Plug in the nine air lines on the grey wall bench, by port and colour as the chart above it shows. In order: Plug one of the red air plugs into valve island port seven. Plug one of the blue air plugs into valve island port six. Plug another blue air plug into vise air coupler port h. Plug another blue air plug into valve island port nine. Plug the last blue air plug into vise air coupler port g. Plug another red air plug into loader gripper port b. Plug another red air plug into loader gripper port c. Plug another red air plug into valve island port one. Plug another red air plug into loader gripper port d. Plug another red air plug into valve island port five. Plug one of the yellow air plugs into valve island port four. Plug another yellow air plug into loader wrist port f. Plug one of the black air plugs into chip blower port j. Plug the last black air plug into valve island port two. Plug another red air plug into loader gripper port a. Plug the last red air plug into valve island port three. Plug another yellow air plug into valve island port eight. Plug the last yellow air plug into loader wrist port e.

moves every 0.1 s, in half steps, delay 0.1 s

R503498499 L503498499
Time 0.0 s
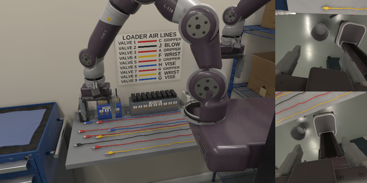C526 R583578441500600500600500502094e625481401 L461603409500600500600500502094e507495396

L503498497494500500500
L502498494483500500500
L503498493472500500500
R502500501 L503498493463500500500
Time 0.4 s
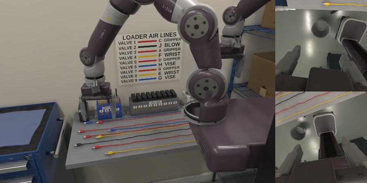C526 R583578441500600500600500502094e625481401 L461603409501600491600499502094e506495397

L501496492463500500500
L501496492468500500500
L502496494478500500500
hold
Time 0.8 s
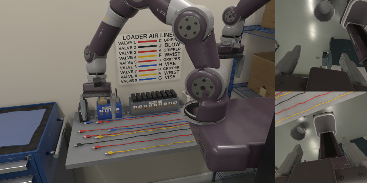C526 R583578441500600500600500502094e625481401 L461602407501594467600500502094e504498404

L503498497
hold
hold
hold
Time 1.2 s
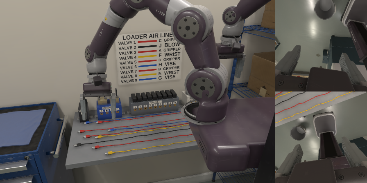C526 R583578441500600500600500502094e625481401 L461602407501594465600500502094e504499406

hold
L505498498
hold
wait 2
B503502506
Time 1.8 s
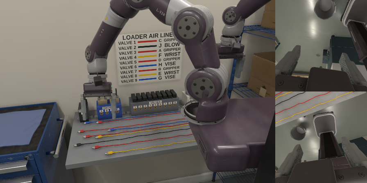C526 R583578441500600500600500502094e625481401 L462602407501594465600500502094e504498406

B510507520
B518513538
B524517552
B527520559
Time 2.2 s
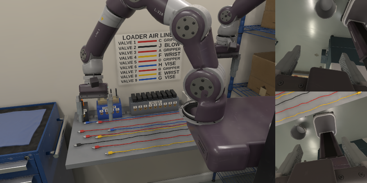C526 R577578443499600501600501508094e620481407 L458602402502594466600500508094e499498404

L497502505 B526519556
B522516547
B515511532
hold
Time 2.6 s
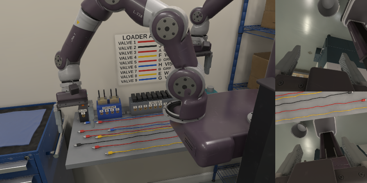C526 R554578452500600500597500524094e605481421 L444603391509594466597500524094e487498399

hold
hold
hold
hold
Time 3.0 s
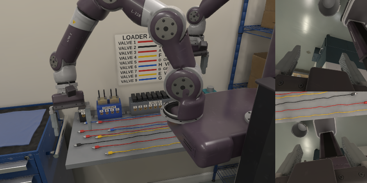C526 R553578451499600500597500526094e603481423 L444602388509594467596500527094e485498397

hold
hold
hold
hold
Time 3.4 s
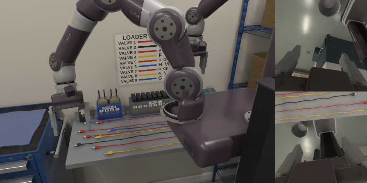C526 R552578452500600500597500526094e603481423 L443602389509594466596500527094e485498398

L504498498
R503506500e497508500 L503506500e497510500
R500520500e497520500 L500518500e498522499
R500532500e500534500 L500532500e500534500
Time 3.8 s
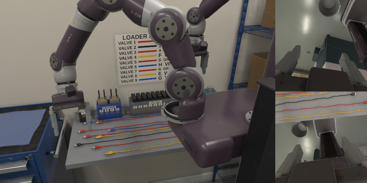C526 R553578451500600500597500526094e603482423 L443603388509594466596500526094e485499398

R503542500e499542502 L503542500e497542500
R503550500e495544504 L503550500e494546501
R503548500e496542502 L503546500e496546502
R503544500e497542500 L503540500e498542499
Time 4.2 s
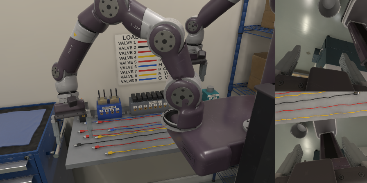C526 R552588451500600500597500526094e602490423 L443612388509594466596500526094e484508398

R504542498e500542500 L503540500e500542500
R503540500e500542500 L503540500e500542500
R503538500e500542500 L503538500e500542500
R503540500e500542500 L503538500e500542500
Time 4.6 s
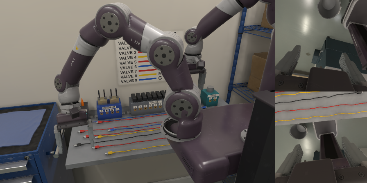C526 R552597451500600500597500526094e602499423 L443622388509594466596500526094e484517398

R503538500e500542500 L503536500e500540500
R503540500e500542500 L503538500e500542500
R503540500e500542500 L503540500e498544499
R503540500e500542500 L501540498e500542500
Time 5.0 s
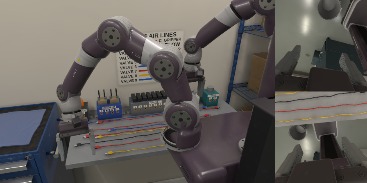C526 R553606451500600500597500526094e602508423 L443631389509594466596500526094e484526398

R503538500e500542500 L501536498e500540500
R503532500e504540498 L503530500e504538498
R503520500e505530496 L503520500e506528499
hold
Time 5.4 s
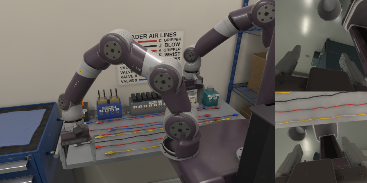C526 R553615451500600500597500526094e602517423 L443639388509594466596500526094e484535398

L503500500
hold
hold
hold
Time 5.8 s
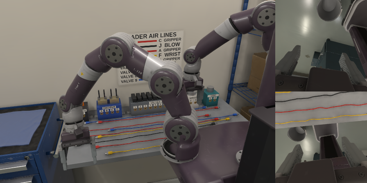C526 R553616451500600500597500526094e603519423 L443640388509594466596500526094e485536398

R515508516502512501460 L499502524506490499460
R530518537504526505460 L497506555510478500460
R547530561505536506460 L493512584514466501460
R559536578505544506468 L489516606519460501466
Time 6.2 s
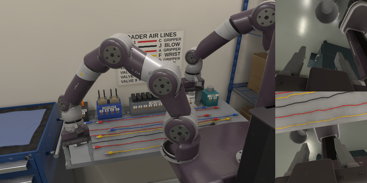C526 R557618457497600502599502513040e604519425 L442641396513595472593498537054e482539401

R565538584508548506500 L487518617520458503500
R565540587511548505500 L485518618522456504500
R565540584510548503500 L485516618522454504500
R567538584510550503500 L484516617521454505500
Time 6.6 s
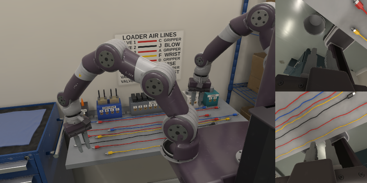C526 R570627475495600508597507479022e605522434 L439645421517598490577493564022e478545409

R569538585512550501500 L483516619521456508500
R568540587512548501500 L483514619522456511500
R568540587513548499500 L481514617519454511500
R571540586513550499500 L481514617518454513500
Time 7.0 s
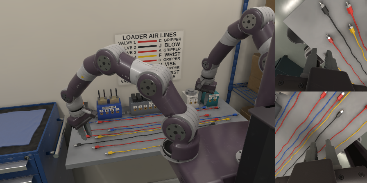C526 R583635492497599514586510450022e606525443 L436649444513599506556487582022e477549415

R569538585513550499500 L479514616517454515500
R569538585514550498500 L479514616518452516500
R569538585512550497500 L479512613517452517500
R572538585511550495500 L477512612514454518500
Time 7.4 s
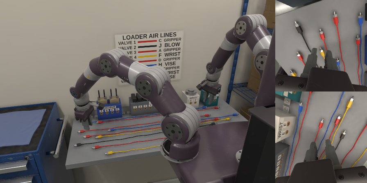C526 R597644510504597522562515423022e608533456 L431653469499598519526482595022e478555425

R572538585512550494500 L476512614511454518500
R569536582512548494500 L479512611511454518500
R558530567511540495500 L484508590510460517500
R542520548509532494500 L490504562507470515500
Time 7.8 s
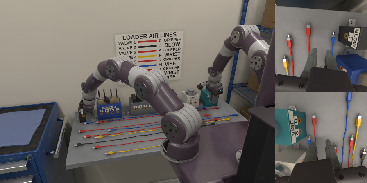C526 R612653528516596524530519406022e612545469 L426656493479595522495476597022e480565438

R522508524505518496500 L493500530506482509500
L497496508
hold
hold
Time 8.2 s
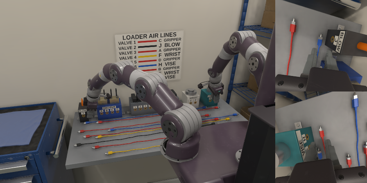C526 R618656535521595524516521404022e613550473 L424657502470593522482472594022e482571443

hold
R503500500
L500498500
R504498498
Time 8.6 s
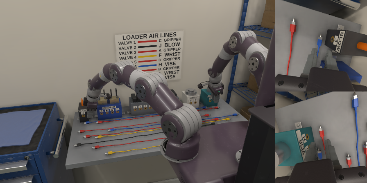C526 R618656535521594525517521404022e613550473 L424657502470593522483472594022e482571443

hold
hold
hold
R507514500
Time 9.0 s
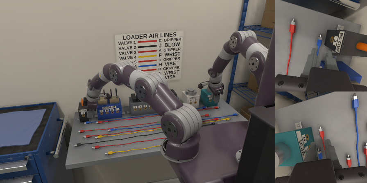C526 R618656535521594525517522404022e613550473 L424657502470593522483472594022e482571443

R514532505
R517544507
R517548510
R513542509503500500500
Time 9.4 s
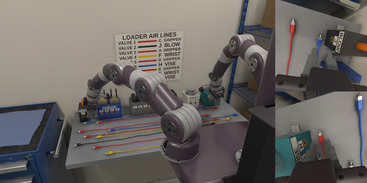C526 R621663536522595524517521404022e614555476 L424657502470593522483472594022e482571443

R511532505
R508522503
R505512504
hold
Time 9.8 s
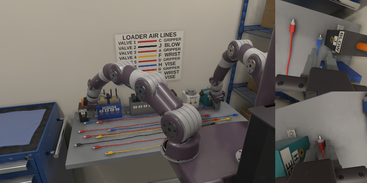C526 R623670538522594525516522404022e615561479 L424657502470593522483472594022e482571443

R501500498
R501500498500500500478
hold
hold
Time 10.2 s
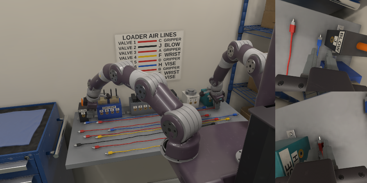C526 R623670538522594525516522404012e615562480 L424657502470593522483472594022e482571443

hold
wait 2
R499488494
R493470490500498500500
R477448481500488500500
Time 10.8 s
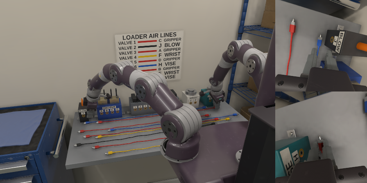C526 R623669538522594525516522404012e615561479 L424657502470593522483472594022e482571443

R463436473498476499500
R448442469494462498500
R435456470491454499500
R428472470491450499500
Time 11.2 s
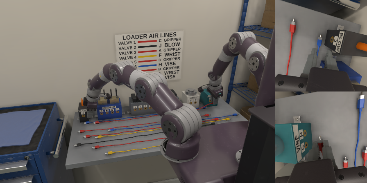C526 R615657533518594528534521408012e612550472 L424657502470593522483472594022e482571443

R422484471492450497500
R418492473494450495500
R417496474495448496500
R418498477494448498500
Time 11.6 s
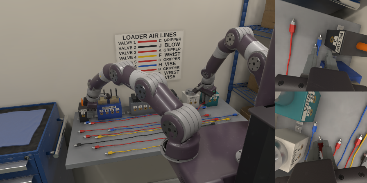C526 R598653527511595528566514426012e605545468 L424657502470593522483472594022e482571443

R417500479495448496500
R416502483496450495500
R415502485496450495500
R415502487496448495500
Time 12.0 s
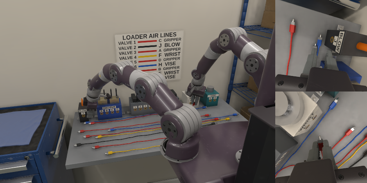C526 R579653524504596528589509455012e597546466 L424657502470593522483472594022e482571443

R417502489496448495500
R417502491498450496500
R419502493499452494500
R432500495501458496500
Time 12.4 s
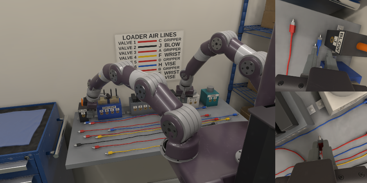C526 R560654522499597526600503492012e588549465 L424657502470593522483472594022e482571443

R452500495501466498500
R478498496500482500500
R495498496500494500500
R501498498
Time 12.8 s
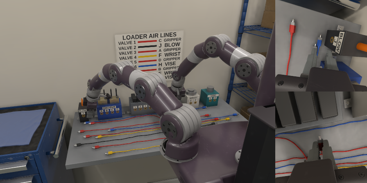C526 R549654521496597525599500516012e583552464 L424657502470593522483472594022e482571443

hold
R500500500
R487500498
R472502497497500500500
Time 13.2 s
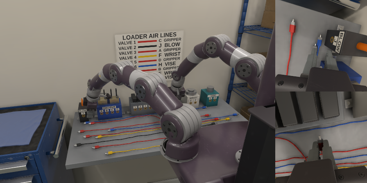C526 R549655521495597525599500517012e583552464 L424657502470593522483472594022e482571443

R464508498
R463518503497500500500
R474524506
R490522507
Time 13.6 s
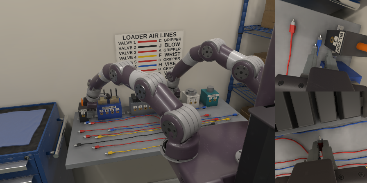C526 R541657521496597523599500517012e578557465 L424657502470593522483472594022e482571443

R499512509
R502502511
R501498513
R499498514
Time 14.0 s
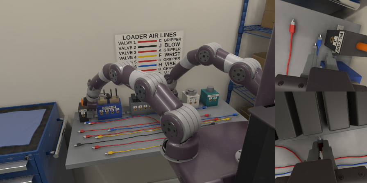C526 R540660524496597523599501517012e577562467 L424657502470593522483472594022e482571443

R499500514
R498498516
R499500519
R497500520
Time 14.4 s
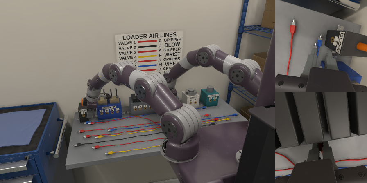C526 R539660526496597522599500517012e577564469 L424657501470593522483472594022e482571443

R497500520
R499500519 L502500501
R499500514504500501500
hold
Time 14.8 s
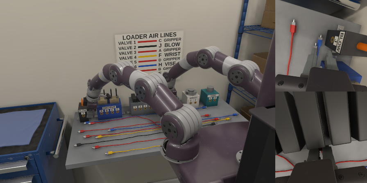C526 R539660527496598521599500517012e577566470 L424657501470593522483472594022e482571443

R500500510
R501500506
R500500503
R502500501
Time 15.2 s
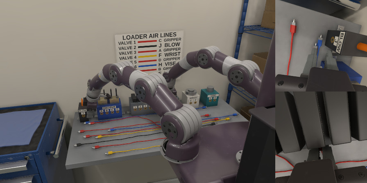C526 R539660527496597522599500517012e577565469 L424657501470593522483472594022e482571443

hold
R503498500
hold
hold
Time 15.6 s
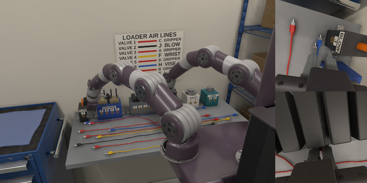C526 R539660527496597523599500517012e577565469 L424657502470593522483472594022e482571443

R502498504500500500510
hold
hold
R503494500
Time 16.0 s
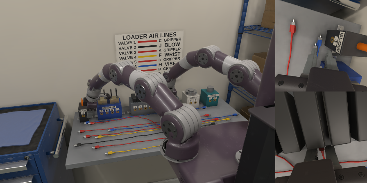C526 R539660528496597523599500517022e577565469 L424657502470593522483472594022e482571443

R506484495
R514472488502502501500
R533466479500514503500
R549466477501526506500
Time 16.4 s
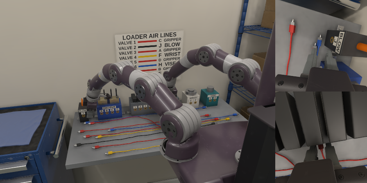C526 R540657527496597523599500516022e578561468 L424657502470593522483472594022e482571443

R561474478500538507500
R567484482500546510500
R572492486501550508500
R574496487501550508500
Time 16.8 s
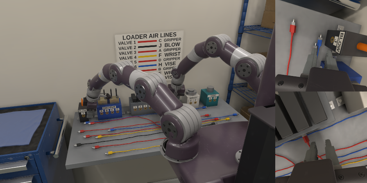C526 R552652522496597525599506490022e585551465 L424657502470593522483472594022e482571443

R571498490503550510500
R571500495504550508500
R572502500505550506500
R572502506505550506500e526490509 Le499506502
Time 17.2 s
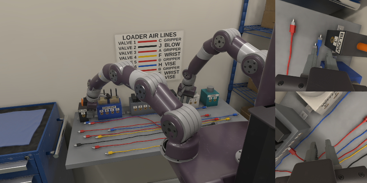C526 R567652521499596528588514454022e592546463 L424657502470593522483472594022e482571443

R571504515507552508500
R569506521508550506500
R569506528509550504500
R565506533509550504500
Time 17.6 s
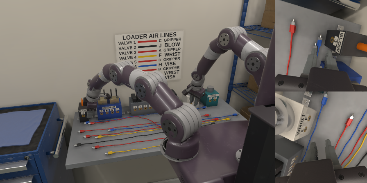C526 R582653524505595532564521426022e598545465 L424657502470593522483472594022e482571443

R563508536509550504500
R559508538510550503500
R549508531510542500500
R535506523507532500500
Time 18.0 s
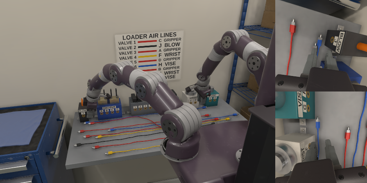C526 R596655531515593534531528409022e602549468 L424657502470593522483472594022e482571443

R519500511506518499500
hold
hold
R500498500500500500500
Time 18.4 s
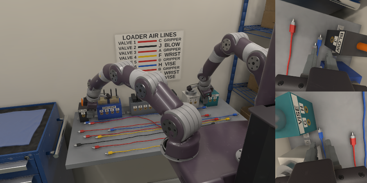C526 R600656534520592535517532407022e603551470 L424657502470593522483472594022e482571443

hold
R503498500
R504500498500500500492 L502498497500500500492
R510508500499498504500 L505506494500502497500
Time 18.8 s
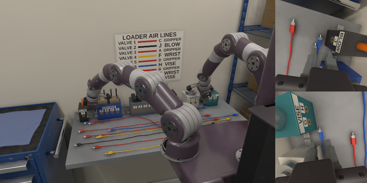C526 R600656534520592535517532407022e603551470 L424657502470593522483472594022e482571443

R518520506497498508500 L505518489502504494500
R527532510496498512500 L505532486504504488500
R531542512497496515500 L505542486505506486500
R522540511495496514500 L504536495504506488500
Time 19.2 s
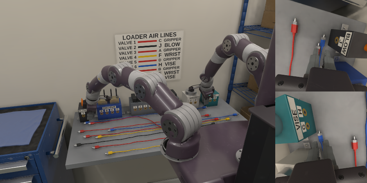C526 R603660536515593533516531406014e606554473 L425662500475594524483472594014e481573442

R510532507497496510500 L502526501504504491500
R505520504500498507500 L500516503502502494500
R503512502 L500512500
R503510500500500500500 L500508500
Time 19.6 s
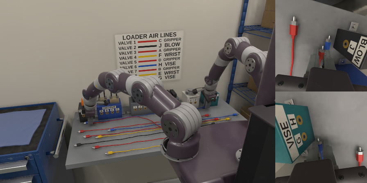C526 R606668538507595531516530406014e610558478 L425669500483595526484471594014e477580442

R503508500 L500506500
hold
L502502497
R502502494 L504502491
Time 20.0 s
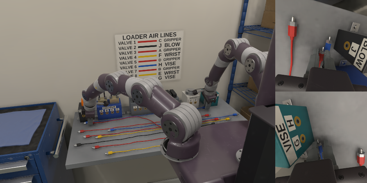C526 R606669538507595531516530406014e610559478 L424670500483595526484471594014e477581442

R504502488 L506502482
R504502481 L506502475
R505502476 L508504469
R506504475 L508504469
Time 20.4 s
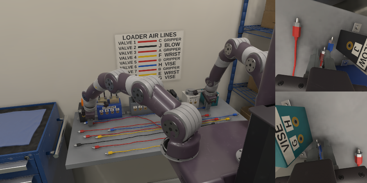C526 R607669537507595532516530406014e610558477 L425669498483595527484470594014e477578441

R505500479500500500508 L507498470500500500508
R503488485 L505490479
R500476493498500499500 L502474494499500502500
R488458496496502492500 L497454518497496508500
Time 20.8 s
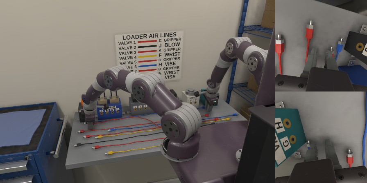C526 R607669533507595531516530406022e611557475 L426669492483595527484470594022e477574438

R477444498496504485500 L491440536495494514500
R474448498496504482500 L490446537494492515500
R480462497496504482500 L492464529494492515500
R488480496497502488500 L497480515496496512500
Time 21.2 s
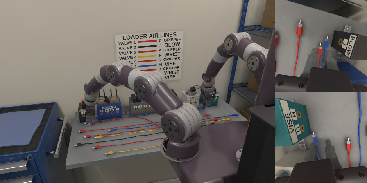C526 R603659532516594529517526405022e606551471 L424659498474594523483472594022e481570441

L502492504499498504500
hold
L501496498
hold
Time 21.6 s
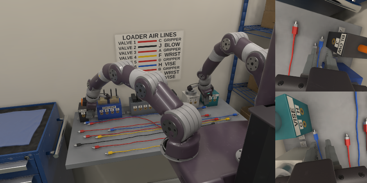C526 R601656532521594527517524404022e603551471 L423657500469593521482473594022e482570442

R503500500 L500500497
R504508505502500501500 L492508497
R505516511504500501500 L482518497502500501500
R505520514504498501500 L474524498
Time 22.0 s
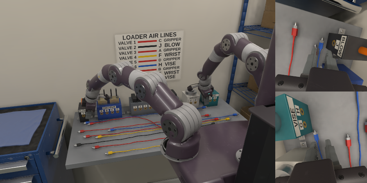C526 R602658533521594528517524405022e604552471 L422658500470593521482473594022e482571442

R505522516506498502500 L471528499504500501500
R505526516506498502500 L476530502
R505526516509498501500 L482532504504500501500
R507526515509498501500 L486532505
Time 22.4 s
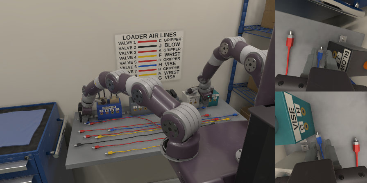C526 R602663537520593532518528406022e604557474 L416665501470592523482471594022e478580443

R506524512506498502500 L492528507503502502500
R506520509506498502500 L510516507
R505518506 L524504505502500501500
R506512505 L528500503
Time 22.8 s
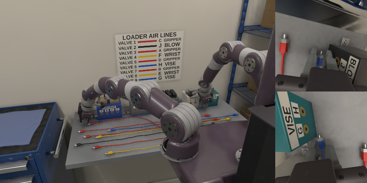C526 R603669540519591536519533408022e604562475 L415670502469592525483469593022e477587443

R505506504 L523500502
L516500502
R502502501
hold
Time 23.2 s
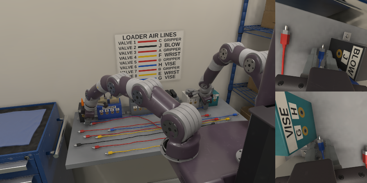C526 R604670540519591536519533408022e605563476 L419670503469592525483469593022e479584444

L504500501501500498497
R502502501502500501478 L504500501501500498478
L503500500500500500500
hold
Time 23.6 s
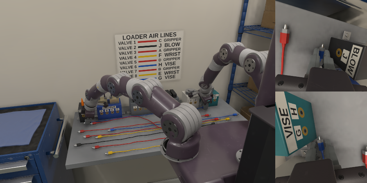C526 R604669540518591537519534408012e605563476 L419670503469592525482468593012e479584444

hold
hold
hold
R502498497 L509482494
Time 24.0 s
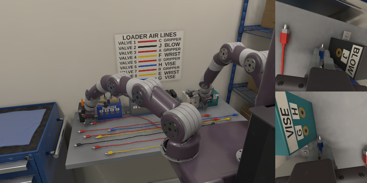C526 R604669540518591537519534408012e605563476 L419670503469592525482468593012e479584444

R502492494500498500500e499486504 L521460488500502500500e504482498
R499482492497488500500 L545432486497514500500
R497474488496476499500 L573420482494526501500
R496472485492464497500 L597434489491538499500
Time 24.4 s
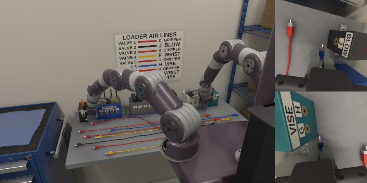C526 R603667540516592537525532409012e605560476 L426661501470592526489469595012e482576441

R495474484491454496500 L610458501490548497500
R494478488489450495500 L616480511488552499500
R494478488489452495500 L618492515487552501500
R496476485492452494500 L621496514489552502500
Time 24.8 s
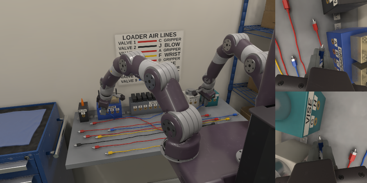C526 R602662537507594535555525421012e607553475 L449653502479594528523477595012e493560439

R497476483492450494500 L621496514489552502500
R499476482491450491500 L621496514490552503500
R499478482493450490500 L620498516492552504500
R500478483494450491500 L617500519492552504500
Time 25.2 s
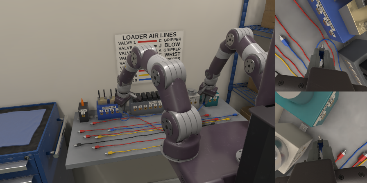C526 R601657533501595530582517445012e609547474 L475653505487595527557485580012e504554440

R501478481494450491500 L619500520491552506500
R507486478495450489500 L619500520492552507500
R513492479498450489500 L619500520495552506500
R519498491498450489500 L616500521495552506500
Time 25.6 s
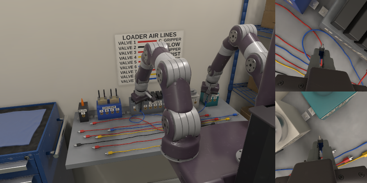C526 R601653529497596527597509479012e611543471 L500654509492596525584493553012e516553443

R520502503498452489500 L611500521497552508500
R514504508500460490500 L593500518498544506500
R510502507502468494500 L568500512498534506500
R504498505502482497500 L536498504500520503500
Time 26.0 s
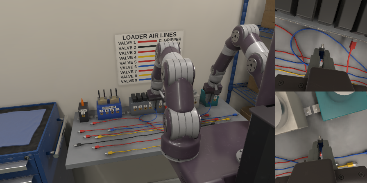C526 R605654530496597525599501511012e613544472 L521654513495597525598499522012e527553446

hold
hold
R498498496
hold
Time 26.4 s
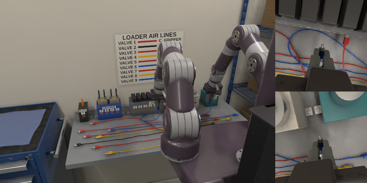C526 R605654531496597526599500516012e614544472 L524654514496597526599500516012e529553446

hold
hold
R498496496 L498498496
Re500500497 Le499480522
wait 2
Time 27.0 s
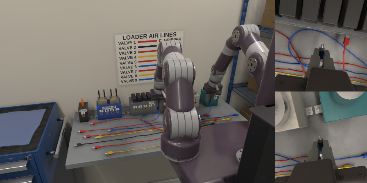C526 R605654530496597526599500516012e614544472 L524654513496597526599500516012e529551448

L500498500500500500500
R506498499
R522498504498500499500
R541500508 L504498498
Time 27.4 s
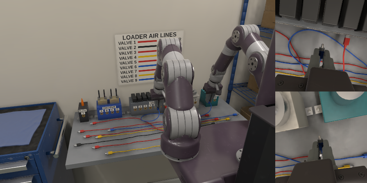C526 R606654531496597525599500516012e615544472 L524654514496597525599500516012e529551449

R559500511497500500500 L516500502
R565502513 L529504508497500500500
R557510517498500499500 L535512520
R543520519 L530520527498498499500
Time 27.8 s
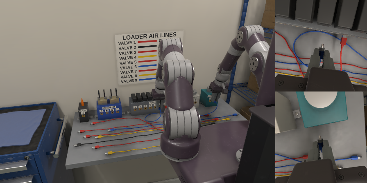C526 R619655533495597523599501517012e622546475 L528655515495597524599501517012e532553451

R524524515498500499500 L516524522
R507520510 L503522512
R499508509501500498500 L497510508
R496500509 L497502508
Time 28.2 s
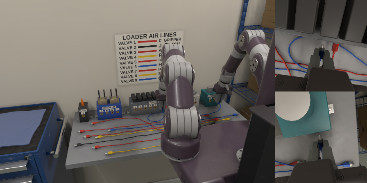C526 R623659537496597522599501517012e624551478 L532660520496597523598500517012e533558454

R495496511 L496498512
R495498514 L495498514
R495498516 L497498515
R497498515 L497498515
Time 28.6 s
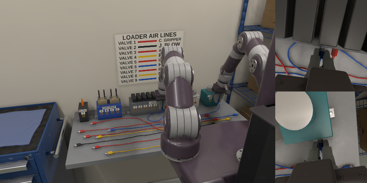C526 R623660540496597523599500516012e624552479 L531660523496597523599500517012e533560455

R494496518 L496498519
R493498522 L495498524
R494498525 L495498524
R494498525 L497498525
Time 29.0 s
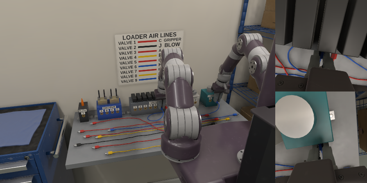C526 R622660541497598521599500516012e623555481 L531660524496598521598500517012e532563457

L496500519
R497498515 L497498515
R497498508 L499498509
R497496500 L499498502
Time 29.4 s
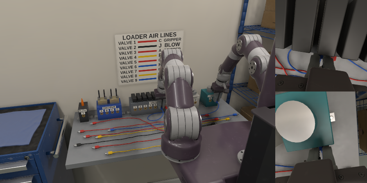C526 R622660542496598521599500517012e623556481 L530660525496598522598500517012e532564457

R499496494 L500498497
R500496493 L501498496
L501498496
hold
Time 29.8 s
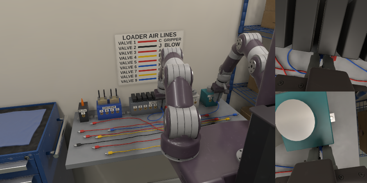C526 R622660542496597523599500517012e623554480 L530660525496597523598500517012e532562456

hold
R498496496500500500510 L500498497500502500510
L498498499
L498496499
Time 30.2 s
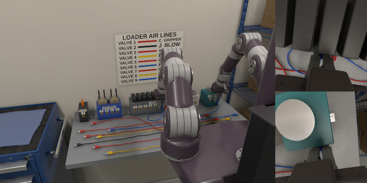C526 R622660542496597523599500516022e623554480 L530660525496597523599500517022e533561456

R500494497 L498494496
R499490494 L497482488
R500484490500502500500 L488470479500496500500
R505478484500512500500 L468466466500486500500
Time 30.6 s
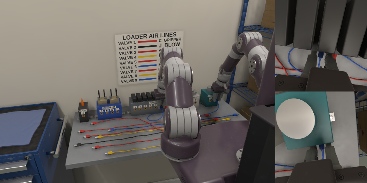C526 R622659542496597523599500516022e623553479 L530659524496597524599500517022e532560455

R508472479500526500500 L447468457500476500500
R509474477500538500500 L433478453500464500500
R512478474501546498500 L424488455500454500500
R516484472501550498500 L422496458500450500500
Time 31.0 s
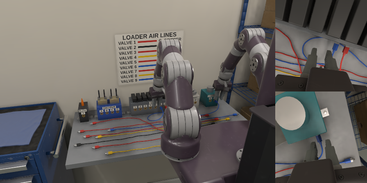C526 R624654538500597523600500499022e623548476 L520652516492597523594500533022e528552450

R518488471500550500500 L422498461500448500500
R520494470500550500500 L422500458499448502500
R521498468501552498500 L422500458499450502500
R521500468501552498500 L422502458499450502500
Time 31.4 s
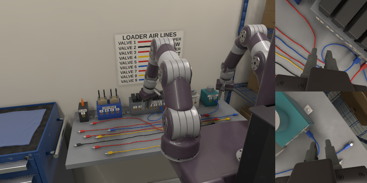C526 R628652532509597522593500462022e622544473 L503652508484597519575500566022e522549446

R521502468498552499500 L423504456499448502500
R521504468498552499500 L425506457499448502500
R519506467501550498500 L425506457500450503500
R518508469501550498500 L425508457500450503500
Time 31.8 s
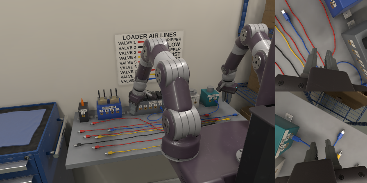C526 R632653525517597517571500429022e622543471 L487653499478597511545500589022e514549444

R519510467500552500500 L423510456500450500500
R521510468500552500500 L425512457500448500500
R518510471500548497500 L428512460499450502500
R513508475500542497500 L440510466499458502500
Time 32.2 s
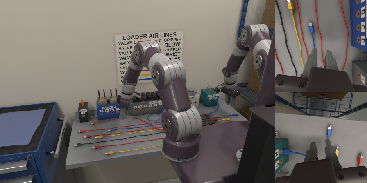C526 R636655519522597510539501408022e623544471 L471655490476597502509500600022e506552443

R509506481500532500500 L456506475500468503500
R505502489500518500500 L479504485500482503500
hold
L501498498
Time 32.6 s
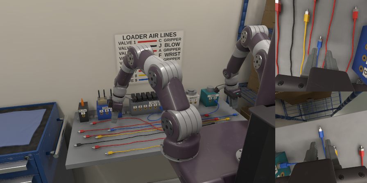C526 R638657515525597504516500401022e623545471 L461657485475597496485500599022e501555443

hold
R501500498 L500500497500500500497
R506514499 L498514496
R513528499 L495528494
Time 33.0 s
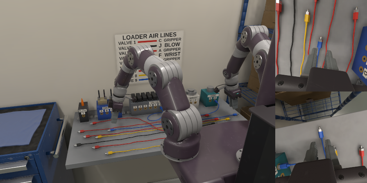C526 R639657515525597504515500401022e623545471 L461658485475597496484500599021e501555443

R517542500 L493540492
R517546500 L490544493
R514542501 L490542493
R510532500 L494532495
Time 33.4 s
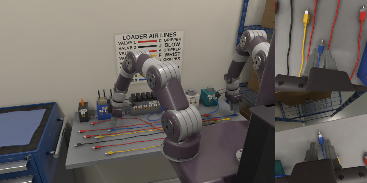C526 R642665516525597503515500401022e625551475 L459666484475597496484500599019e498561444

R507520500 L495520496
R504512498501498498500 L497512498
hold
R501500498
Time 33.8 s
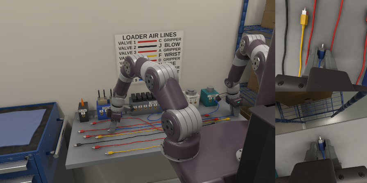C526 R643671516525597504516500401022e626556478 L458671484475597496484500599019e497565446

hold
R501498498500500500478 L500498497500498500481
hold
hold
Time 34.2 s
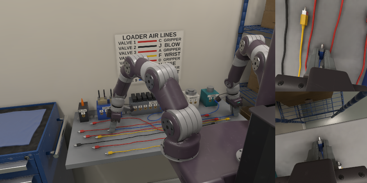C526 R644671516526597504516500401014e626556478 L458671484475597496484500599014e497565446

L501498498
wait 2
R500492497 L506482499
R497486498500498500500 L513462502500502500500
R494476498500486500500 L535440510500512500500
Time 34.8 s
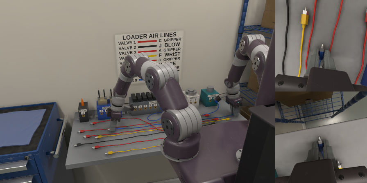C526 R643670516526597504517500401014e626555477 L459669484475597496484500599014e497564445

R491468499500474500500 L556430519498524499500
R490464500500462500500 L576440525498538499500
R488464503500454500500 L588460532498546499500
R486466505499450502500 L594480537498550499500
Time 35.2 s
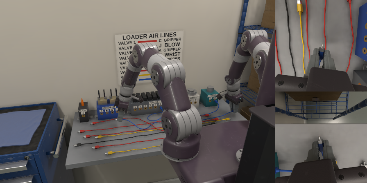C526 R641664516524596510538500408014e625550474 L472656489474597501506500600014e506553443

R484466508499450502500 L597492541500550500500
R483468510500450500500 L596498541501550498500
R482472514500450500500 L599498540501552498500
R479482519499450502500 L599498540501552498500
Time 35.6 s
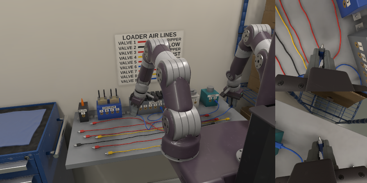C526 R638657519519596518570499429014e625543470 L492655498476597510542501591014e517550444

R477488525500450503500 L600498539501552498500
R476496529502450501500 L601500542500552497500
R476498529502450501500 L599502540500550497500
R476500529500448500500 L600502539501550498500
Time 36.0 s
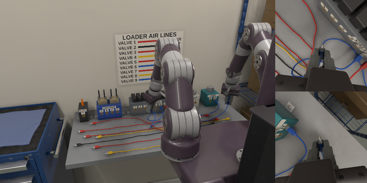C526 R633655525511597523592500460014e625542471 L514655507482597518573501568014e527550446

R477500528500448500500 L599502538501552498500
R476500527502448501500 L600502539501552498500
R476500527502450501500 L597502536501550498500
R480500520500458500500 L580502529501542498500
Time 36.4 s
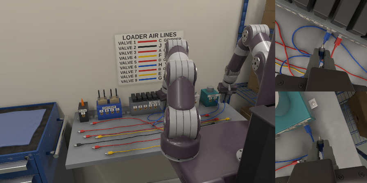C526 R628655531501597526600500497014e625544473 L536656515490597523593501536014e536553449

R485500514500468500500 L559500521501534498500
R491498506502482501500 L530498510501520498500
L509498501
R498496496500498500500
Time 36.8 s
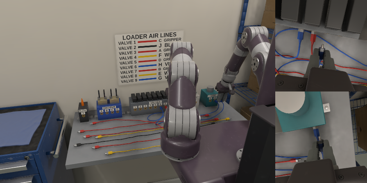C526 R625656535496597525599500517014e625546475 L546656519495597525599501517014e541555451

hold
hold
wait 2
L497498498
L495498496
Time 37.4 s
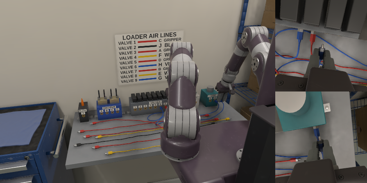C526 R625656534495597525599500517014e625546475 L546656519495597525599500517014e541555452

hold
hold
hold
R482500497498500499500 L516500502498500499500
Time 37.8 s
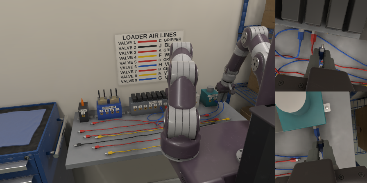C526 R625656534496597525599500517014e625546475 L546656519495597525599500517014e541555451

R465502494496500499500 L532502506
R456510495496500499500 L539510514497502500500
R456518500496502499500 L538520516497502498500
R470522503 L525524513
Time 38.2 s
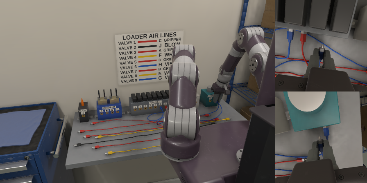C526 R618658534496597522599500517014e622547476 L553658521495597523599501516014e544559453

R486520505 L509522511
R492510507 L500514507
R496502509 L496502509
R496498512 L495498511
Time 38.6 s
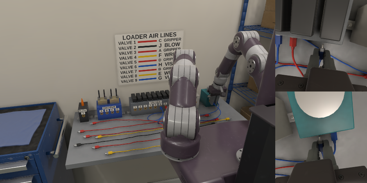C526 R615662537496598521599500516014e619552479 L555662525497597523599500516014e546565456

R497496515 L497498515
R495498514 L497498515
R497498515 L497498515
R496498519 L494498518502500501500
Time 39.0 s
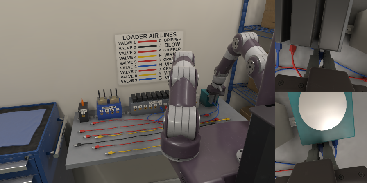C526 R615661539496598521599500516014e619554480 L554662527497597522599500516014e546568458

R495498524 L495498521
R495498524 L495498524
R494498525 L495498524
hold
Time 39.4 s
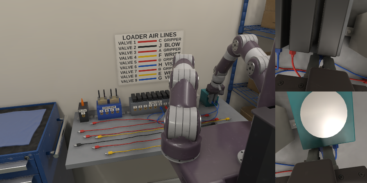C526 R614661541497598520599500516014e618556481 L554662529496598521599500516014e545570459

hold
R497498510 L497498508
R499498502 L500498500
R500498497 L501498496
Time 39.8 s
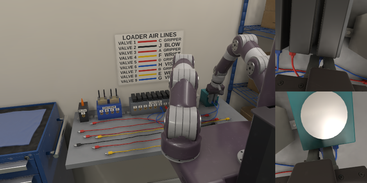C526 R614661541496598521599500516014e618556481 L554662529496598522599500516014e545570459

R499498494 L500498493
R499498494
hold
hold
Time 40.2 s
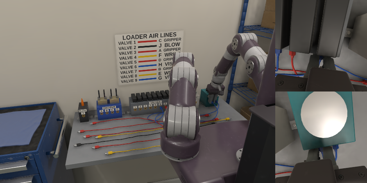C526 R614661541496598522599500516014e619554480 L554662529496597523599500516014e546568458

hold
hold
hold
R501498496498500499510 L499498494498500499510
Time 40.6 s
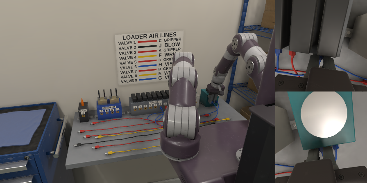C526 R614662541496597522599500516014e619554480 L554662529496597523599500516014e546568458

R500498497498500499508 L500498497498500499508
R500496497 L498496499
R500494497 L496492495
R498488496 L492476487
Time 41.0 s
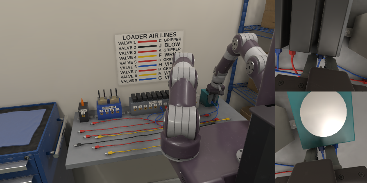C526 R614661541497598521599500516022e619554480 L554662529496597522599500516022e546568458

R499484492 L481460476500498500500
R498476486502510501500 L447454464501488498500
R499470482502524501500 L413460453502476497500
R494470478501534498500 L391476452501464496500
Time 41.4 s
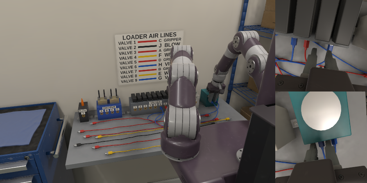C526 R614658539497598522599500511022e618551479 L546654523496597523598499522022e542559454

R492474477501542498500 L384492455502454494500
R489480475500544500500 L384498459502450494500
R488484472500544500500 L384498459504450495500
R487488471501546498500 L384498459505450496500
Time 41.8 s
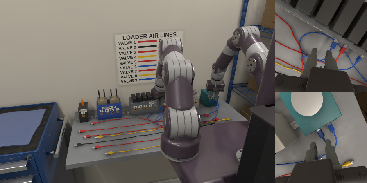C526 R613653534505597522598500480022e616546474 L522652515493597523585494552022e530551449

R484492468501546498500 L382498458505448496500
R480496470501544498500 L382498461504450498500
R481500471500546500500 L381500463504450498500
R481502471500546500500 L380502467507450498500
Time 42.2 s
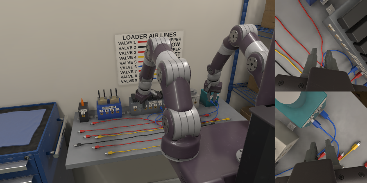C526 R609652528513597520586499448022e611543471 L497652507487596523560489579022e518549445

R481504471501546498500 L378502473506448499500
R480504473501544498500 L378504480506450499500
R479506475500544500500 L377506485507450500500
R479508475500546500500 L377506489506450502500
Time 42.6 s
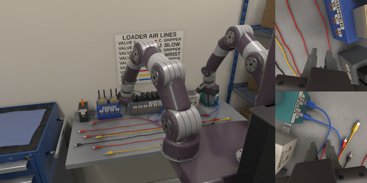C526 R604653522520597515560500420022e605544470 L468654502480596521522483596022e503553443

R479510475501546498500 L377508492508450503500
R478510476501544498500 L376508493508450503500
R478510479500542500500 L382508493508450503500
R483510483500536500500 L404506492506458505500
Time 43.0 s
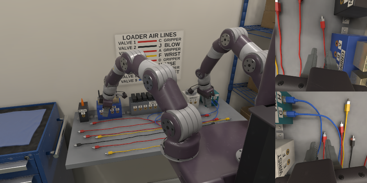C526 R599655518524597509533500406022e601546470 L444656501474595517490480597022e494560444

R488508486500528500500 L432502495505468504500
R496502492500516500500 L465498497502482504500
L490496497
hold
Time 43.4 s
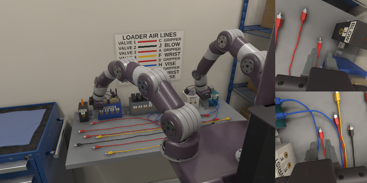C526 R596657516526597504516500401022e598548471 L432657500469594514472477593022e487568444

L501498498502500501500
hold
hold
hold
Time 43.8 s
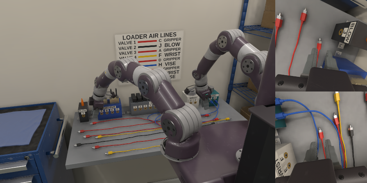C526 R596657516526597504517500401022e598548471 L432657500469594514472476593022e487568444

L503496500
R504500498
hold
hold
R503498500
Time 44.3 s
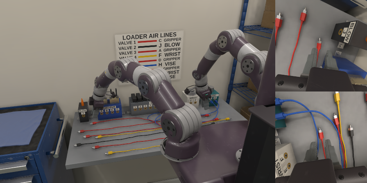C526 R597657516526597504517500401022e599548471 L432657500469594514472476593022e487568444

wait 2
L500514500500498500500
L499530502497496500500
L498542503496494499500
L495546504496494499500
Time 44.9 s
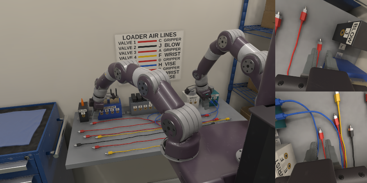C526 R597657516526597504517500401022e599548471 L431660501469594513470477593022e487571445

L493540502498494499500
L494530501500496500500
R502498497 L496518499
L498510499
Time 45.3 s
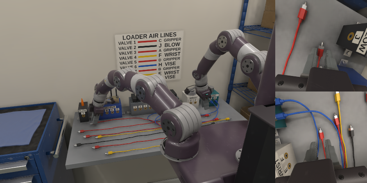C526 R597657516526597504517500401022e599548471 L430669502470595509466480592022e485581448

hold
L501502498
hold
L501502498497500500478
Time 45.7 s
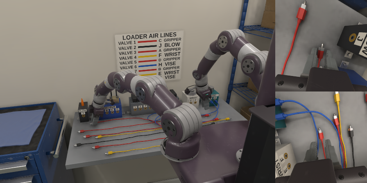C526 R597657515526597504517500401022e599548471 L429671502469595510466479592022e485582448

hold
hold
hold
hold
hold
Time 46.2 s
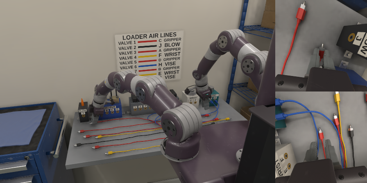C526 R597657516526597504517500401022e599548471 L429670502469595509466480592012e485583448

L502498497
L504490498500502500500
L507484498500512500500
L510476497497524500500
L512476497496536499500
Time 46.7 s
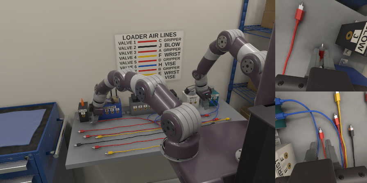C526 R597657516526597504517500401022e599548471 L430668502469595511472480594012e485580448

L511478498494546498500
L510480497494550498500
L508478499496550499500
L511478498494550501500
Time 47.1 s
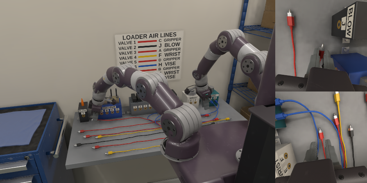C526 R597657516526597504517500401022e599548471 L432664502475595517506484599012e485575446

L512478497493550502500
L512478497493550502500
L511478495494550501500
L511480495494550501500
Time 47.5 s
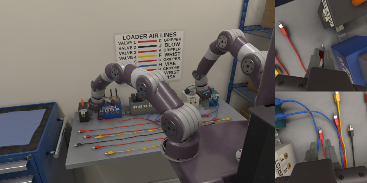C526 R597657516526597504517500401022e599548471 L434660502481596521543489590012e484570444

L511480495495550504500
L511478495495550504500
L512480494495550504500
L513482492496550505500
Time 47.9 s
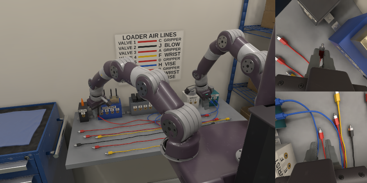C526 R597657516526597504517500401022e599548471 L436656501487596523573493568012e484567442

L514486491496550505500
L516492495496550505500
L518500499498548506500
L515502503499542504500
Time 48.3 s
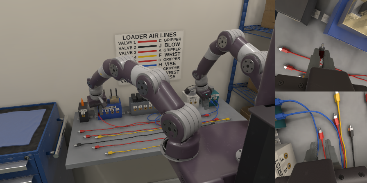C526 R597657516526597504517500401022e599548471 L439654500493597525593498536012e484564440

L511502505498532503500
L505500504499516502500
hold
hold
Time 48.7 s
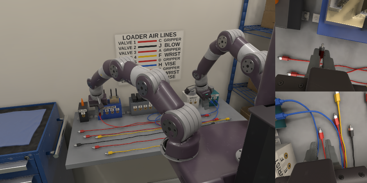C526 R597657516526597504517500401022e599548471 L440655501496597525598500518012e483566441

hold
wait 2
L506496499
hold
hold
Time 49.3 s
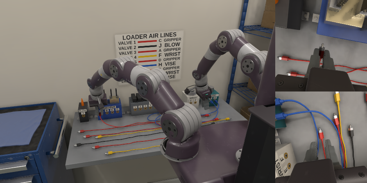C526 R597657516526597504517500401022e599548471 L440655501496597525598500518012e484566441

L504498498500502500500
hold
L506498499
L518498503
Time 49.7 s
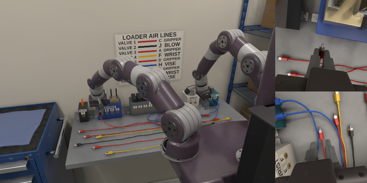C526 R597657516526597504517500401022e599548471 L441655501496597525599500517012e484565441

L532500506497500500500
L542508506
L542518506
L530522507
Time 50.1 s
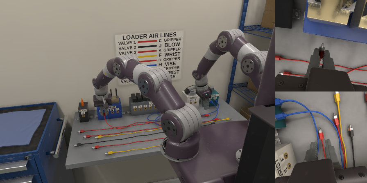C526 R597657516526597504517500401022e599548471 L447657503496597524599500517012e487564442

L511520508500502500500
L503512510
L500504510500500500500
L501498513
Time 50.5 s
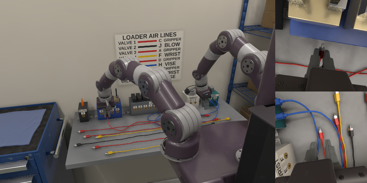C526 R597657516526597504517500401022e599548471 L450661505496597524599500516012e488567444

L499498514
L499496514
L498496516
L499498514
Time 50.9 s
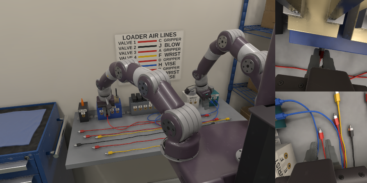C526 R597657515526597504517500401022e599548471 L449661508496597523599500517012e488570446

L500498517
L500498517
L500498517
hold
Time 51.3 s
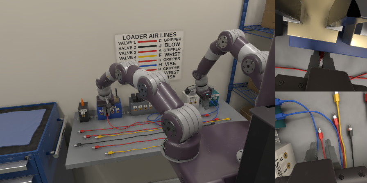C526 R597656515526597504517500401022e598548471 L449660509496597522599500517012e487572447

hold
L502496504
L503496500
L502496497
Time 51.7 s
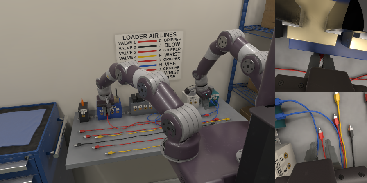C526 R597657515526597504517500401022e599548471 L449661510496597523599500517012e487572448

L504496495
hold
hold
L504496498500500500510
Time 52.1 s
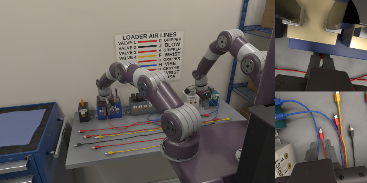C526 R597657516526597504517500401022e599548471 L449661510496597524599500517012e488571447

hold
hold
L502494497
L502488494
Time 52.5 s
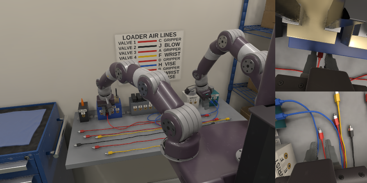C526 R597657516526597504517500401022e599548471 L449660510496597524599500517022e488571447

L501480488500498500500
L496472482500488500500
L489468475500474500500
L481472469500462500500
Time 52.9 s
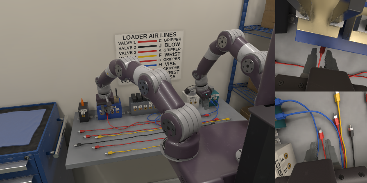C526 R597657516526597504517500401022e599548471 L448656507494597524597500523022e488567445

L472480467500452500500
L468486469500448500500
L466492468500450500500
L466496468500450500500
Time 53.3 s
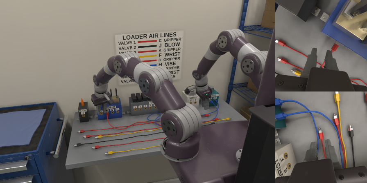C526 R597657516526597504517500401022e599548471 L441652500486597520583500556022e488562442

L465498470500448500500
L465500470500448503500
L465504470500450503500
L466506468500450500500
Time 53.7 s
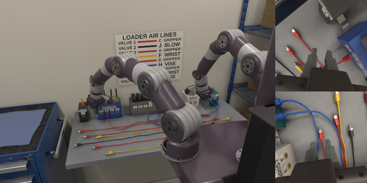C526 R597657516526597504517500401022e599548471 L433653494479597514556500583022e486562440

L466506468500448500500
L468506469499448502500
L468508469499450502500
L468508469500450503500
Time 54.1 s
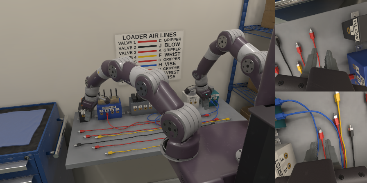C526 R597657516526597504517500401022e599548471 L425655487476597505520500598022e482566440

L470508470500450503500
L476508475500458500500
L486506482500468500500
L494502491500482503500
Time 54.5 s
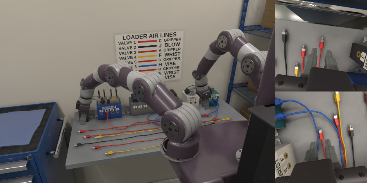C526 R597657516526597504517500401022e599548471 L419657482475597496486500599022e479572440

hold
hold
hold
hold
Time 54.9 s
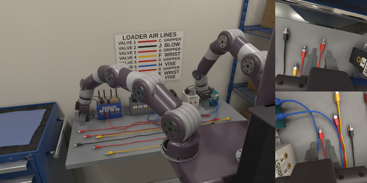C526 R597657516526597504517500401022e599548471 L418657481474597495481500598022e478573440

R508514496504500501500 L500512500
R515530493510500503500 L499530502
R516540495518500503500 L498540503500502500500
R516544499519500504500e499516509 L496544502
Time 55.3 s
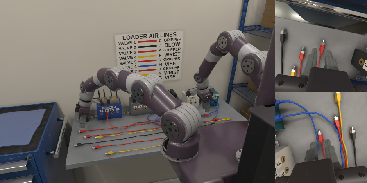C526 R598661515525596509517505402022e599549471 L418662482475597495481500598022e478576441

R513540502516500505500e501520513 L496540499500502500500
R509532504513500502500e499518509 L496532499
R508522503509500501500e500516507 L498520499500502500500
R504512501 L498508499
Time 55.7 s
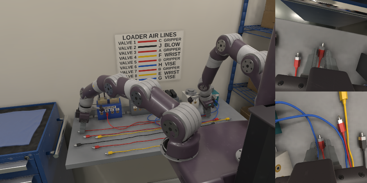C526 R601670516523595520516516403022e599553473 L416671482475597495482501598022e476584442

R503504500 L500502497
R503500500 L502500497
hold
hold
hold
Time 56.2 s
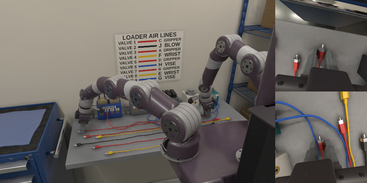C526 R601671516523595520516517403022e599554474 L416672482475597495483501599022e476586442

R503500500500500500478 L503496500500500500478
hold
R503500500
hold
hold
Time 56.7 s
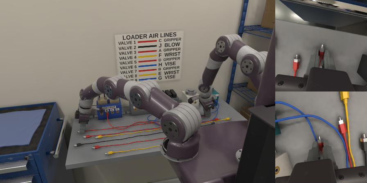C526 R601670516523595520516517403012e599554474 L416672482475597495483501599014e476586442

hold
R499486494 L504490498
R490466490500498500500 L508480499500502500500
R471442489504488501500 L512468501500512500500
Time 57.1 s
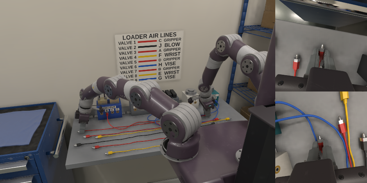C526 R600669516523595520516517403012e599553473 L416671482475597495483501599014e476585442

R453430486506474502500 L515458503500526500500
R434436489508462503500 L519454504498538499500
R416452493508454506500 L521454508498546499500
R404474499508450506500 L526460512501550498500
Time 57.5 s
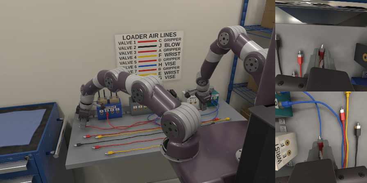C526 R590656514518594528533522408012e596543464 L419663483474597499501501600014e478576441

R402488502508448506500 L530464517501550498500
R399496503509448509500 L536472519500550500500
R396498500507448510500 L539480521500550500500
R396498500507448510500 L542488523500550500500
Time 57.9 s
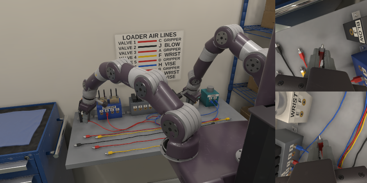C526 R566652515499592539567529431012e588542459 L426656488476597510542501591014e482565439

R400498501506450512500 L541494525500548500500
R423498501505462511500 L533498519500538500500
R447498498504474508500 L523498512501526498500
R457498498502478507500 L520498507501520498500
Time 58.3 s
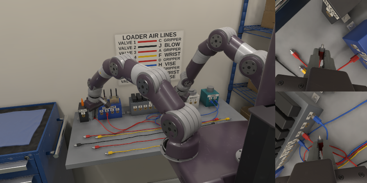C526 R548652515483590539582535454012e584544459 L432655492480597517567501574014e484563439

R460498498501478506500 L520498507500520500500
R461500499501480506500 L519498509500520500500
R467500501501482506500 L517498507500518500500
R473498500500484503500e492510507 L515498506500516500500
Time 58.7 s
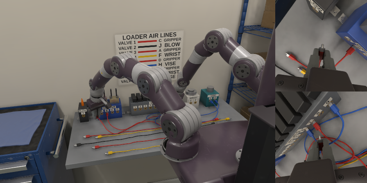C526 R539652515473589538586539469012e581545461 L436655494484597520578500563014e485562439

R473498500500486503500e496514502 L515498506500514500500
R470498493499484504500e496516499 L516498505500514500500
R469492495501482506500 L512492507500514500500
R468496496501484506500 L514500505500514500500
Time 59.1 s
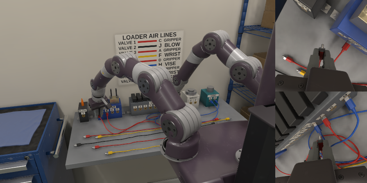C526 R532653515467588534589541479012e579548462 L439655496486597521585501552014e486561440

R467498498499484504500 L515500506500516500500
R442498497500472507500 L526500512500528500500
R418498494499458512500 L539500518500540500500
R419498495499458512500 L537500517501540498500
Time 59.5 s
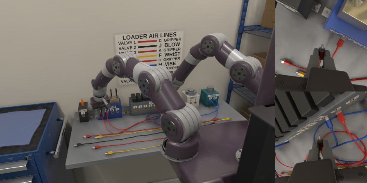C526 R523653515460587529589544492012e577551462 L443656498489597523592501540014e487562440

R440496498500466510500 L528500513501534498500
R468496496500478507500 L515498506500520500500
hold
L504496498
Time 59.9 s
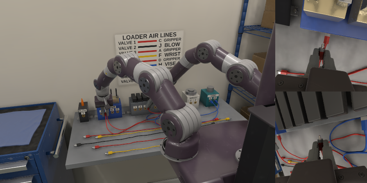C526 R509653514449584517586549514012e574558465 L448656501496597525599500517014e488562441

hold
R501498498 L506498499
R482500497 L518500503
R459502495500500503500 L532500506498502499500
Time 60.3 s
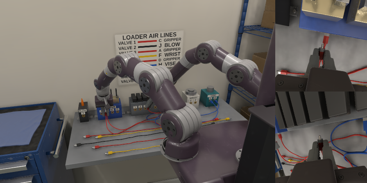C526 R509653514448584517586550514012e574558465 L449656501496597525599500517014e488562441

R442512495 L541508512
R433524493500500503500 L541516518
R444530496 L530522517498500499500
R464528501500500503500 L515522511
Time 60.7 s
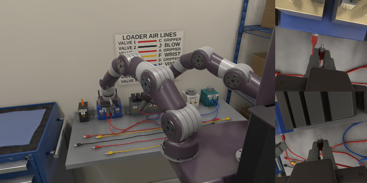C526 R497656513448584516585550514012e568567464 L456659504496597524599500516014e491562444

R484516508 L505514511
R495504511 L502504511
R499498514 L501496513
R501498516 L501496513
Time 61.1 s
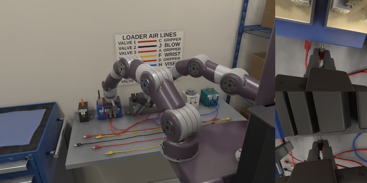C526 R492660515447583516585551515012e566574465 L457662507497597523599499516014e492566446

R501498516 L499498514
R498498516 L498498516502500501500
R497498520 L499498519
R495498524 L499498522
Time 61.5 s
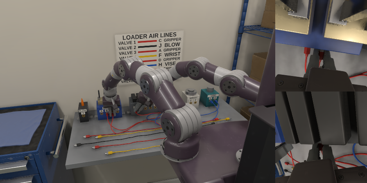C526 R492660517447584516585551514012e566578466 L457662509497597523599499516014e491569448

R494498525 L498498523
R494498525 L498498523
L497498520
L499498514
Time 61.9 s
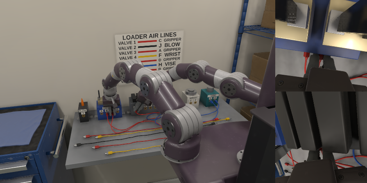C526 R492660519448584514585550514012e566581468 L457662511497597522599500516014e491572449

R497498515 L501498508
R498498506 L502498501
R499498502 L502498497
R501498498 L505498494
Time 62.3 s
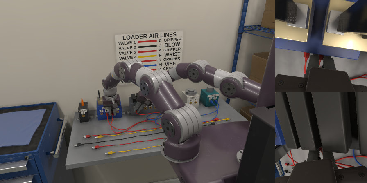C526 R492660519447584515585551514012e566580467 L457662511496597523599500516014e491570449

R501498498
hold
hold
R502498501500500500510 L504498498498500499510
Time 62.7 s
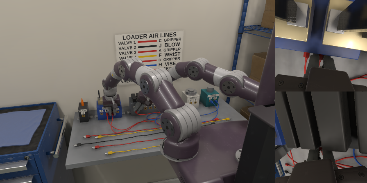C526 R492660519447583516585551514012e566578467 L457662511496597524599500516014e492569448

R500496503500500500508 L504496498498500499508
R500496500
R505492496 L502492497
R519478491 L503486492
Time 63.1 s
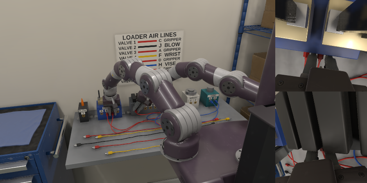C526 R491660519447583516585551514020e566579467 L457662511497597523599500516022e492569448

R539464487500502500500 L502478487
R572458483501512496500 L497468478502488501500
R601460484501526491503 L492462470502474501500
R619474486501538486500 L486466462500462500500
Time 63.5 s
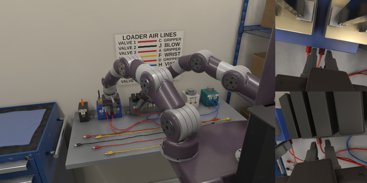C526 R499654517448584518586550511020e569566465 L456658509495597524598500520022e492564446

R625490488500546483500 L478474459500454500500
R616498491497546483500 L476486462500454500500
R605500492496542485500 L476492465500458500500
R608502492495542484500 L476496465500458500500
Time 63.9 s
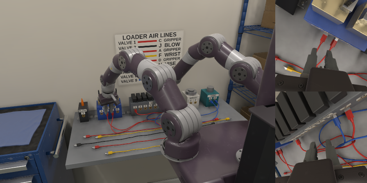C526 R524650515465588532589542484023e577549461 L451653501488597522587499549022e492558442

R616500491495546484500 L474496461499454502500
R624500489494550481500 L473498456499452502500
R628502487491552481500 L471500454500450500500
R628504484490552483500 L470504456500450500500
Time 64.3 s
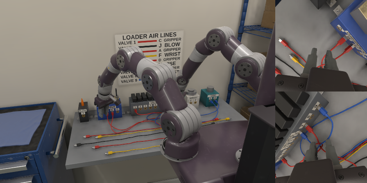C526 R548651513487592536583530453023e583543459 L445653492481597516565500576022e491555439

R628508484489554485500 L469506455499450502500
R626510483489552485500 L470506456499450502500
R625510482486552485500 L472508457500448503500
R623512481484552488500 L473508456500448503500
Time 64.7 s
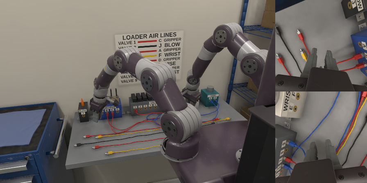C526 R574653509509595529561518423023e590540460 L438654483477597508532500595022e488556437

R624514479483552490500 L473510456500450500500
R610512481484548491500 L474508461500454500500
R586508484488540493500 L481506469499462502500
R558504488491528496500 L488504479499474502500
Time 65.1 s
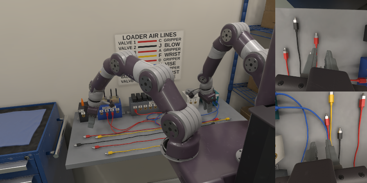C526 R602656505524597509525503403023e602541466 L431657473475597498492500600022e484559435

R528502493 L497500490499488502500
R510500497500504497500
hold
R501498498
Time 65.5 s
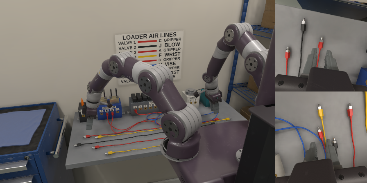C526 R607657504526597504517500401023e603541467 L430657471474597495483500599022e484560435

R504504498500498500500 L500504497
R510518500500494500500 L498518496
R514532501500492500500 L495534496
R516542502500488503500 L492544497503500500500
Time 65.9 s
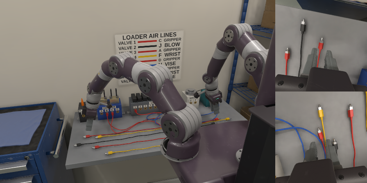C526 R607658504526596505519500402023e603542468 L429659471474597495483500599022e483561435

R516542502500488503500 L491544496
R514536501500490500500 L494536495
R510526500502492501500 L495526496
R507516500502496501500 L498516496
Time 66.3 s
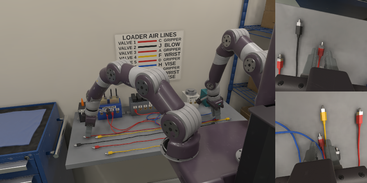C526 R610667505525597506526499404023e604548473 L427669471475597496483500599022e480568436

R506508499 L500508497
L501502498
hold
hold
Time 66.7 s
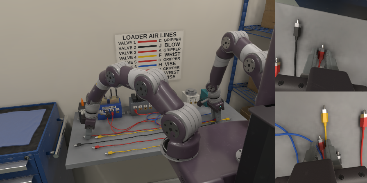C526 R611670505524597507528500404023e605550474 L427672471475597496483499599022e480570437

R501500498500500500477 L501498498500498500478
hold
hold
hold
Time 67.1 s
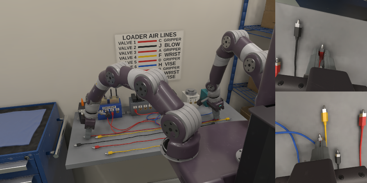C526 R611669504524597507528500404000e605549473 L426672470475597496482499598014e480570437

hold
hold
hold
R506508502500500500522
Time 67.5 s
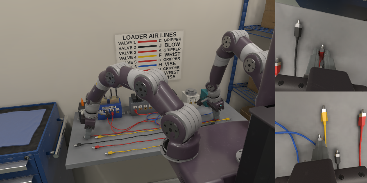C526 R611669504524597507528500404000e605549473 L426672470475597496482500598014e480571437

R506506502
R504500501
R498484499
R490458493
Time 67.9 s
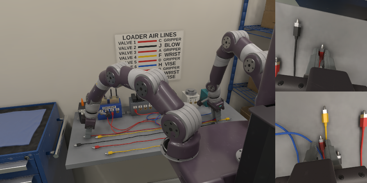C526 R611669505524597507528500404022e605550474 L427672471475597496482500598014e480571437

R486438492
R486440492
R491456496
R497478498
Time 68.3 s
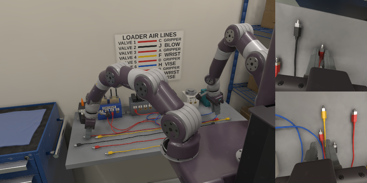C526 R608658504524597508528500404022e604542468 L427672470475597496482500598014e480570437

hold
hold
R501498498
hold
hold
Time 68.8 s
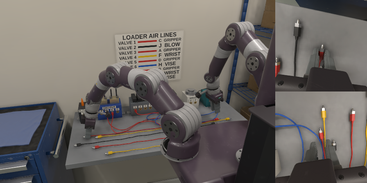C526 R608656504524597507528500404022e604540466 L427672471475597496482500598014e480570437

R506514499
R510530500
R513542502
R513546502501502498500
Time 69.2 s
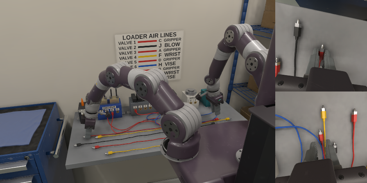C526 R609660504524597507528500404022e604542468 L427672470475597496482500598014e480570437

R512540501
R510532500
R507520500
R507512498500502500500
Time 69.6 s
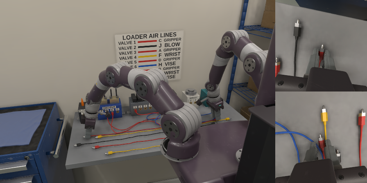C526 R611669505525596507527500404022e604549473 L427672471475597496482500598014e480570437

hold
R503500500
R501498498502500501478
R501500498
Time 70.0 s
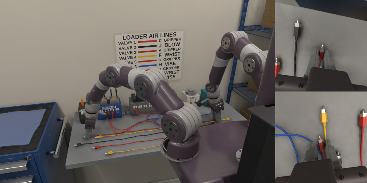C526 R611670505525596507526500404022e604551474 L427672471475597496482500598014e480570437

hold
hold
R506510502
hold
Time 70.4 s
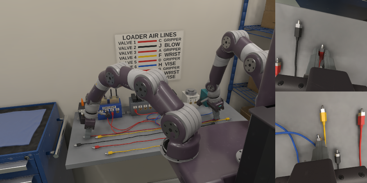C526 R611669504525597507526501404000e604550473 L426672470475597496482500598014e480571437

hold
R504504501
R502494501
R498468499
R495446496
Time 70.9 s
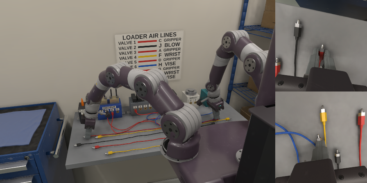C526 R611668505525597507526500404000e604547472 L427672471475597496482500598014e480571437

R496446495
R500460497
R503478500
hold
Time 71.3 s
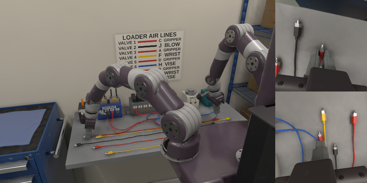C526 R610658504525597507526501404000e605542468 L427672470475597496482499598014e480570437

hold
hold
R513508502
R525518506500498500500
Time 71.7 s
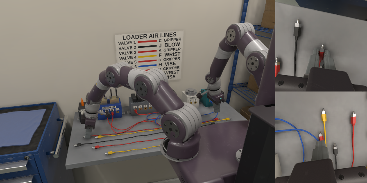C526 R610657505525597507526500404000e605541467 L427672471475597496482500598014e480570437

R533524512
R537526514500498500500
R538530513500498500500
R535532510500498500500
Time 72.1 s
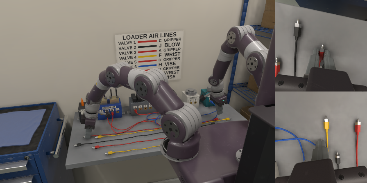C526 R616663507525597507527500404000e609545471 L427672471475597496482500598014e480570437

R525532506500498500500
R514528505
R507520500500496500500
R506510499
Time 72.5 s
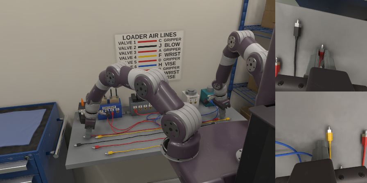C526 R622670509525597507529499404000e612551476 L427672471475597496482500598014e480570437

R503504500
R501502498502500501522
R499500494
R498498496
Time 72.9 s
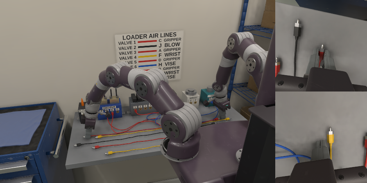C526 R622671509525597507530499405014e612552476 L427672471475597496482500598014e480570437

hold
hold
hold
R494498495
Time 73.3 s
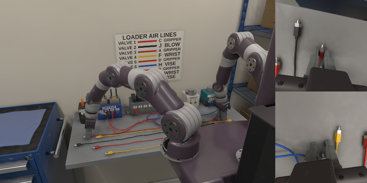C526 R622671508524597507530500405022e612552476 L427672471475597496482500598014e480570437

R485500494501502498500
R477500491
R471498489
R469498488
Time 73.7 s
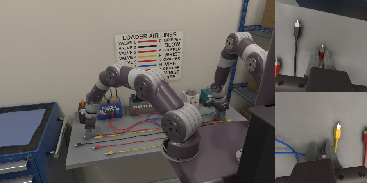C526 R619671508525596508529500404022e609552475 L427672471475597496482500598014e480570437

R472500487
R478500489
R486498492
hold
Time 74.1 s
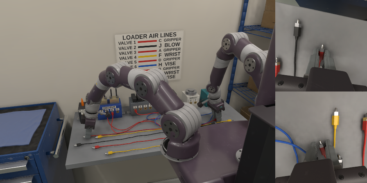C526 R612671505525596508529500404022e605552474 L427672471475597496482500598014e480570437

hold
R501500498
hold
R501500498500500500478
hold
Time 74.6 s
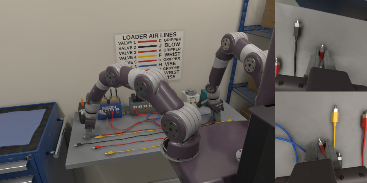C526 R611671505525596508529500404022e604552474 L427672471475597496482500598014e480570437

hold
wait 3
R501498498500500500510
R501498498500500500505
hold
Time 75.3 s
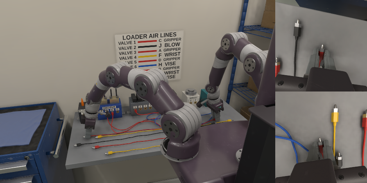C526 R611671505525596508529500404023e604552474 L427672471475597496482500598014e480570437

R498498499
R495500496
R495500496
hold
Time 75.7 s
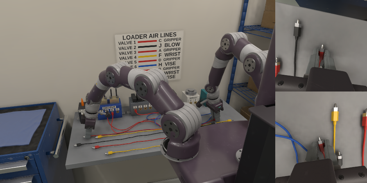C526 R610671505525596508529500404019e604552474 L427672471475597496482500598014e480570437

hold
R501500498499500502481
hold
R502498497502500501500
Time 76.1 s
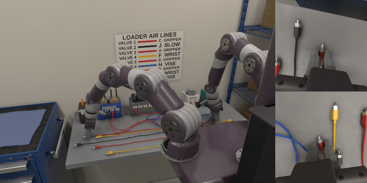C526 R610671505525597507529500404015e603552474 L427672471475597496482500598014e480570437

hold
hold
hold
R496480499 L507476500
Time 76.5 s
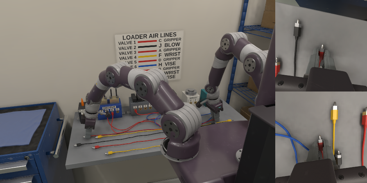C526 R610671505525597508529500404013e604552473 L427672471475597496482500598014e480570437

R487456501 L514452508500502500500
R473430517500492500500 L521428533500510500500
R460420538500484500500 L528418560500518500500
R442440566500474500500 L534440592500528500500
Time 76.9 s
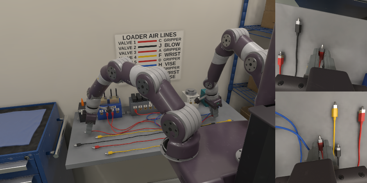C526 R606663506525597509532501405013e603546470 L429663474474597497486499599014e483564437

R431474581498468499500 L536474606501536498500
R421494564500460500500 L531494582501544498500
R418498534502454501500 L526498546500550500500
R417496509502450501500 L527498520502554501500
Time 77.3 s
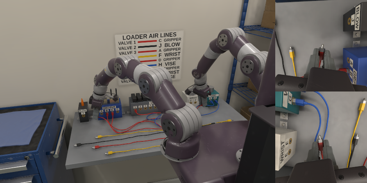C526 R592655521523597513553499415013e597547470 L436655493475597503512500599014e488565443

R416498496500450503500 L529496514503554500500
R417500491500450503500 L531498515500554500500
R416502493500450503500 L531500518500554500500
R416504493499450502500 L531500515500554500500
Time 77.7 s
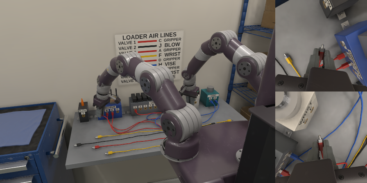C526 R573654522516596521580500440013e589549468 L442655497478597513550499587014e490562443

R415502490499450502500 L533500512500554500500
R415500487502450501500 L535498510500554500500
R418500487500452503500 L535498506500554500500
R417500489500450503500 L535500506500554500500
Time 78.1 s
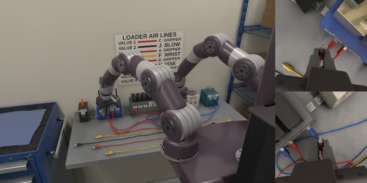C526 R554655520507597525597499474013e581552465 L448656501485597521580500559014e491560442

R418502490499452502500 L534500508500552500500
R433502490499460502500 L530500507498544499500
R453500493500468503500 L522498504500534500500
R476498495502482501500 L514498501500520500500
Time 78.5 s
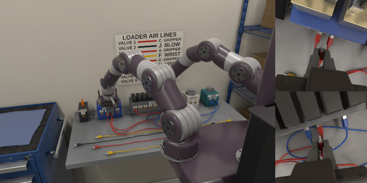C526 R537656518498597525600499508013e575556463 L455656502494597525597500526014e492560442

hold
hold
hold
R487500498500498500500 L518498503500500500500
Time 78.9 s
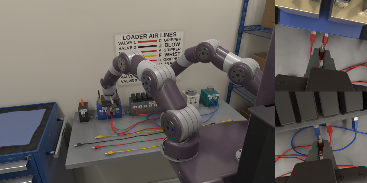C526 R534656518496597526599500516013e574557463 L457656503496597525599500517014e492560442

R470502498 L533500509498502499500
R463510500502498501500 L541510512497502500500
R463518503 L540518517
R474524506500498503500 L527522514
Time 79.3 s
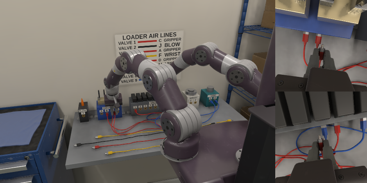C526 R528657518496597526598499518013e571561463 L462657505496597524599500516014e495560444

R487522508 L512522511
R499514509 L503512510
R500502510 L502502511
R502498511 L501496513
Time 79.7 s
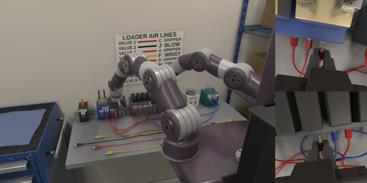C526 R524662520495597526598500518013e568568464 L465662508496597524599500516014e496564447

R499498514 L501498513
R498498516 L499498514
R500498517 L498498516
R499500522 L497496520
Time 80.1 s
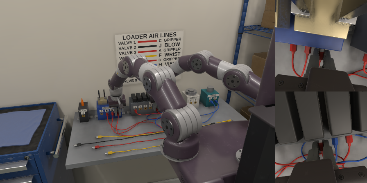C526 R523661522495597525598500518013e568570466 L465662511497597523599499516014e495566449

R498500526 L496498522
R497500528 L495498524
R497500525 L495498524
hold
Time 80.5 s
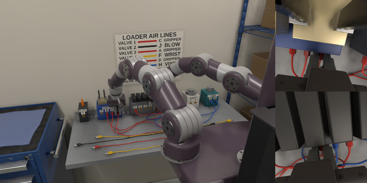C526 R523661524495597524598500519013e568573467 L464662512497597523599499516014e495569450

hold
R499500514 L499498509
R502500507 L499498502
R502500501 L500498497
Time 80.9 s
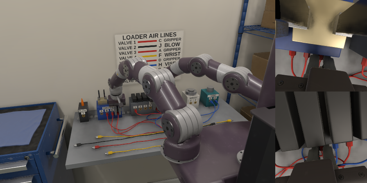C526 R523661524495597524598500518013e568573467 L464662513497597523599500516014e495569450

R504500498 L501498496
R504500498
hold
L502496497
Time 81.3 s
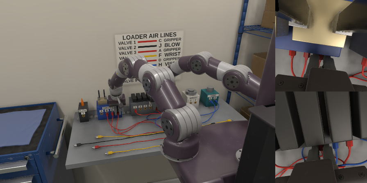C526 R523661524494596526598501519013e568571466 L464662513496597524599500516014e496567449

hold
R504500498500500500510 L501496496500500500510
R503500500500500500508 L501496498500500500508
R503500502
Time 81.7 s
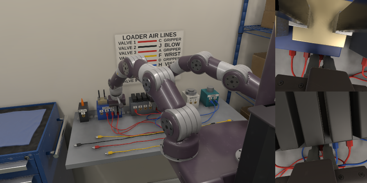C526 R523661524495596526598501519019e568570466 L464662513497597524599500516023e495567449

R503496500
R505492496 L504494498
R511476488 L503486492
R523460482500502500500 L502476487500498500500
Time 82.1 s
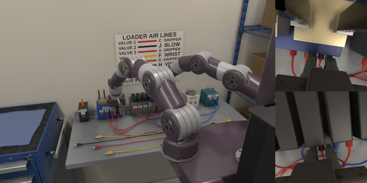C526 R523661524495596526598501519021e569570466 L464662513497597524599500516022e496566449

R552454476500512500500 L499468477500488500500
R584458473500526500500 L495464469500474500500
R604472472500538500500 L493468462500462500500
R612488475500548497500 L486474458500452500500
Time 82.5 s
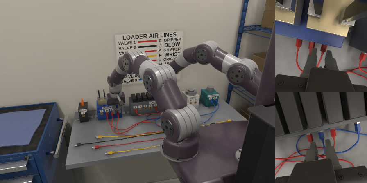C526 R533653520497596527600501509021e574556463 L463656508494597524597499525022e496560446

R613496478500552497500 L481484454500450500500
R613498481498552499500 L480490453499450502500
R613498481498552499500 L478496452499448502500
R614500479498552499500 L478498452500448500500
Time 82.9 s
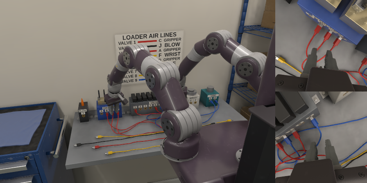C526 R557652515506596526596501473021e583546461 L459652499486597521581499558022e497553441

R613500478498552499500 L480500453500450500500
R610502479498552499500 L481502451499450502500
R610504479500552497500 L479504450499450502500
R613506478500552497500 L479506450500448500500
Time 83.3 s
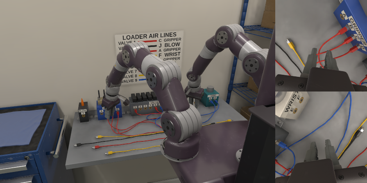C526 R581652511515597521579501439021e593541461 L454653489479597514553500585022e497551438

R613510478498552499500 L479508450500448500500
R610512479498552499500 L481510451499448502500
R610512479501552498500 L481510451499448502500
R604510480501550498500 L481508454499450502500
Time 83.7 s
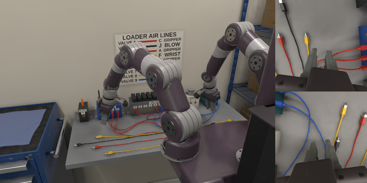C526 R604654506521597513550500413021e604540463 L449655478475597504517500599022e495552436

R587508479498542499500 L486508462500458500500
R562506486500532497500 L490506473502468501500
R535504493500520497500 L495502484499482502500
R512500497
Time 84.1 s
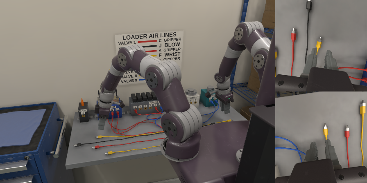C526 R622657502524597505521500402021e614540465 L446657470475597497485499599022e492553434

L501498498500500500500
hold
R501500498 L501500498
R506512495 L501514498500504500500
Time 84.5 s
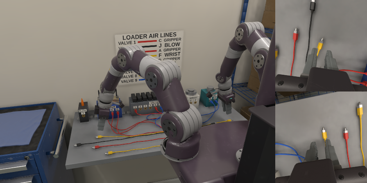C526 R624657502525597504518500402021e614540465 L446657470475597495482500598022e492553434

R511528491 L500530497500508500500
R515542489502502501500 L496542495500510500500
R514546491 L495546494502512501500
R513540492500502500500 L494540495502512501500
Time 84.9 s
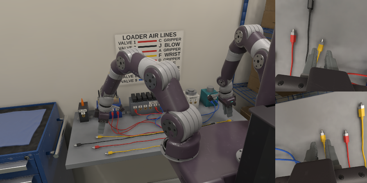C526 R626663501525597504517500401021e615544468 L445663469475597496487500599022e491557435

R511530495 L495530496500510500500
R507522498501502498500 L497520498
R504512501 L497512498
R503506500
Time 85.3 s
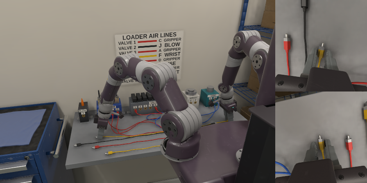C526 R628670500526597504516500401021e616550471 L444671469474597498494500600022e488562436

hold
hold
hold
R501498498500500500479 L501498498502500501478
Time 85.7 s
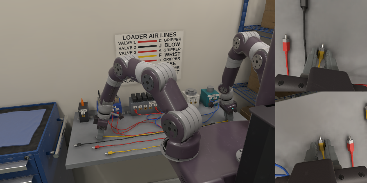C526 R628671500526597504516500401021e616551471 L443672469474597498494500600022e488563437

hold
hold
hold
hold
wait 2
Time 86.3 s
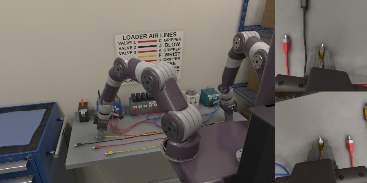C526 R628671500526596504515500401013e616551471 L443672469474597499494500600014e488563436

R497482498 L507482500
R490462503502498501500 L512462504500502500500
R478438516500490500500 L519438519500508500500
R468426534500482500500 L520424540500516500500
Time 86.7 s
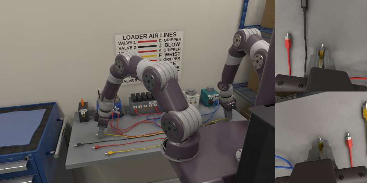C526 R626665501526597505517501401012e615548469 L445666470474596499495499600014e490559436

R462440559500472500500 L519438566498526499500
R458464581498464499500 L514462589500534497500
R447486593499456502500 L521484600501542498500
R443496585500450503500 L536494596502548501500
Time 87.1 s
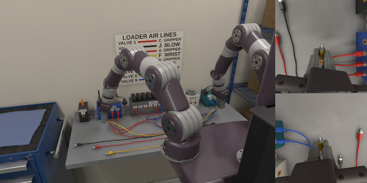C526 R617654515524596510539500408012e612542468 L449655486475597504516500599014e494555439

R458498554502446501500 L558496577502550501500
R477498525502444501500 L573496556503550500500
R486498509502444501500 L586496538501550498500
R485498507502446501500 L593498526500552500500
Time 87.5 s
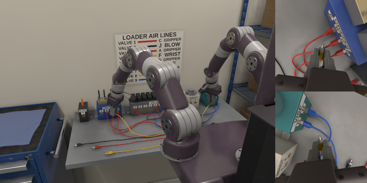C526 R609654526518597519572500431012e609545471 L461655501478597514551500586014e500557445

R484500508502446501500 L596502521500552500500
R481502509499446502500 L595504520500550497500
R481502506499446502500 L595502520500550497500
R482500504500446500500 L596502518501550498500
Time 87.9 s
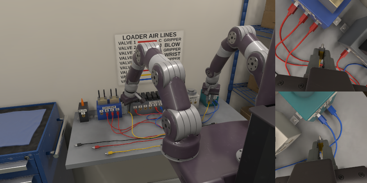C526 R605655528508597524594500466012e609545471 L482655506484597521580500561014e508553446

R480498503502446501500 L595500515500550500500
R482500501500448500500 L592502513498550499500
R484500501500454500500 L578500512500542497500
R487500501500466500500 L556500509501532498500
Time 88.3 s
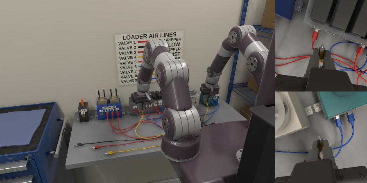C526 R601655529499597526600500505012e610544472 L502656510493597524596500528014e517552447

R494500498500480500500 L529500504501518498500
R497498498
hold
L500498497500500500500
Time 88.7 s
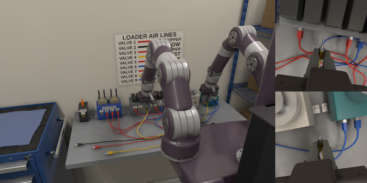C526 R600655529495597525598500517012e610545472 L507656511496597525599499517014e519552448

hold
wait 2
R500498497 L498498499
hold
hold
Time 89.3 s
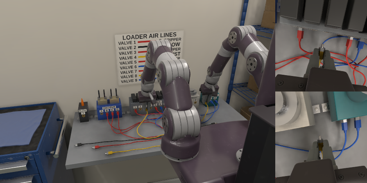C526 R600655529495597525599500517012e610545472 L507656511496597525599499517014e519552448

L500498497
hold
R492498497 L508498499
R476498495 L525500503497502500500
R462504497 L536506512
R458514504499502502500 L540516517497502500500
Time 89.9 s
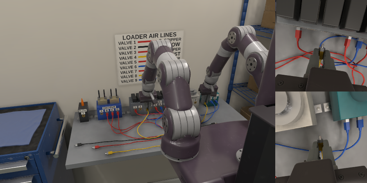C526 R597655529496597525599500517012e609545472 L509656512496597524599500516014e521552448

R462520507 L531522518
R479522509500500500500 L515524513
R491516506 L506518509
R497506508 L501508508
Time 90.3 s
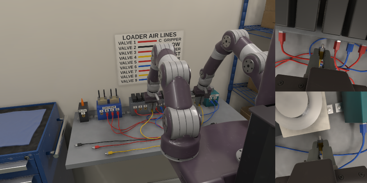C526 R590660531496597524599500516012e604549474 L515661515496597523599500516014e524557452

R497498510 L499500512
R498498513 L498498513
R498498516 L497498515
R498498516 L497498515
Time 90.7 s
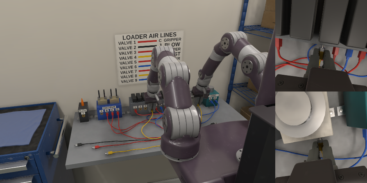C526 R589661533496597524599500517012e604552476 L515662518496597523599500516014e524559454

R497500518 L495496516
R496500522 L496498519
R497500525 L496498522
R496500526 L495498524
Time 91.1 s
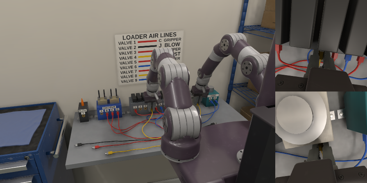C526 R589660535496597523599500517012e604554477 L515662520497598522599500515014e524562455

R496500522 L495500524
hold
R498500516 L497498510
R499500509 L498498503
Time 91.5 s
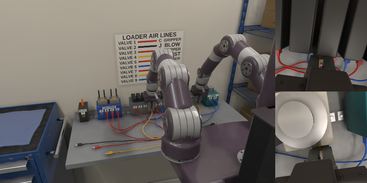C526 R589660536496597523599500517012e604555478 L515662522497598522599500516014e523563456

R499500502 L500498497
R501500496 L502498494
R502498494 L500498493
hold
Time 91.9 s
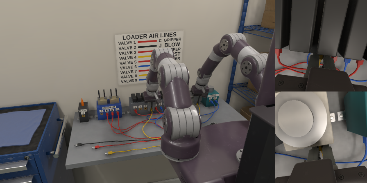C526 R589660536496597524599500517012e604553477 L515662522496597523599500516014e524562455

L500498493
hold
hold
R501498496500500500510 L501498496498500499510
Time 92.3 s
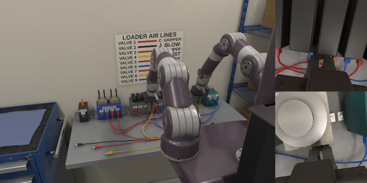C526 R589661536495597525599500517012e604553477 L515662522496597524599500515014e524561455

R501498498 L501498496498500499508
L500496497
R500494497 L498492496
R500488493 L495476486
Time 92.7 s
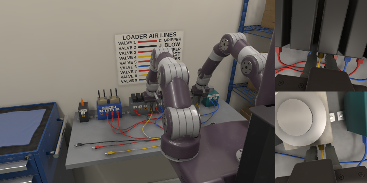C526 R589660536495597525599500517022e604553477 L515662521497597523599500515022e523561455

R502480487500502500500 L486460472500498500500
R505470476500512500500 L457456451500488500500
R508466466500522500500 L427462434500474500500
R508470459500534500500 L409476428500460500500
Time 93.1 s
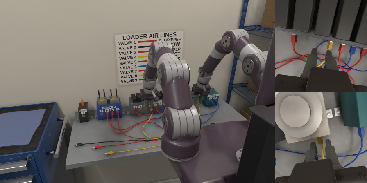C526 R590656533497597525599501511022e604549474 L508654514495597523598500522022e521554450

R507478456500542500500 L400490430499452502500
R510488453498544499500 L398498430499448502500
R513492452498546499500 L396500432499446502500
R512496449501546498500 L398500430499446502500
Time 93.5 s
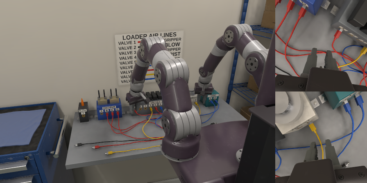C526 R592652523505597524598500480022e603542468 L487652499487597520584499554022e513547442

R513500448501544498500 L399498428499448502500
R512502449500544500500 L399500428500448503500
R512504449500546500500 L399502431500448503500
R513506448498546499500 L399504431499446502500
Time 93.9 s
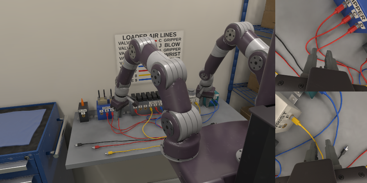C526 R594652512513597523586501448022e602540463 L465653485480597514557499582022e503546436

R511508448498546499500e491496491 L400506430499446502500
R512508449500546500500e490498493 L400510427500446503500
R512508449500544500500e493498492 L400512430499448504500
R512510449500544500500e493500492 L402512428498448503500
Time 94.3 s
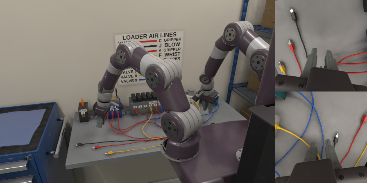C526 R596654501520597517563500422022e600539460 L443655470476597506521499598022e492549431

R511512451500544500500 L405510430499448502500
R511510458500538500500 L423508443500456503500
R508506471500528500500 L445504460499466504500
R506504485497516500500 L472502477498480503500
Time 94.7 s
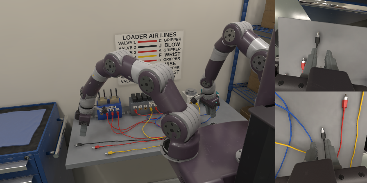C526 R597656492524596511537501407022e598539458 L424657457475597497487500599022e481556427

hold
R503500500500500500500
L501496498502500501500
hold
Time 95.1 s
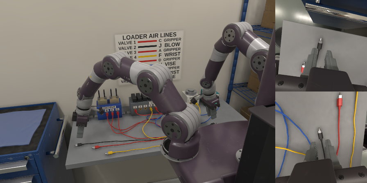C526 R598657491525597509533500406022e598539458 L422658456475597494481501598022e479558427

hold
R506514499 L502514497
R510530503 L501530496
R514542505 L499540494500502500500
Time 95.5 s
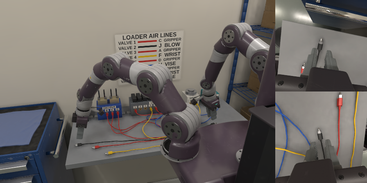C526 R598659491525597509533500406022e598540459 L422660455475597495481500598022e479558427

R516546505 L498544493
R514540505 L496540495
R510532503500498503500 L495530496
R508522499 L497518498
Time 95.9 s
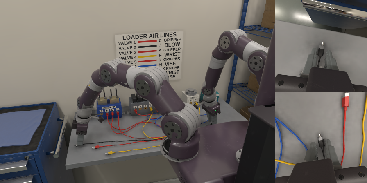C526 R601669493524597508533500406022e598547464 L420669454475597495482500598022e476565428

R506512499 L500510497500502500500
hold
R503500500
L503498500
R501500498500500500478 L503498500500500503478
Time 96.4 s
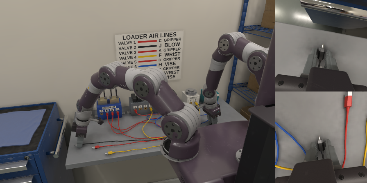C526 R602671493524597509534500406022e598550465 L420672454475597495483500598022e475567428

hold
R503498500 L503498500500500500500
R503498500
hold
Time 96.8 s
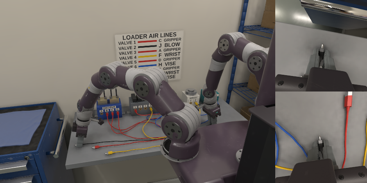C526 R602671493524597509534500406014e598550465 L420672454474597495482500598014e475567428

hold
L501498498
R501496498 L503494500
R498484499 L507482500
R494468498 L512462504500502500500
R486448505502492501500 L517436517497508500500
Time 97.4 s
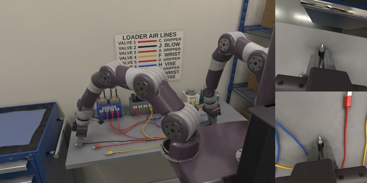C526 R601670493524597509534500406014e598549465 L420670455474597495482500598014e476566428

R477434518503486502500 L517418535496516499500
R472438539505478504500 L511426560491524499500
R467452558505472504500 L501446583488532499500
R463472574506466505500 L490472599488540499500
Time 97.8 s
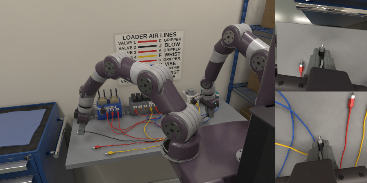C526 R596657497521597514543503410014e599540460 L423656462474596495494504600014e481558430

R461486580510460507500 L483488601489544502500
R454494573511458508500 L481496587488546503500
R443496565511458508500 L481498570488548506500
R420496548510458510500 L481500546490550507500
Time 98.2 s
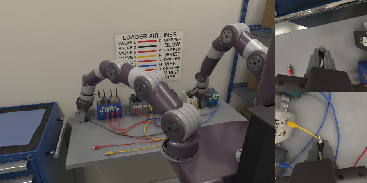C526 R587654514512596524567510426014e598541463 L420652483472596493525514596014e480569441

R402498530507458510500 L480498527490548507500
R390500508506458512500 L479498519490548507500
R386502493506458512500 L481498516489548509500
R385500488505456514500 L485498514490548510500
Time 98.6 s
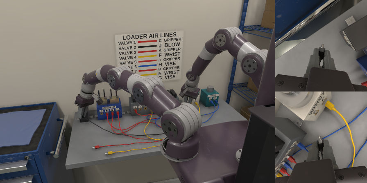C526 R567653521497595530585518451014e591545464 L415652491466594497557523579014e480577444

R387500485505456514500 L491498509492548511500
R386500483504458515500 L492496504493548512500
R387502482502458514500 L492494504493546512500
R387502482501458513500 L491496506493546512500
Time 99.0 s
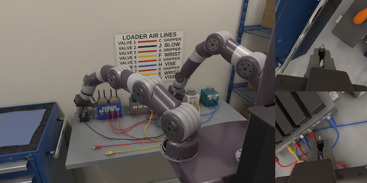C526 R539654519477593529595528484014e581551463 L412652494458590506581535547014e480574443

R390500481499458514500 L492498504493546512500
R409498483501464513500 L495498504497538510500
R435498487500472510500 L498494503499530509500
R467498491500484507500 L501494498499516504500
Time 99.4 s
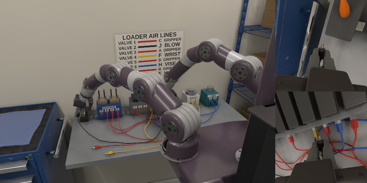C526 R519654516464591522593534509014e575557463 L409653495454587515588543522014e480572441

R491498496 L504496498
hold
hold
hold
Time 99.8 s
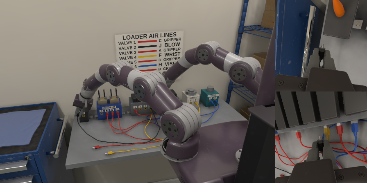C526 R514654515460590519591537516014e574559464 L409653495454587518588544515014e480570440

hold
R506498499
L504496498
hold
hold
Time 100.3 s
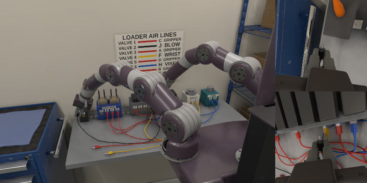C526 R514654515460590519592537516014e574559464 L410652495454587518588544515014e480570440

hold
R484500495497498500500 L518504503
R462502494496498502500 L532512506497500500500
R448512494496498502500 L537522507
R443524493496498502500 L531532505497500500500
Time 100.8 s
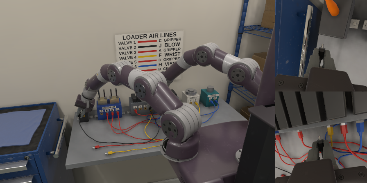C526 R510655515460590517591538516014e572562464 L413654496453587517588545515014e482570441

R455528497 L514536505
R474526501 L498530506
R488516506 L496514509
R497504510 L500502510
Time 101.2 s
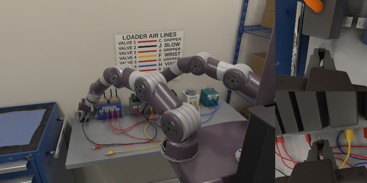C526 R500661515460590515591538516014e567572465 L415661498453587516588545514014e482575444

R501496513 L501496513
R501496513 L501496513
R499498514 L499496514
R498498516 L499498514
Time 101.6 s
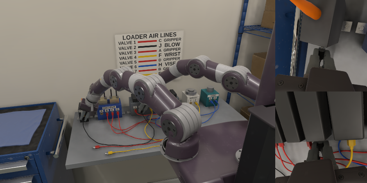C526 R500661518459590515591539516014e567575466 L415662501453587516588545514014e482578445

R499498519 L499496519
R498500523 L498496523
R497500525 L498496523
R495500526 L498498523
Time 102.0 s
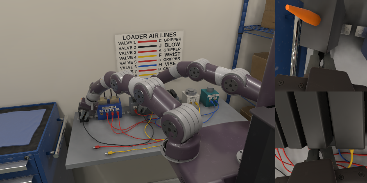C526 R499661520460590514591538516014e567581468 L414662502454588514588544515014e482584447

hold
hold
R499500512 L500496507
R499498504 L502496501
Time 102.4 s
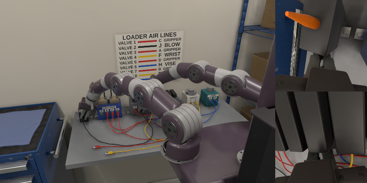C526 R499661520460591514591538516014e567582468 L414662504453587515588545515014e482585447

R501498498 L502496497
R504498495 L505496494
R505498494
hold
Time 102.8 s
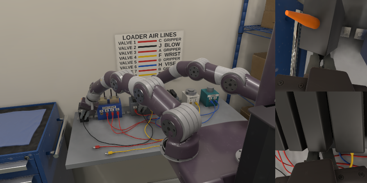C526 R499661520459590515591539516014e567578467 L414662504453587516588545515014e482581447

hold
R502498497500500500510 L504496498500500500510
R501498498500500500506 L503496500500500500506
R502496497 L501494498
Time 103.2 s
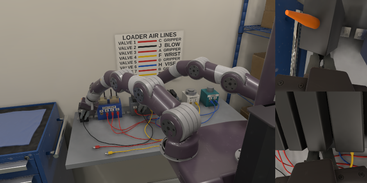C526 R499661520459590516591539516023e567578467 L414662504453587516588545515021e482581446

R505490496 L504494495
R517476490 L509484491
R536462484 L517476487
R568454475500510497500 L525466479501490496500
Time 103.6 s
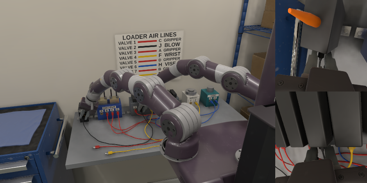C526 R500659519459590516591539516020e568574466 L414661503453587516588545515020e482579446

R597458469499524494503 L534462468500476493503
R614472467500534490500 L536466457504466491500
R621488467499542487500e521456485 L537474450505458489500e511452491
R621498467499546487500e531440478 L535484446505454486500e504478498
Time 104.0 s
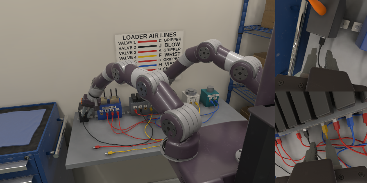C526 R518651513465591522593536502023e576554461 L420654497455589511587541529023e485569444

R622498468499546487500 L535490446505454486500
R622498468498546486500 L533494442508454489500
R624500467497546488500 L533498442508454489500e502466484
R624500467497546488500 L533498442510454490500e499464487
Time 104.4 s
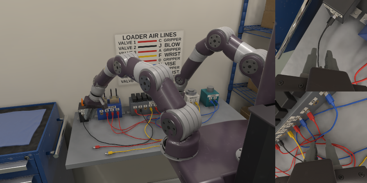C526 R544651506482594530591528470023e583543456 L427652485461592501575531558023e488561440

R622502465495546486500e536480484 L531502444509454491500e503472482
R622502465493548485500 L531502444510454493500
R622502465494548488500 L531504444510454493500
R623508464493548490500 L531506444512454494500
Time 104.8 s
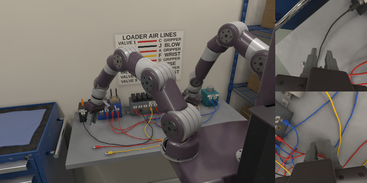C526 R569652499500595530577519440023e592538452 L434652473467594496552522582023e489554435

R624508462491546489500 L530506445512454494500
R623510461491546489500 L529508447512456497500
R619512463491546491500 L529508447512456497500
R620512461489548492500 L529508447511454498500
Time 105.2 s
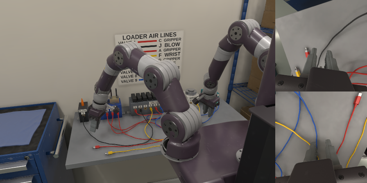C526 R595654491515597522554511416023e601536451 L440654461472596495522512597023e490549430

R614510462489546492500 L528510448513456499500
R592508468492538494500 L523508458512464501500
R568504475494530495500 L517506470507472500500
R535502486495518496500 L509502484503484500500
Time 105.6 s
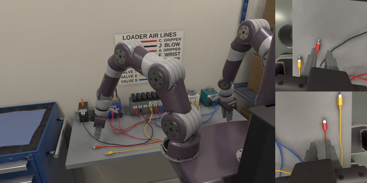C526 R618656483523597508524502403023e612536453 L445657451474596496490502600023e492546424

R512500497
L501498498500500500500
R501498498 L501498498
hold
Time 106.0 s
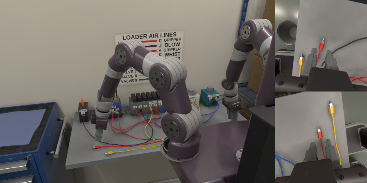C526 R623657482525597504517500401023e614536454 L446657449475597495483501599023e492546424

hold
R507514500 L498514499500502500500
R515532503 L498530499500506500500
R516544505 L496542499500508500500
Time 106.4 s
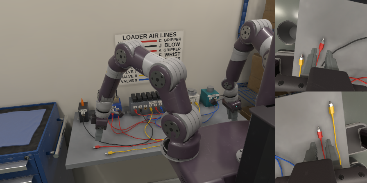C526 R623658482525597504517500401023e614537455 L446659449475597495484501599023e491547424

R518546503 L494546498502510501500
R516542502 L494540498502510501500
R512532501e503528517 L494530498502508501500
R509520501503500500500e502520514 L497520498
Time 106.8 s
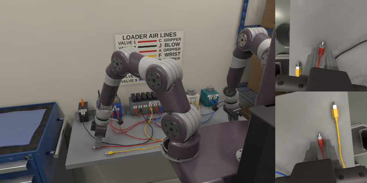C526 R627668483525597503517499401023e615546459 L444668449474597497491500600023e488554426

R506512499e501514506 L498512499
R503506500e501508498 Le498506503
hold
R501498498 L500498497
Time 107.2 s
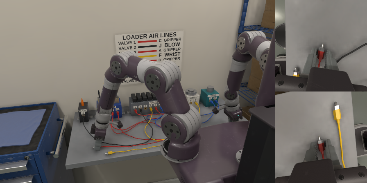C526 R628671483525597504517500401023e616549461 L444672449474597498492500600023e487557426

hold
R501498498500498500477 L501498498500500500477
hold
R501500498500500500500
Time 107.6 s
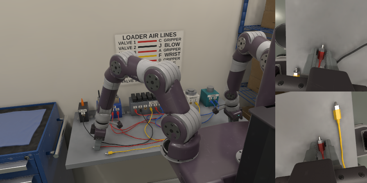C526 R628671483525597505517500401014e616549461 L443672449474597498492500600015e486557426

hold
hold
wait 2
R497482498 L506478502
R490460503 L510456507
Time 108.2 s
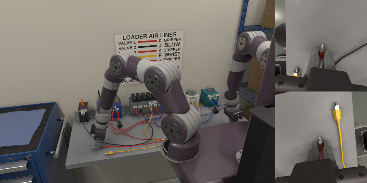C526 R627670483525597505517500401014e615548460 L444670449474597498492500600014e487556426

R479438519500492500500 L512434531500506500500
R469426539503486500500 L511424560500514500500
R465440568503478500500 L502442588500522500500
R463464592502472501500 L490470609500526500500
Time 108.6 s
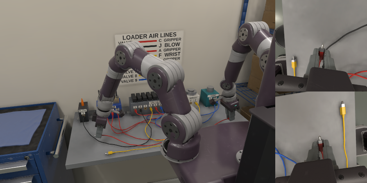C526 R622657489525596508524502403014e613539457 L445657458473596500500500600014e491549427

R462484606503466502500 L483488619500532500500
R462492609506460505500 L479494621501538498500
R454496600506456505500 L468498615503542500500
R438496588508456503500 L461498600502542501500
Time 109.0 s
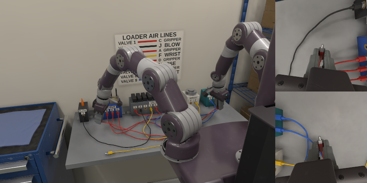C526 R614654512520597516550504413014e611540464 L441655484475597505525501597014e491554437

R414496563509458504500 L471500563503540502500
R391496537508456506500 L486500527504540501500
R381498510505456506500 L492498507503540500500
R379500489502458507500 L496498502500540500500
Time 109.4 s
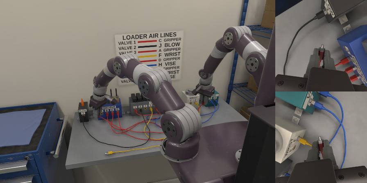C526 R593654525511596526575509434014e603544468 L436655496478597514553500585014e487563442

R377500482504456508500 L496498505500540500500
R377502482504456508500 L496500505500540500500
R377502482501456508500 L495500504500540500500
R378502480501456508500 L496498502502540501500
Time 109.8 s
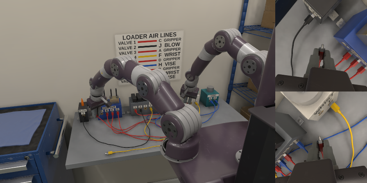C526 R566654522499596529591513461014e592547465 L435656497483597519576500565014e485564441

R378500480501458508500 L496498502502540501500
R377500479501458508500 L497498500500540500500
R377500479501456508500 L497498500500540500500
R382500478500458507500 L497498500500538500500
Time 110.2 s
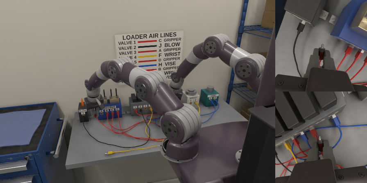C526 R539655518485595527598518492014e582551463 L434656498490597524592500539014e482566440

R404500482500464507500 L498498499500534500500
R431500486500470507500 L498498499500526500500
R466498492 L501498498500514500500
hold
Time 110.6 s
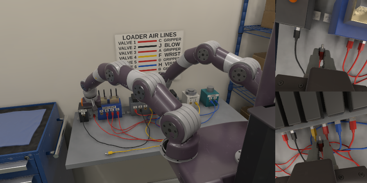C526 R520655516476594522596521516014e574558462 L432656498496597525598499518014e479569440

R502498497499498502500
hold
R501498498500500500500
hold
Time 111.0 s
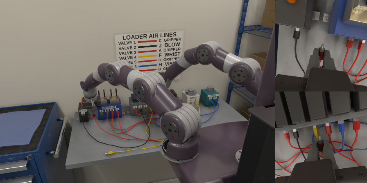C526 R520655515475594522596522517014e573559462 L432656498496597526599499517014e479569439

hold
R488498496499500502500 L520498503499500502500
R468502496496498505500 L539500508499502502500
R456512500496498505500 L545508513497502500500
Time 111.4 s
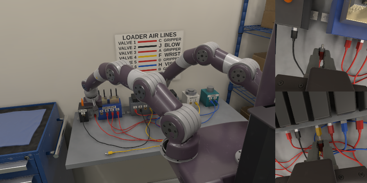C526 R517655515474594521596523516014e573559462 L435656499496597525599500517014e480569440

R455520504496498505500 L541518518496502499500
R466524505 L528524516
R481524506 L512522511
R492514507 L504512508
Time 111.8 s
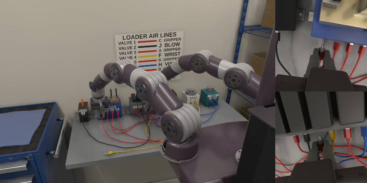C526 R509660516472594518595525517014e568569464 L442661502496597523599500516014e484569443

R497502510 L502500511
R501496513 L501498513
R501498513 L499496514
R499498514 L499498514
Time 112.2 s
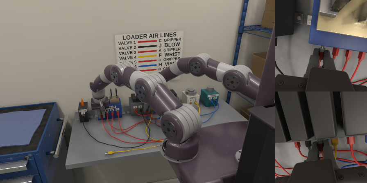C526 R508661519472594518595525517014e568573465 L441662505496597523599500516014e483573445

R498498516 L498496516502500501500
R497498520 L500498517
R497498525 L499498522
R496498526 L498498523
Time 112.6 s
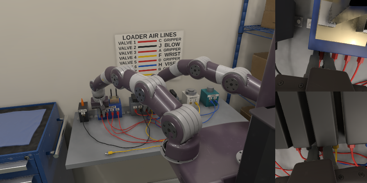C526 R507661521472595517595525517014e567577467 L441662507496597523599500516014e483576446

R497500525 L498498523
R497498520 L499498519
hold
R498498513 L501498508
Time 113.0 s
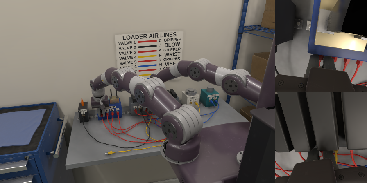C526 R507661522472595517595525517014e568579468 L441662508496597522599500516014e483579447

R501498506 L503498500
R501498498 L504498495
R504498495 L505498494
R504498495
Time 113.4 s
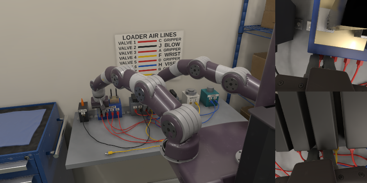C526 R507661522472594518595525517014e568576467 L441662509495597524599501516014e483576447

hold
hold
R504498498500500500510 L504498498500500500510
R503498500500500500506 L504498498500500500508
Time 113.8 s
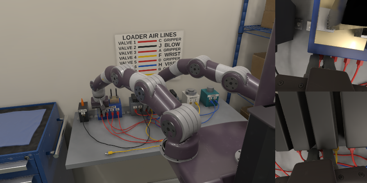C526 R507661522471594519595525517016e568575467 L441662508495597524599501516022e483575446

R501496498 L504496498
R502490497 L502492497
R515476489 L504482491
R533460479500502500500 L507472483500498500500
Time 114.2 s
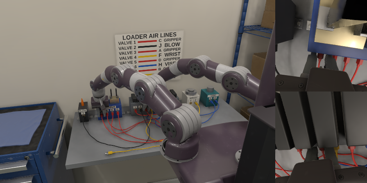C526 R507660521472594519595525517020e568575466 L441662508496597524599501516022e484575446

R565454468498510499500 L512464469500490500500
R594460462500520497503 L515462456500480500500
R614474459499532494500e541410478 L517466446500468500500e507466488
R618488460500538493500e518454489 L520476443500462500500e518442476
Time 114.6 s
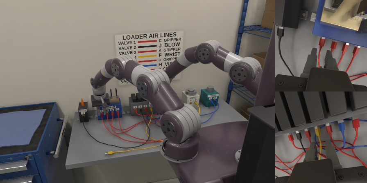C526 R522652515474594522597525507023e574558462 L443655501493597523596501526022e485565442

R619496463500540490500e537444480 L520486438500460500500e507462490
R620500461499540492500e520472490 L522494439500458500500e518456476
R620498461499542492500 L520494438500458500500
R623498461499542492500 L523496438500460500500
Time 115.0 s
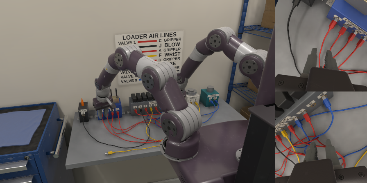C526 R547652507487595527596520478023e583544457 L447652488486597521584500555022e490553436

R624498459499542492500 L523498438500460500500
R621500460497542490500 L523498438499458502500
R621502460496542492500 L522500437497458500500
R621502460496542492500 L522502439498460499500
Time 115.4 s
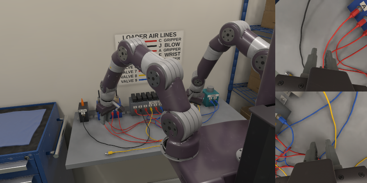C526 R573651498500596528585515450023e593537452 L452652474480597516563500578022e494546430

R620502459496542492500 L523504438500460500500
R620504459496542492500 L523504438500458500500
R621508457496542492500 L523504438500458500500
R618510457496540492500 L523506438498458499500
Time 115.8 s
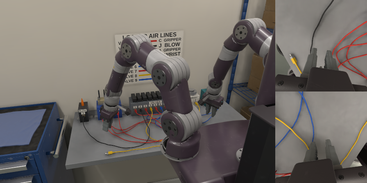C526 R598652489512597523566510426023e604535448 L456653461476597510536500593022e497542425

R618510457493542492500e547500497 L523508438497458500500
R617510459493542492500e545498506 L522508437499460502500
R618510457495542494500 L523510438500458500500e513498479
R612508458494540495500 L521510441500460500500
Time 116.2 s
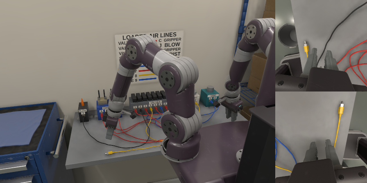C526 R623655480521597514541504409023e614535446 L461656448474597501506500600022e501542420

R590506465494534495500 L518506451499466502500
R566504474496528495500 L514506463498472499500
R536502484498516496500 L507502480498484499500
hold
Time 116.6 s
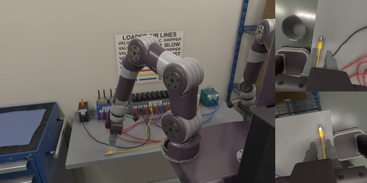C526 R641657473524597505519501402023e624536446 L464657438475597495482500598022e503542416

hold
hold
hold
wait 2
R500498500
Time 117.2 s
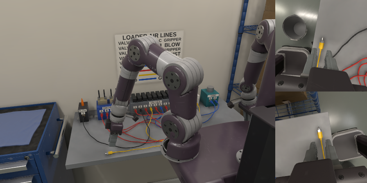C526 R641657473525597505518500402023e625536446 L464657438475597494482501598022e503542416

hold
hold
hold
R507514500 L500514497
R513532502 L497532498502500501500
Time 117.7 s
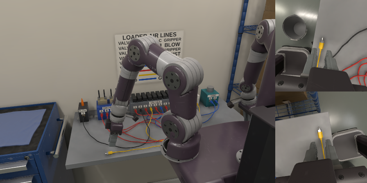C526 R641657473526597505518500402023e625536446 L464657438475597494482501598022e503542416

R514544505 L494542498
R515546503 L493546500
R513540502 L491540499
R510532500 L492530497503500500500
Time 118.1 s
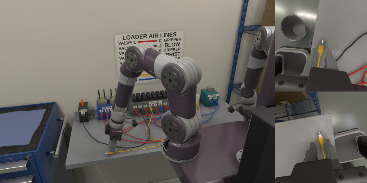C526 R644666474525597504518499402023e627544450 L462666438475597495482501598022e500549418

R507522500 L495520496
R506512499 L497512498
R503506500
hold
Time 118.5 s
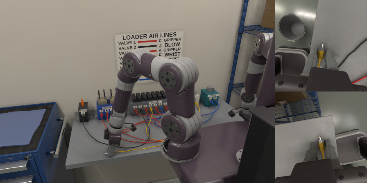C526 R646671475526597504518500402023e628549451 L461672438475597496482500598022e498554419

hold
hold
R500498497500500500477 L501498498500500500478
hold
hold
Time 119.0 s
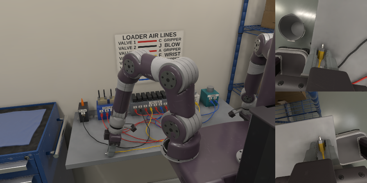C526 R646671475526597505518500402021e628550451 L461672438475597496482500598014e498554419

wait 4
L500500500
L498500499
L498500499
hold
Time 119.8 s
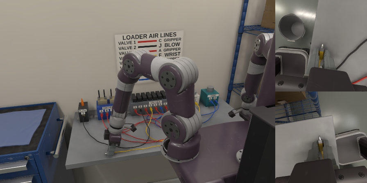C526 R646671474526597504518500402014e628549451 L461672438475597496482500598014e498554419

hold
R497486498 L506480502
R490470500500498500500 L517460507502502501500
R480450507500488500500 L535438523500512500500
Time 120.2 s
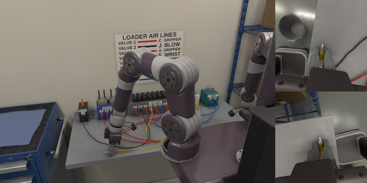C526 R644668475526597505519500402014e627547450 L462668439474597496482499598014e500550418

R468438516500476500500 L555426543500526500500
R458444531499462502500 L573444563500538497500
R448458544499454502500 L581470579500548497500
R441476556499450502500 L584488589500552497500
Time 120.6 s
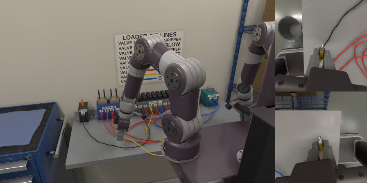C526 R637657480524597510539500408014e623538448 L474656449474597501503500600014e509542418

R440488562500450500500e472492534 L584496591501552498500e520496520
R440494565502450501500e485496521 L587498591501552498500e535500543
R440498565500448503500 L587498591501552498500
R438498564500448503500 L587500588501552498500
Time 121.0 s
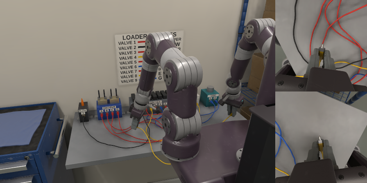C526 R624655493519597518570500428014e617536453 L492655469476597510541501591014e517541426

R438498564502448501500 L587500591501554498500
R438500564502450501500 L587500591501554498500
R438500564502450501500 L588502589501552498500
R440502562502448501500 L587502588501552498500
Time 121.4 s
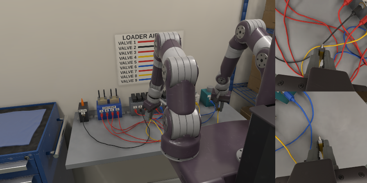C526 R611655508511597523591499460014e612537461 L511655488482597518573501569014e525543436

R440502562502448501500 L587502588502552497500
R438500564502450501500 L587502588502552497500
R441500561502452501500 L583502583501552498500
R450502548500458503500 L569500568501544498500
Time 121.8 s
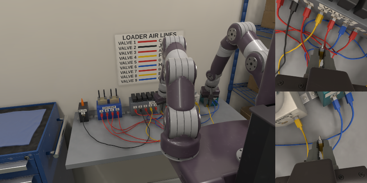C526 R598655522502597525600499496014e607541469 L529656508491597523593500537014e533548446

R464500533500466503500 L549498548503534500500
R481498516502480501500 L527498524503520500500
hold
L501498498
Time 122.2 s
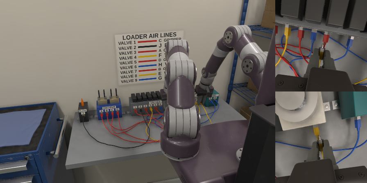C526 R592656528496597525599500517014e605544472 L538656517496597525599500517014e537553451

hold
hold
hold
hold
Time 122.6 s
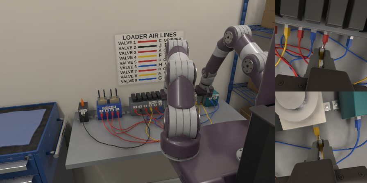C526 R592656528496597525599500517014e605544472 L538656517496597526599500517014e537553451

hold
hold
R482500497 L513500502498500499500
R465502497498500499500 L531502508
R457510501 L538510516497502500500
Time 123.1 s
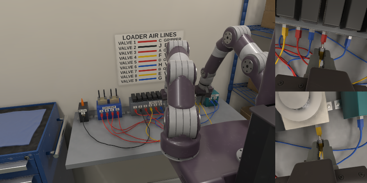C526 R589656528496597525599500516014e604545472 L540657517496597525599499517014e537554451

R458516504497498500500 L536518522497502500500
R470522508 L524524518
R487520508 L509522511
R494512508 L500512510
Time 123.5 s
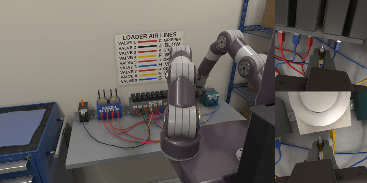C526 R582661529496597523599500517014e599549474 L547661521496597523599500516014e542560455

R497502508 L497502510
R497498510 L497498510
R497496515 L498498513
R497498515 L497498515
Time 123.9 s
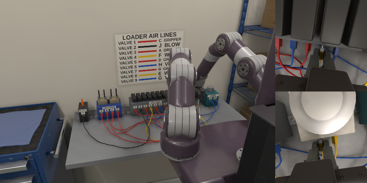C526 R581662532496597523598500517014e599552476 L547662524496597523599500516014e542563456

R498498516 L495498516
R495500521 L494500518
R494500525 L495500521
R494500525 L493500522
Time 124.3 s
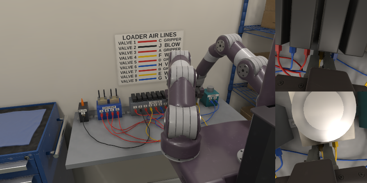C526 R581661534496597522598500517014e599554477 L546662526497597522599500516014e541566458

R494500525 L494500525
hold
R496500519
R498500513 L497500508
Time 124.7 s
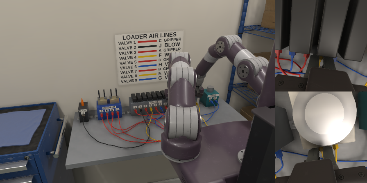C526 R581661535496598522598500517014e599555478 L546662528497598522599500516014e541568459

R499500504 L497500500
R498500499 L498500496
R499500494 L499500494
L499500494
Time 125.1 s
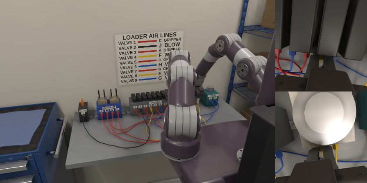C526 R581661535496597524599500517014e599554477 L546662528496597523599500516014e541565458

R499498494
hold
hold
R500498497500500500510 L498498496498500499510
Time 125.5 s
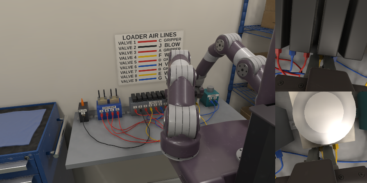C526 R581661535496597524599500517014e599553477 L546662528496597524599500516014e541565458

R500498497500500500508 L497498498498500499508
hold
R500494497 L501492496
R500480493 L499472487
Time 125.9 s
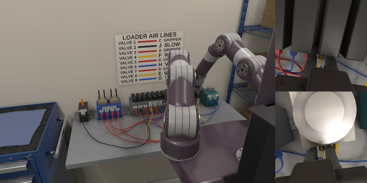C526 R581661535496597524599500517022e599553477 L546662527497597523599499516022e541565458

R502466487 L491448479
R504448478 L464426464502500501500
R504436471503500500500 L438418452
R504432468 L415424447503500500500
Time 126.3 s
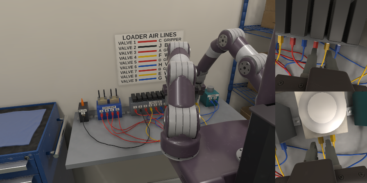C526 R582653532495597524599500517022e600548473 L541650522496597524599500516022e539555453

R505434466503500500500 L402438448504498501500
R504434464504500501500 L393446449503498502500
R506436462504500501538 L393448449503500502538
R508436461504500501500 L395446450503500502500
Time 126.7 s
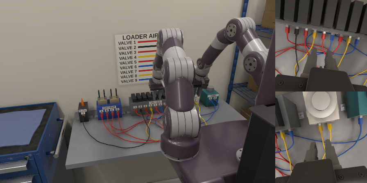C526 R583637523495596528599500517039e603533460 L517635510496596528599499516030e526538439

R508438461 L398448450503498502500
R506450468503502500500 L416458459503498502500
R504464478 L440468471
R501480488500500500500 L467482484
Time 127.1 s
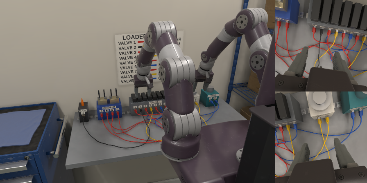C526 R584627517495595531599500516060e606526452 L500627503496595531599499516060e519533431

R501494496
hold
L501498498502500501500
L500498497
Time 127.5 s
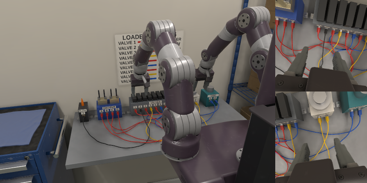C526 R584626516495595531599500517060e606525450 L498626502495595530599500517060e518532429

hold
hold
hold
L503498500
hold
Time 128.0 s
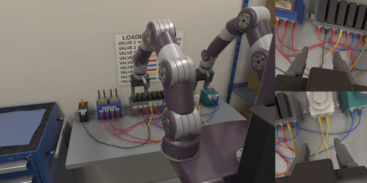C526 R584626516495595531599500517060e606525450 L498626502495595531599500517060e518532429

hold
hold
hold
hold
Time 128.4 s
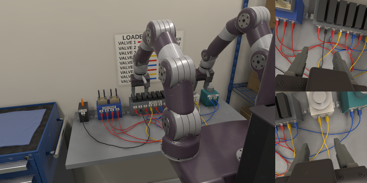C526 R584626516495595531599500517060e606525450 L498626502495595531599500517060e518531429

hold
hold
hold
hold
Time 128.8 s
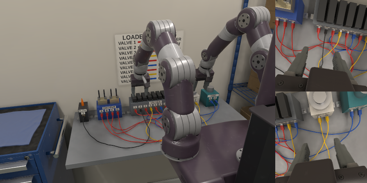C526 R584626516495595531599500517060e606525450 L498626502495595531599500517060e518531429

done
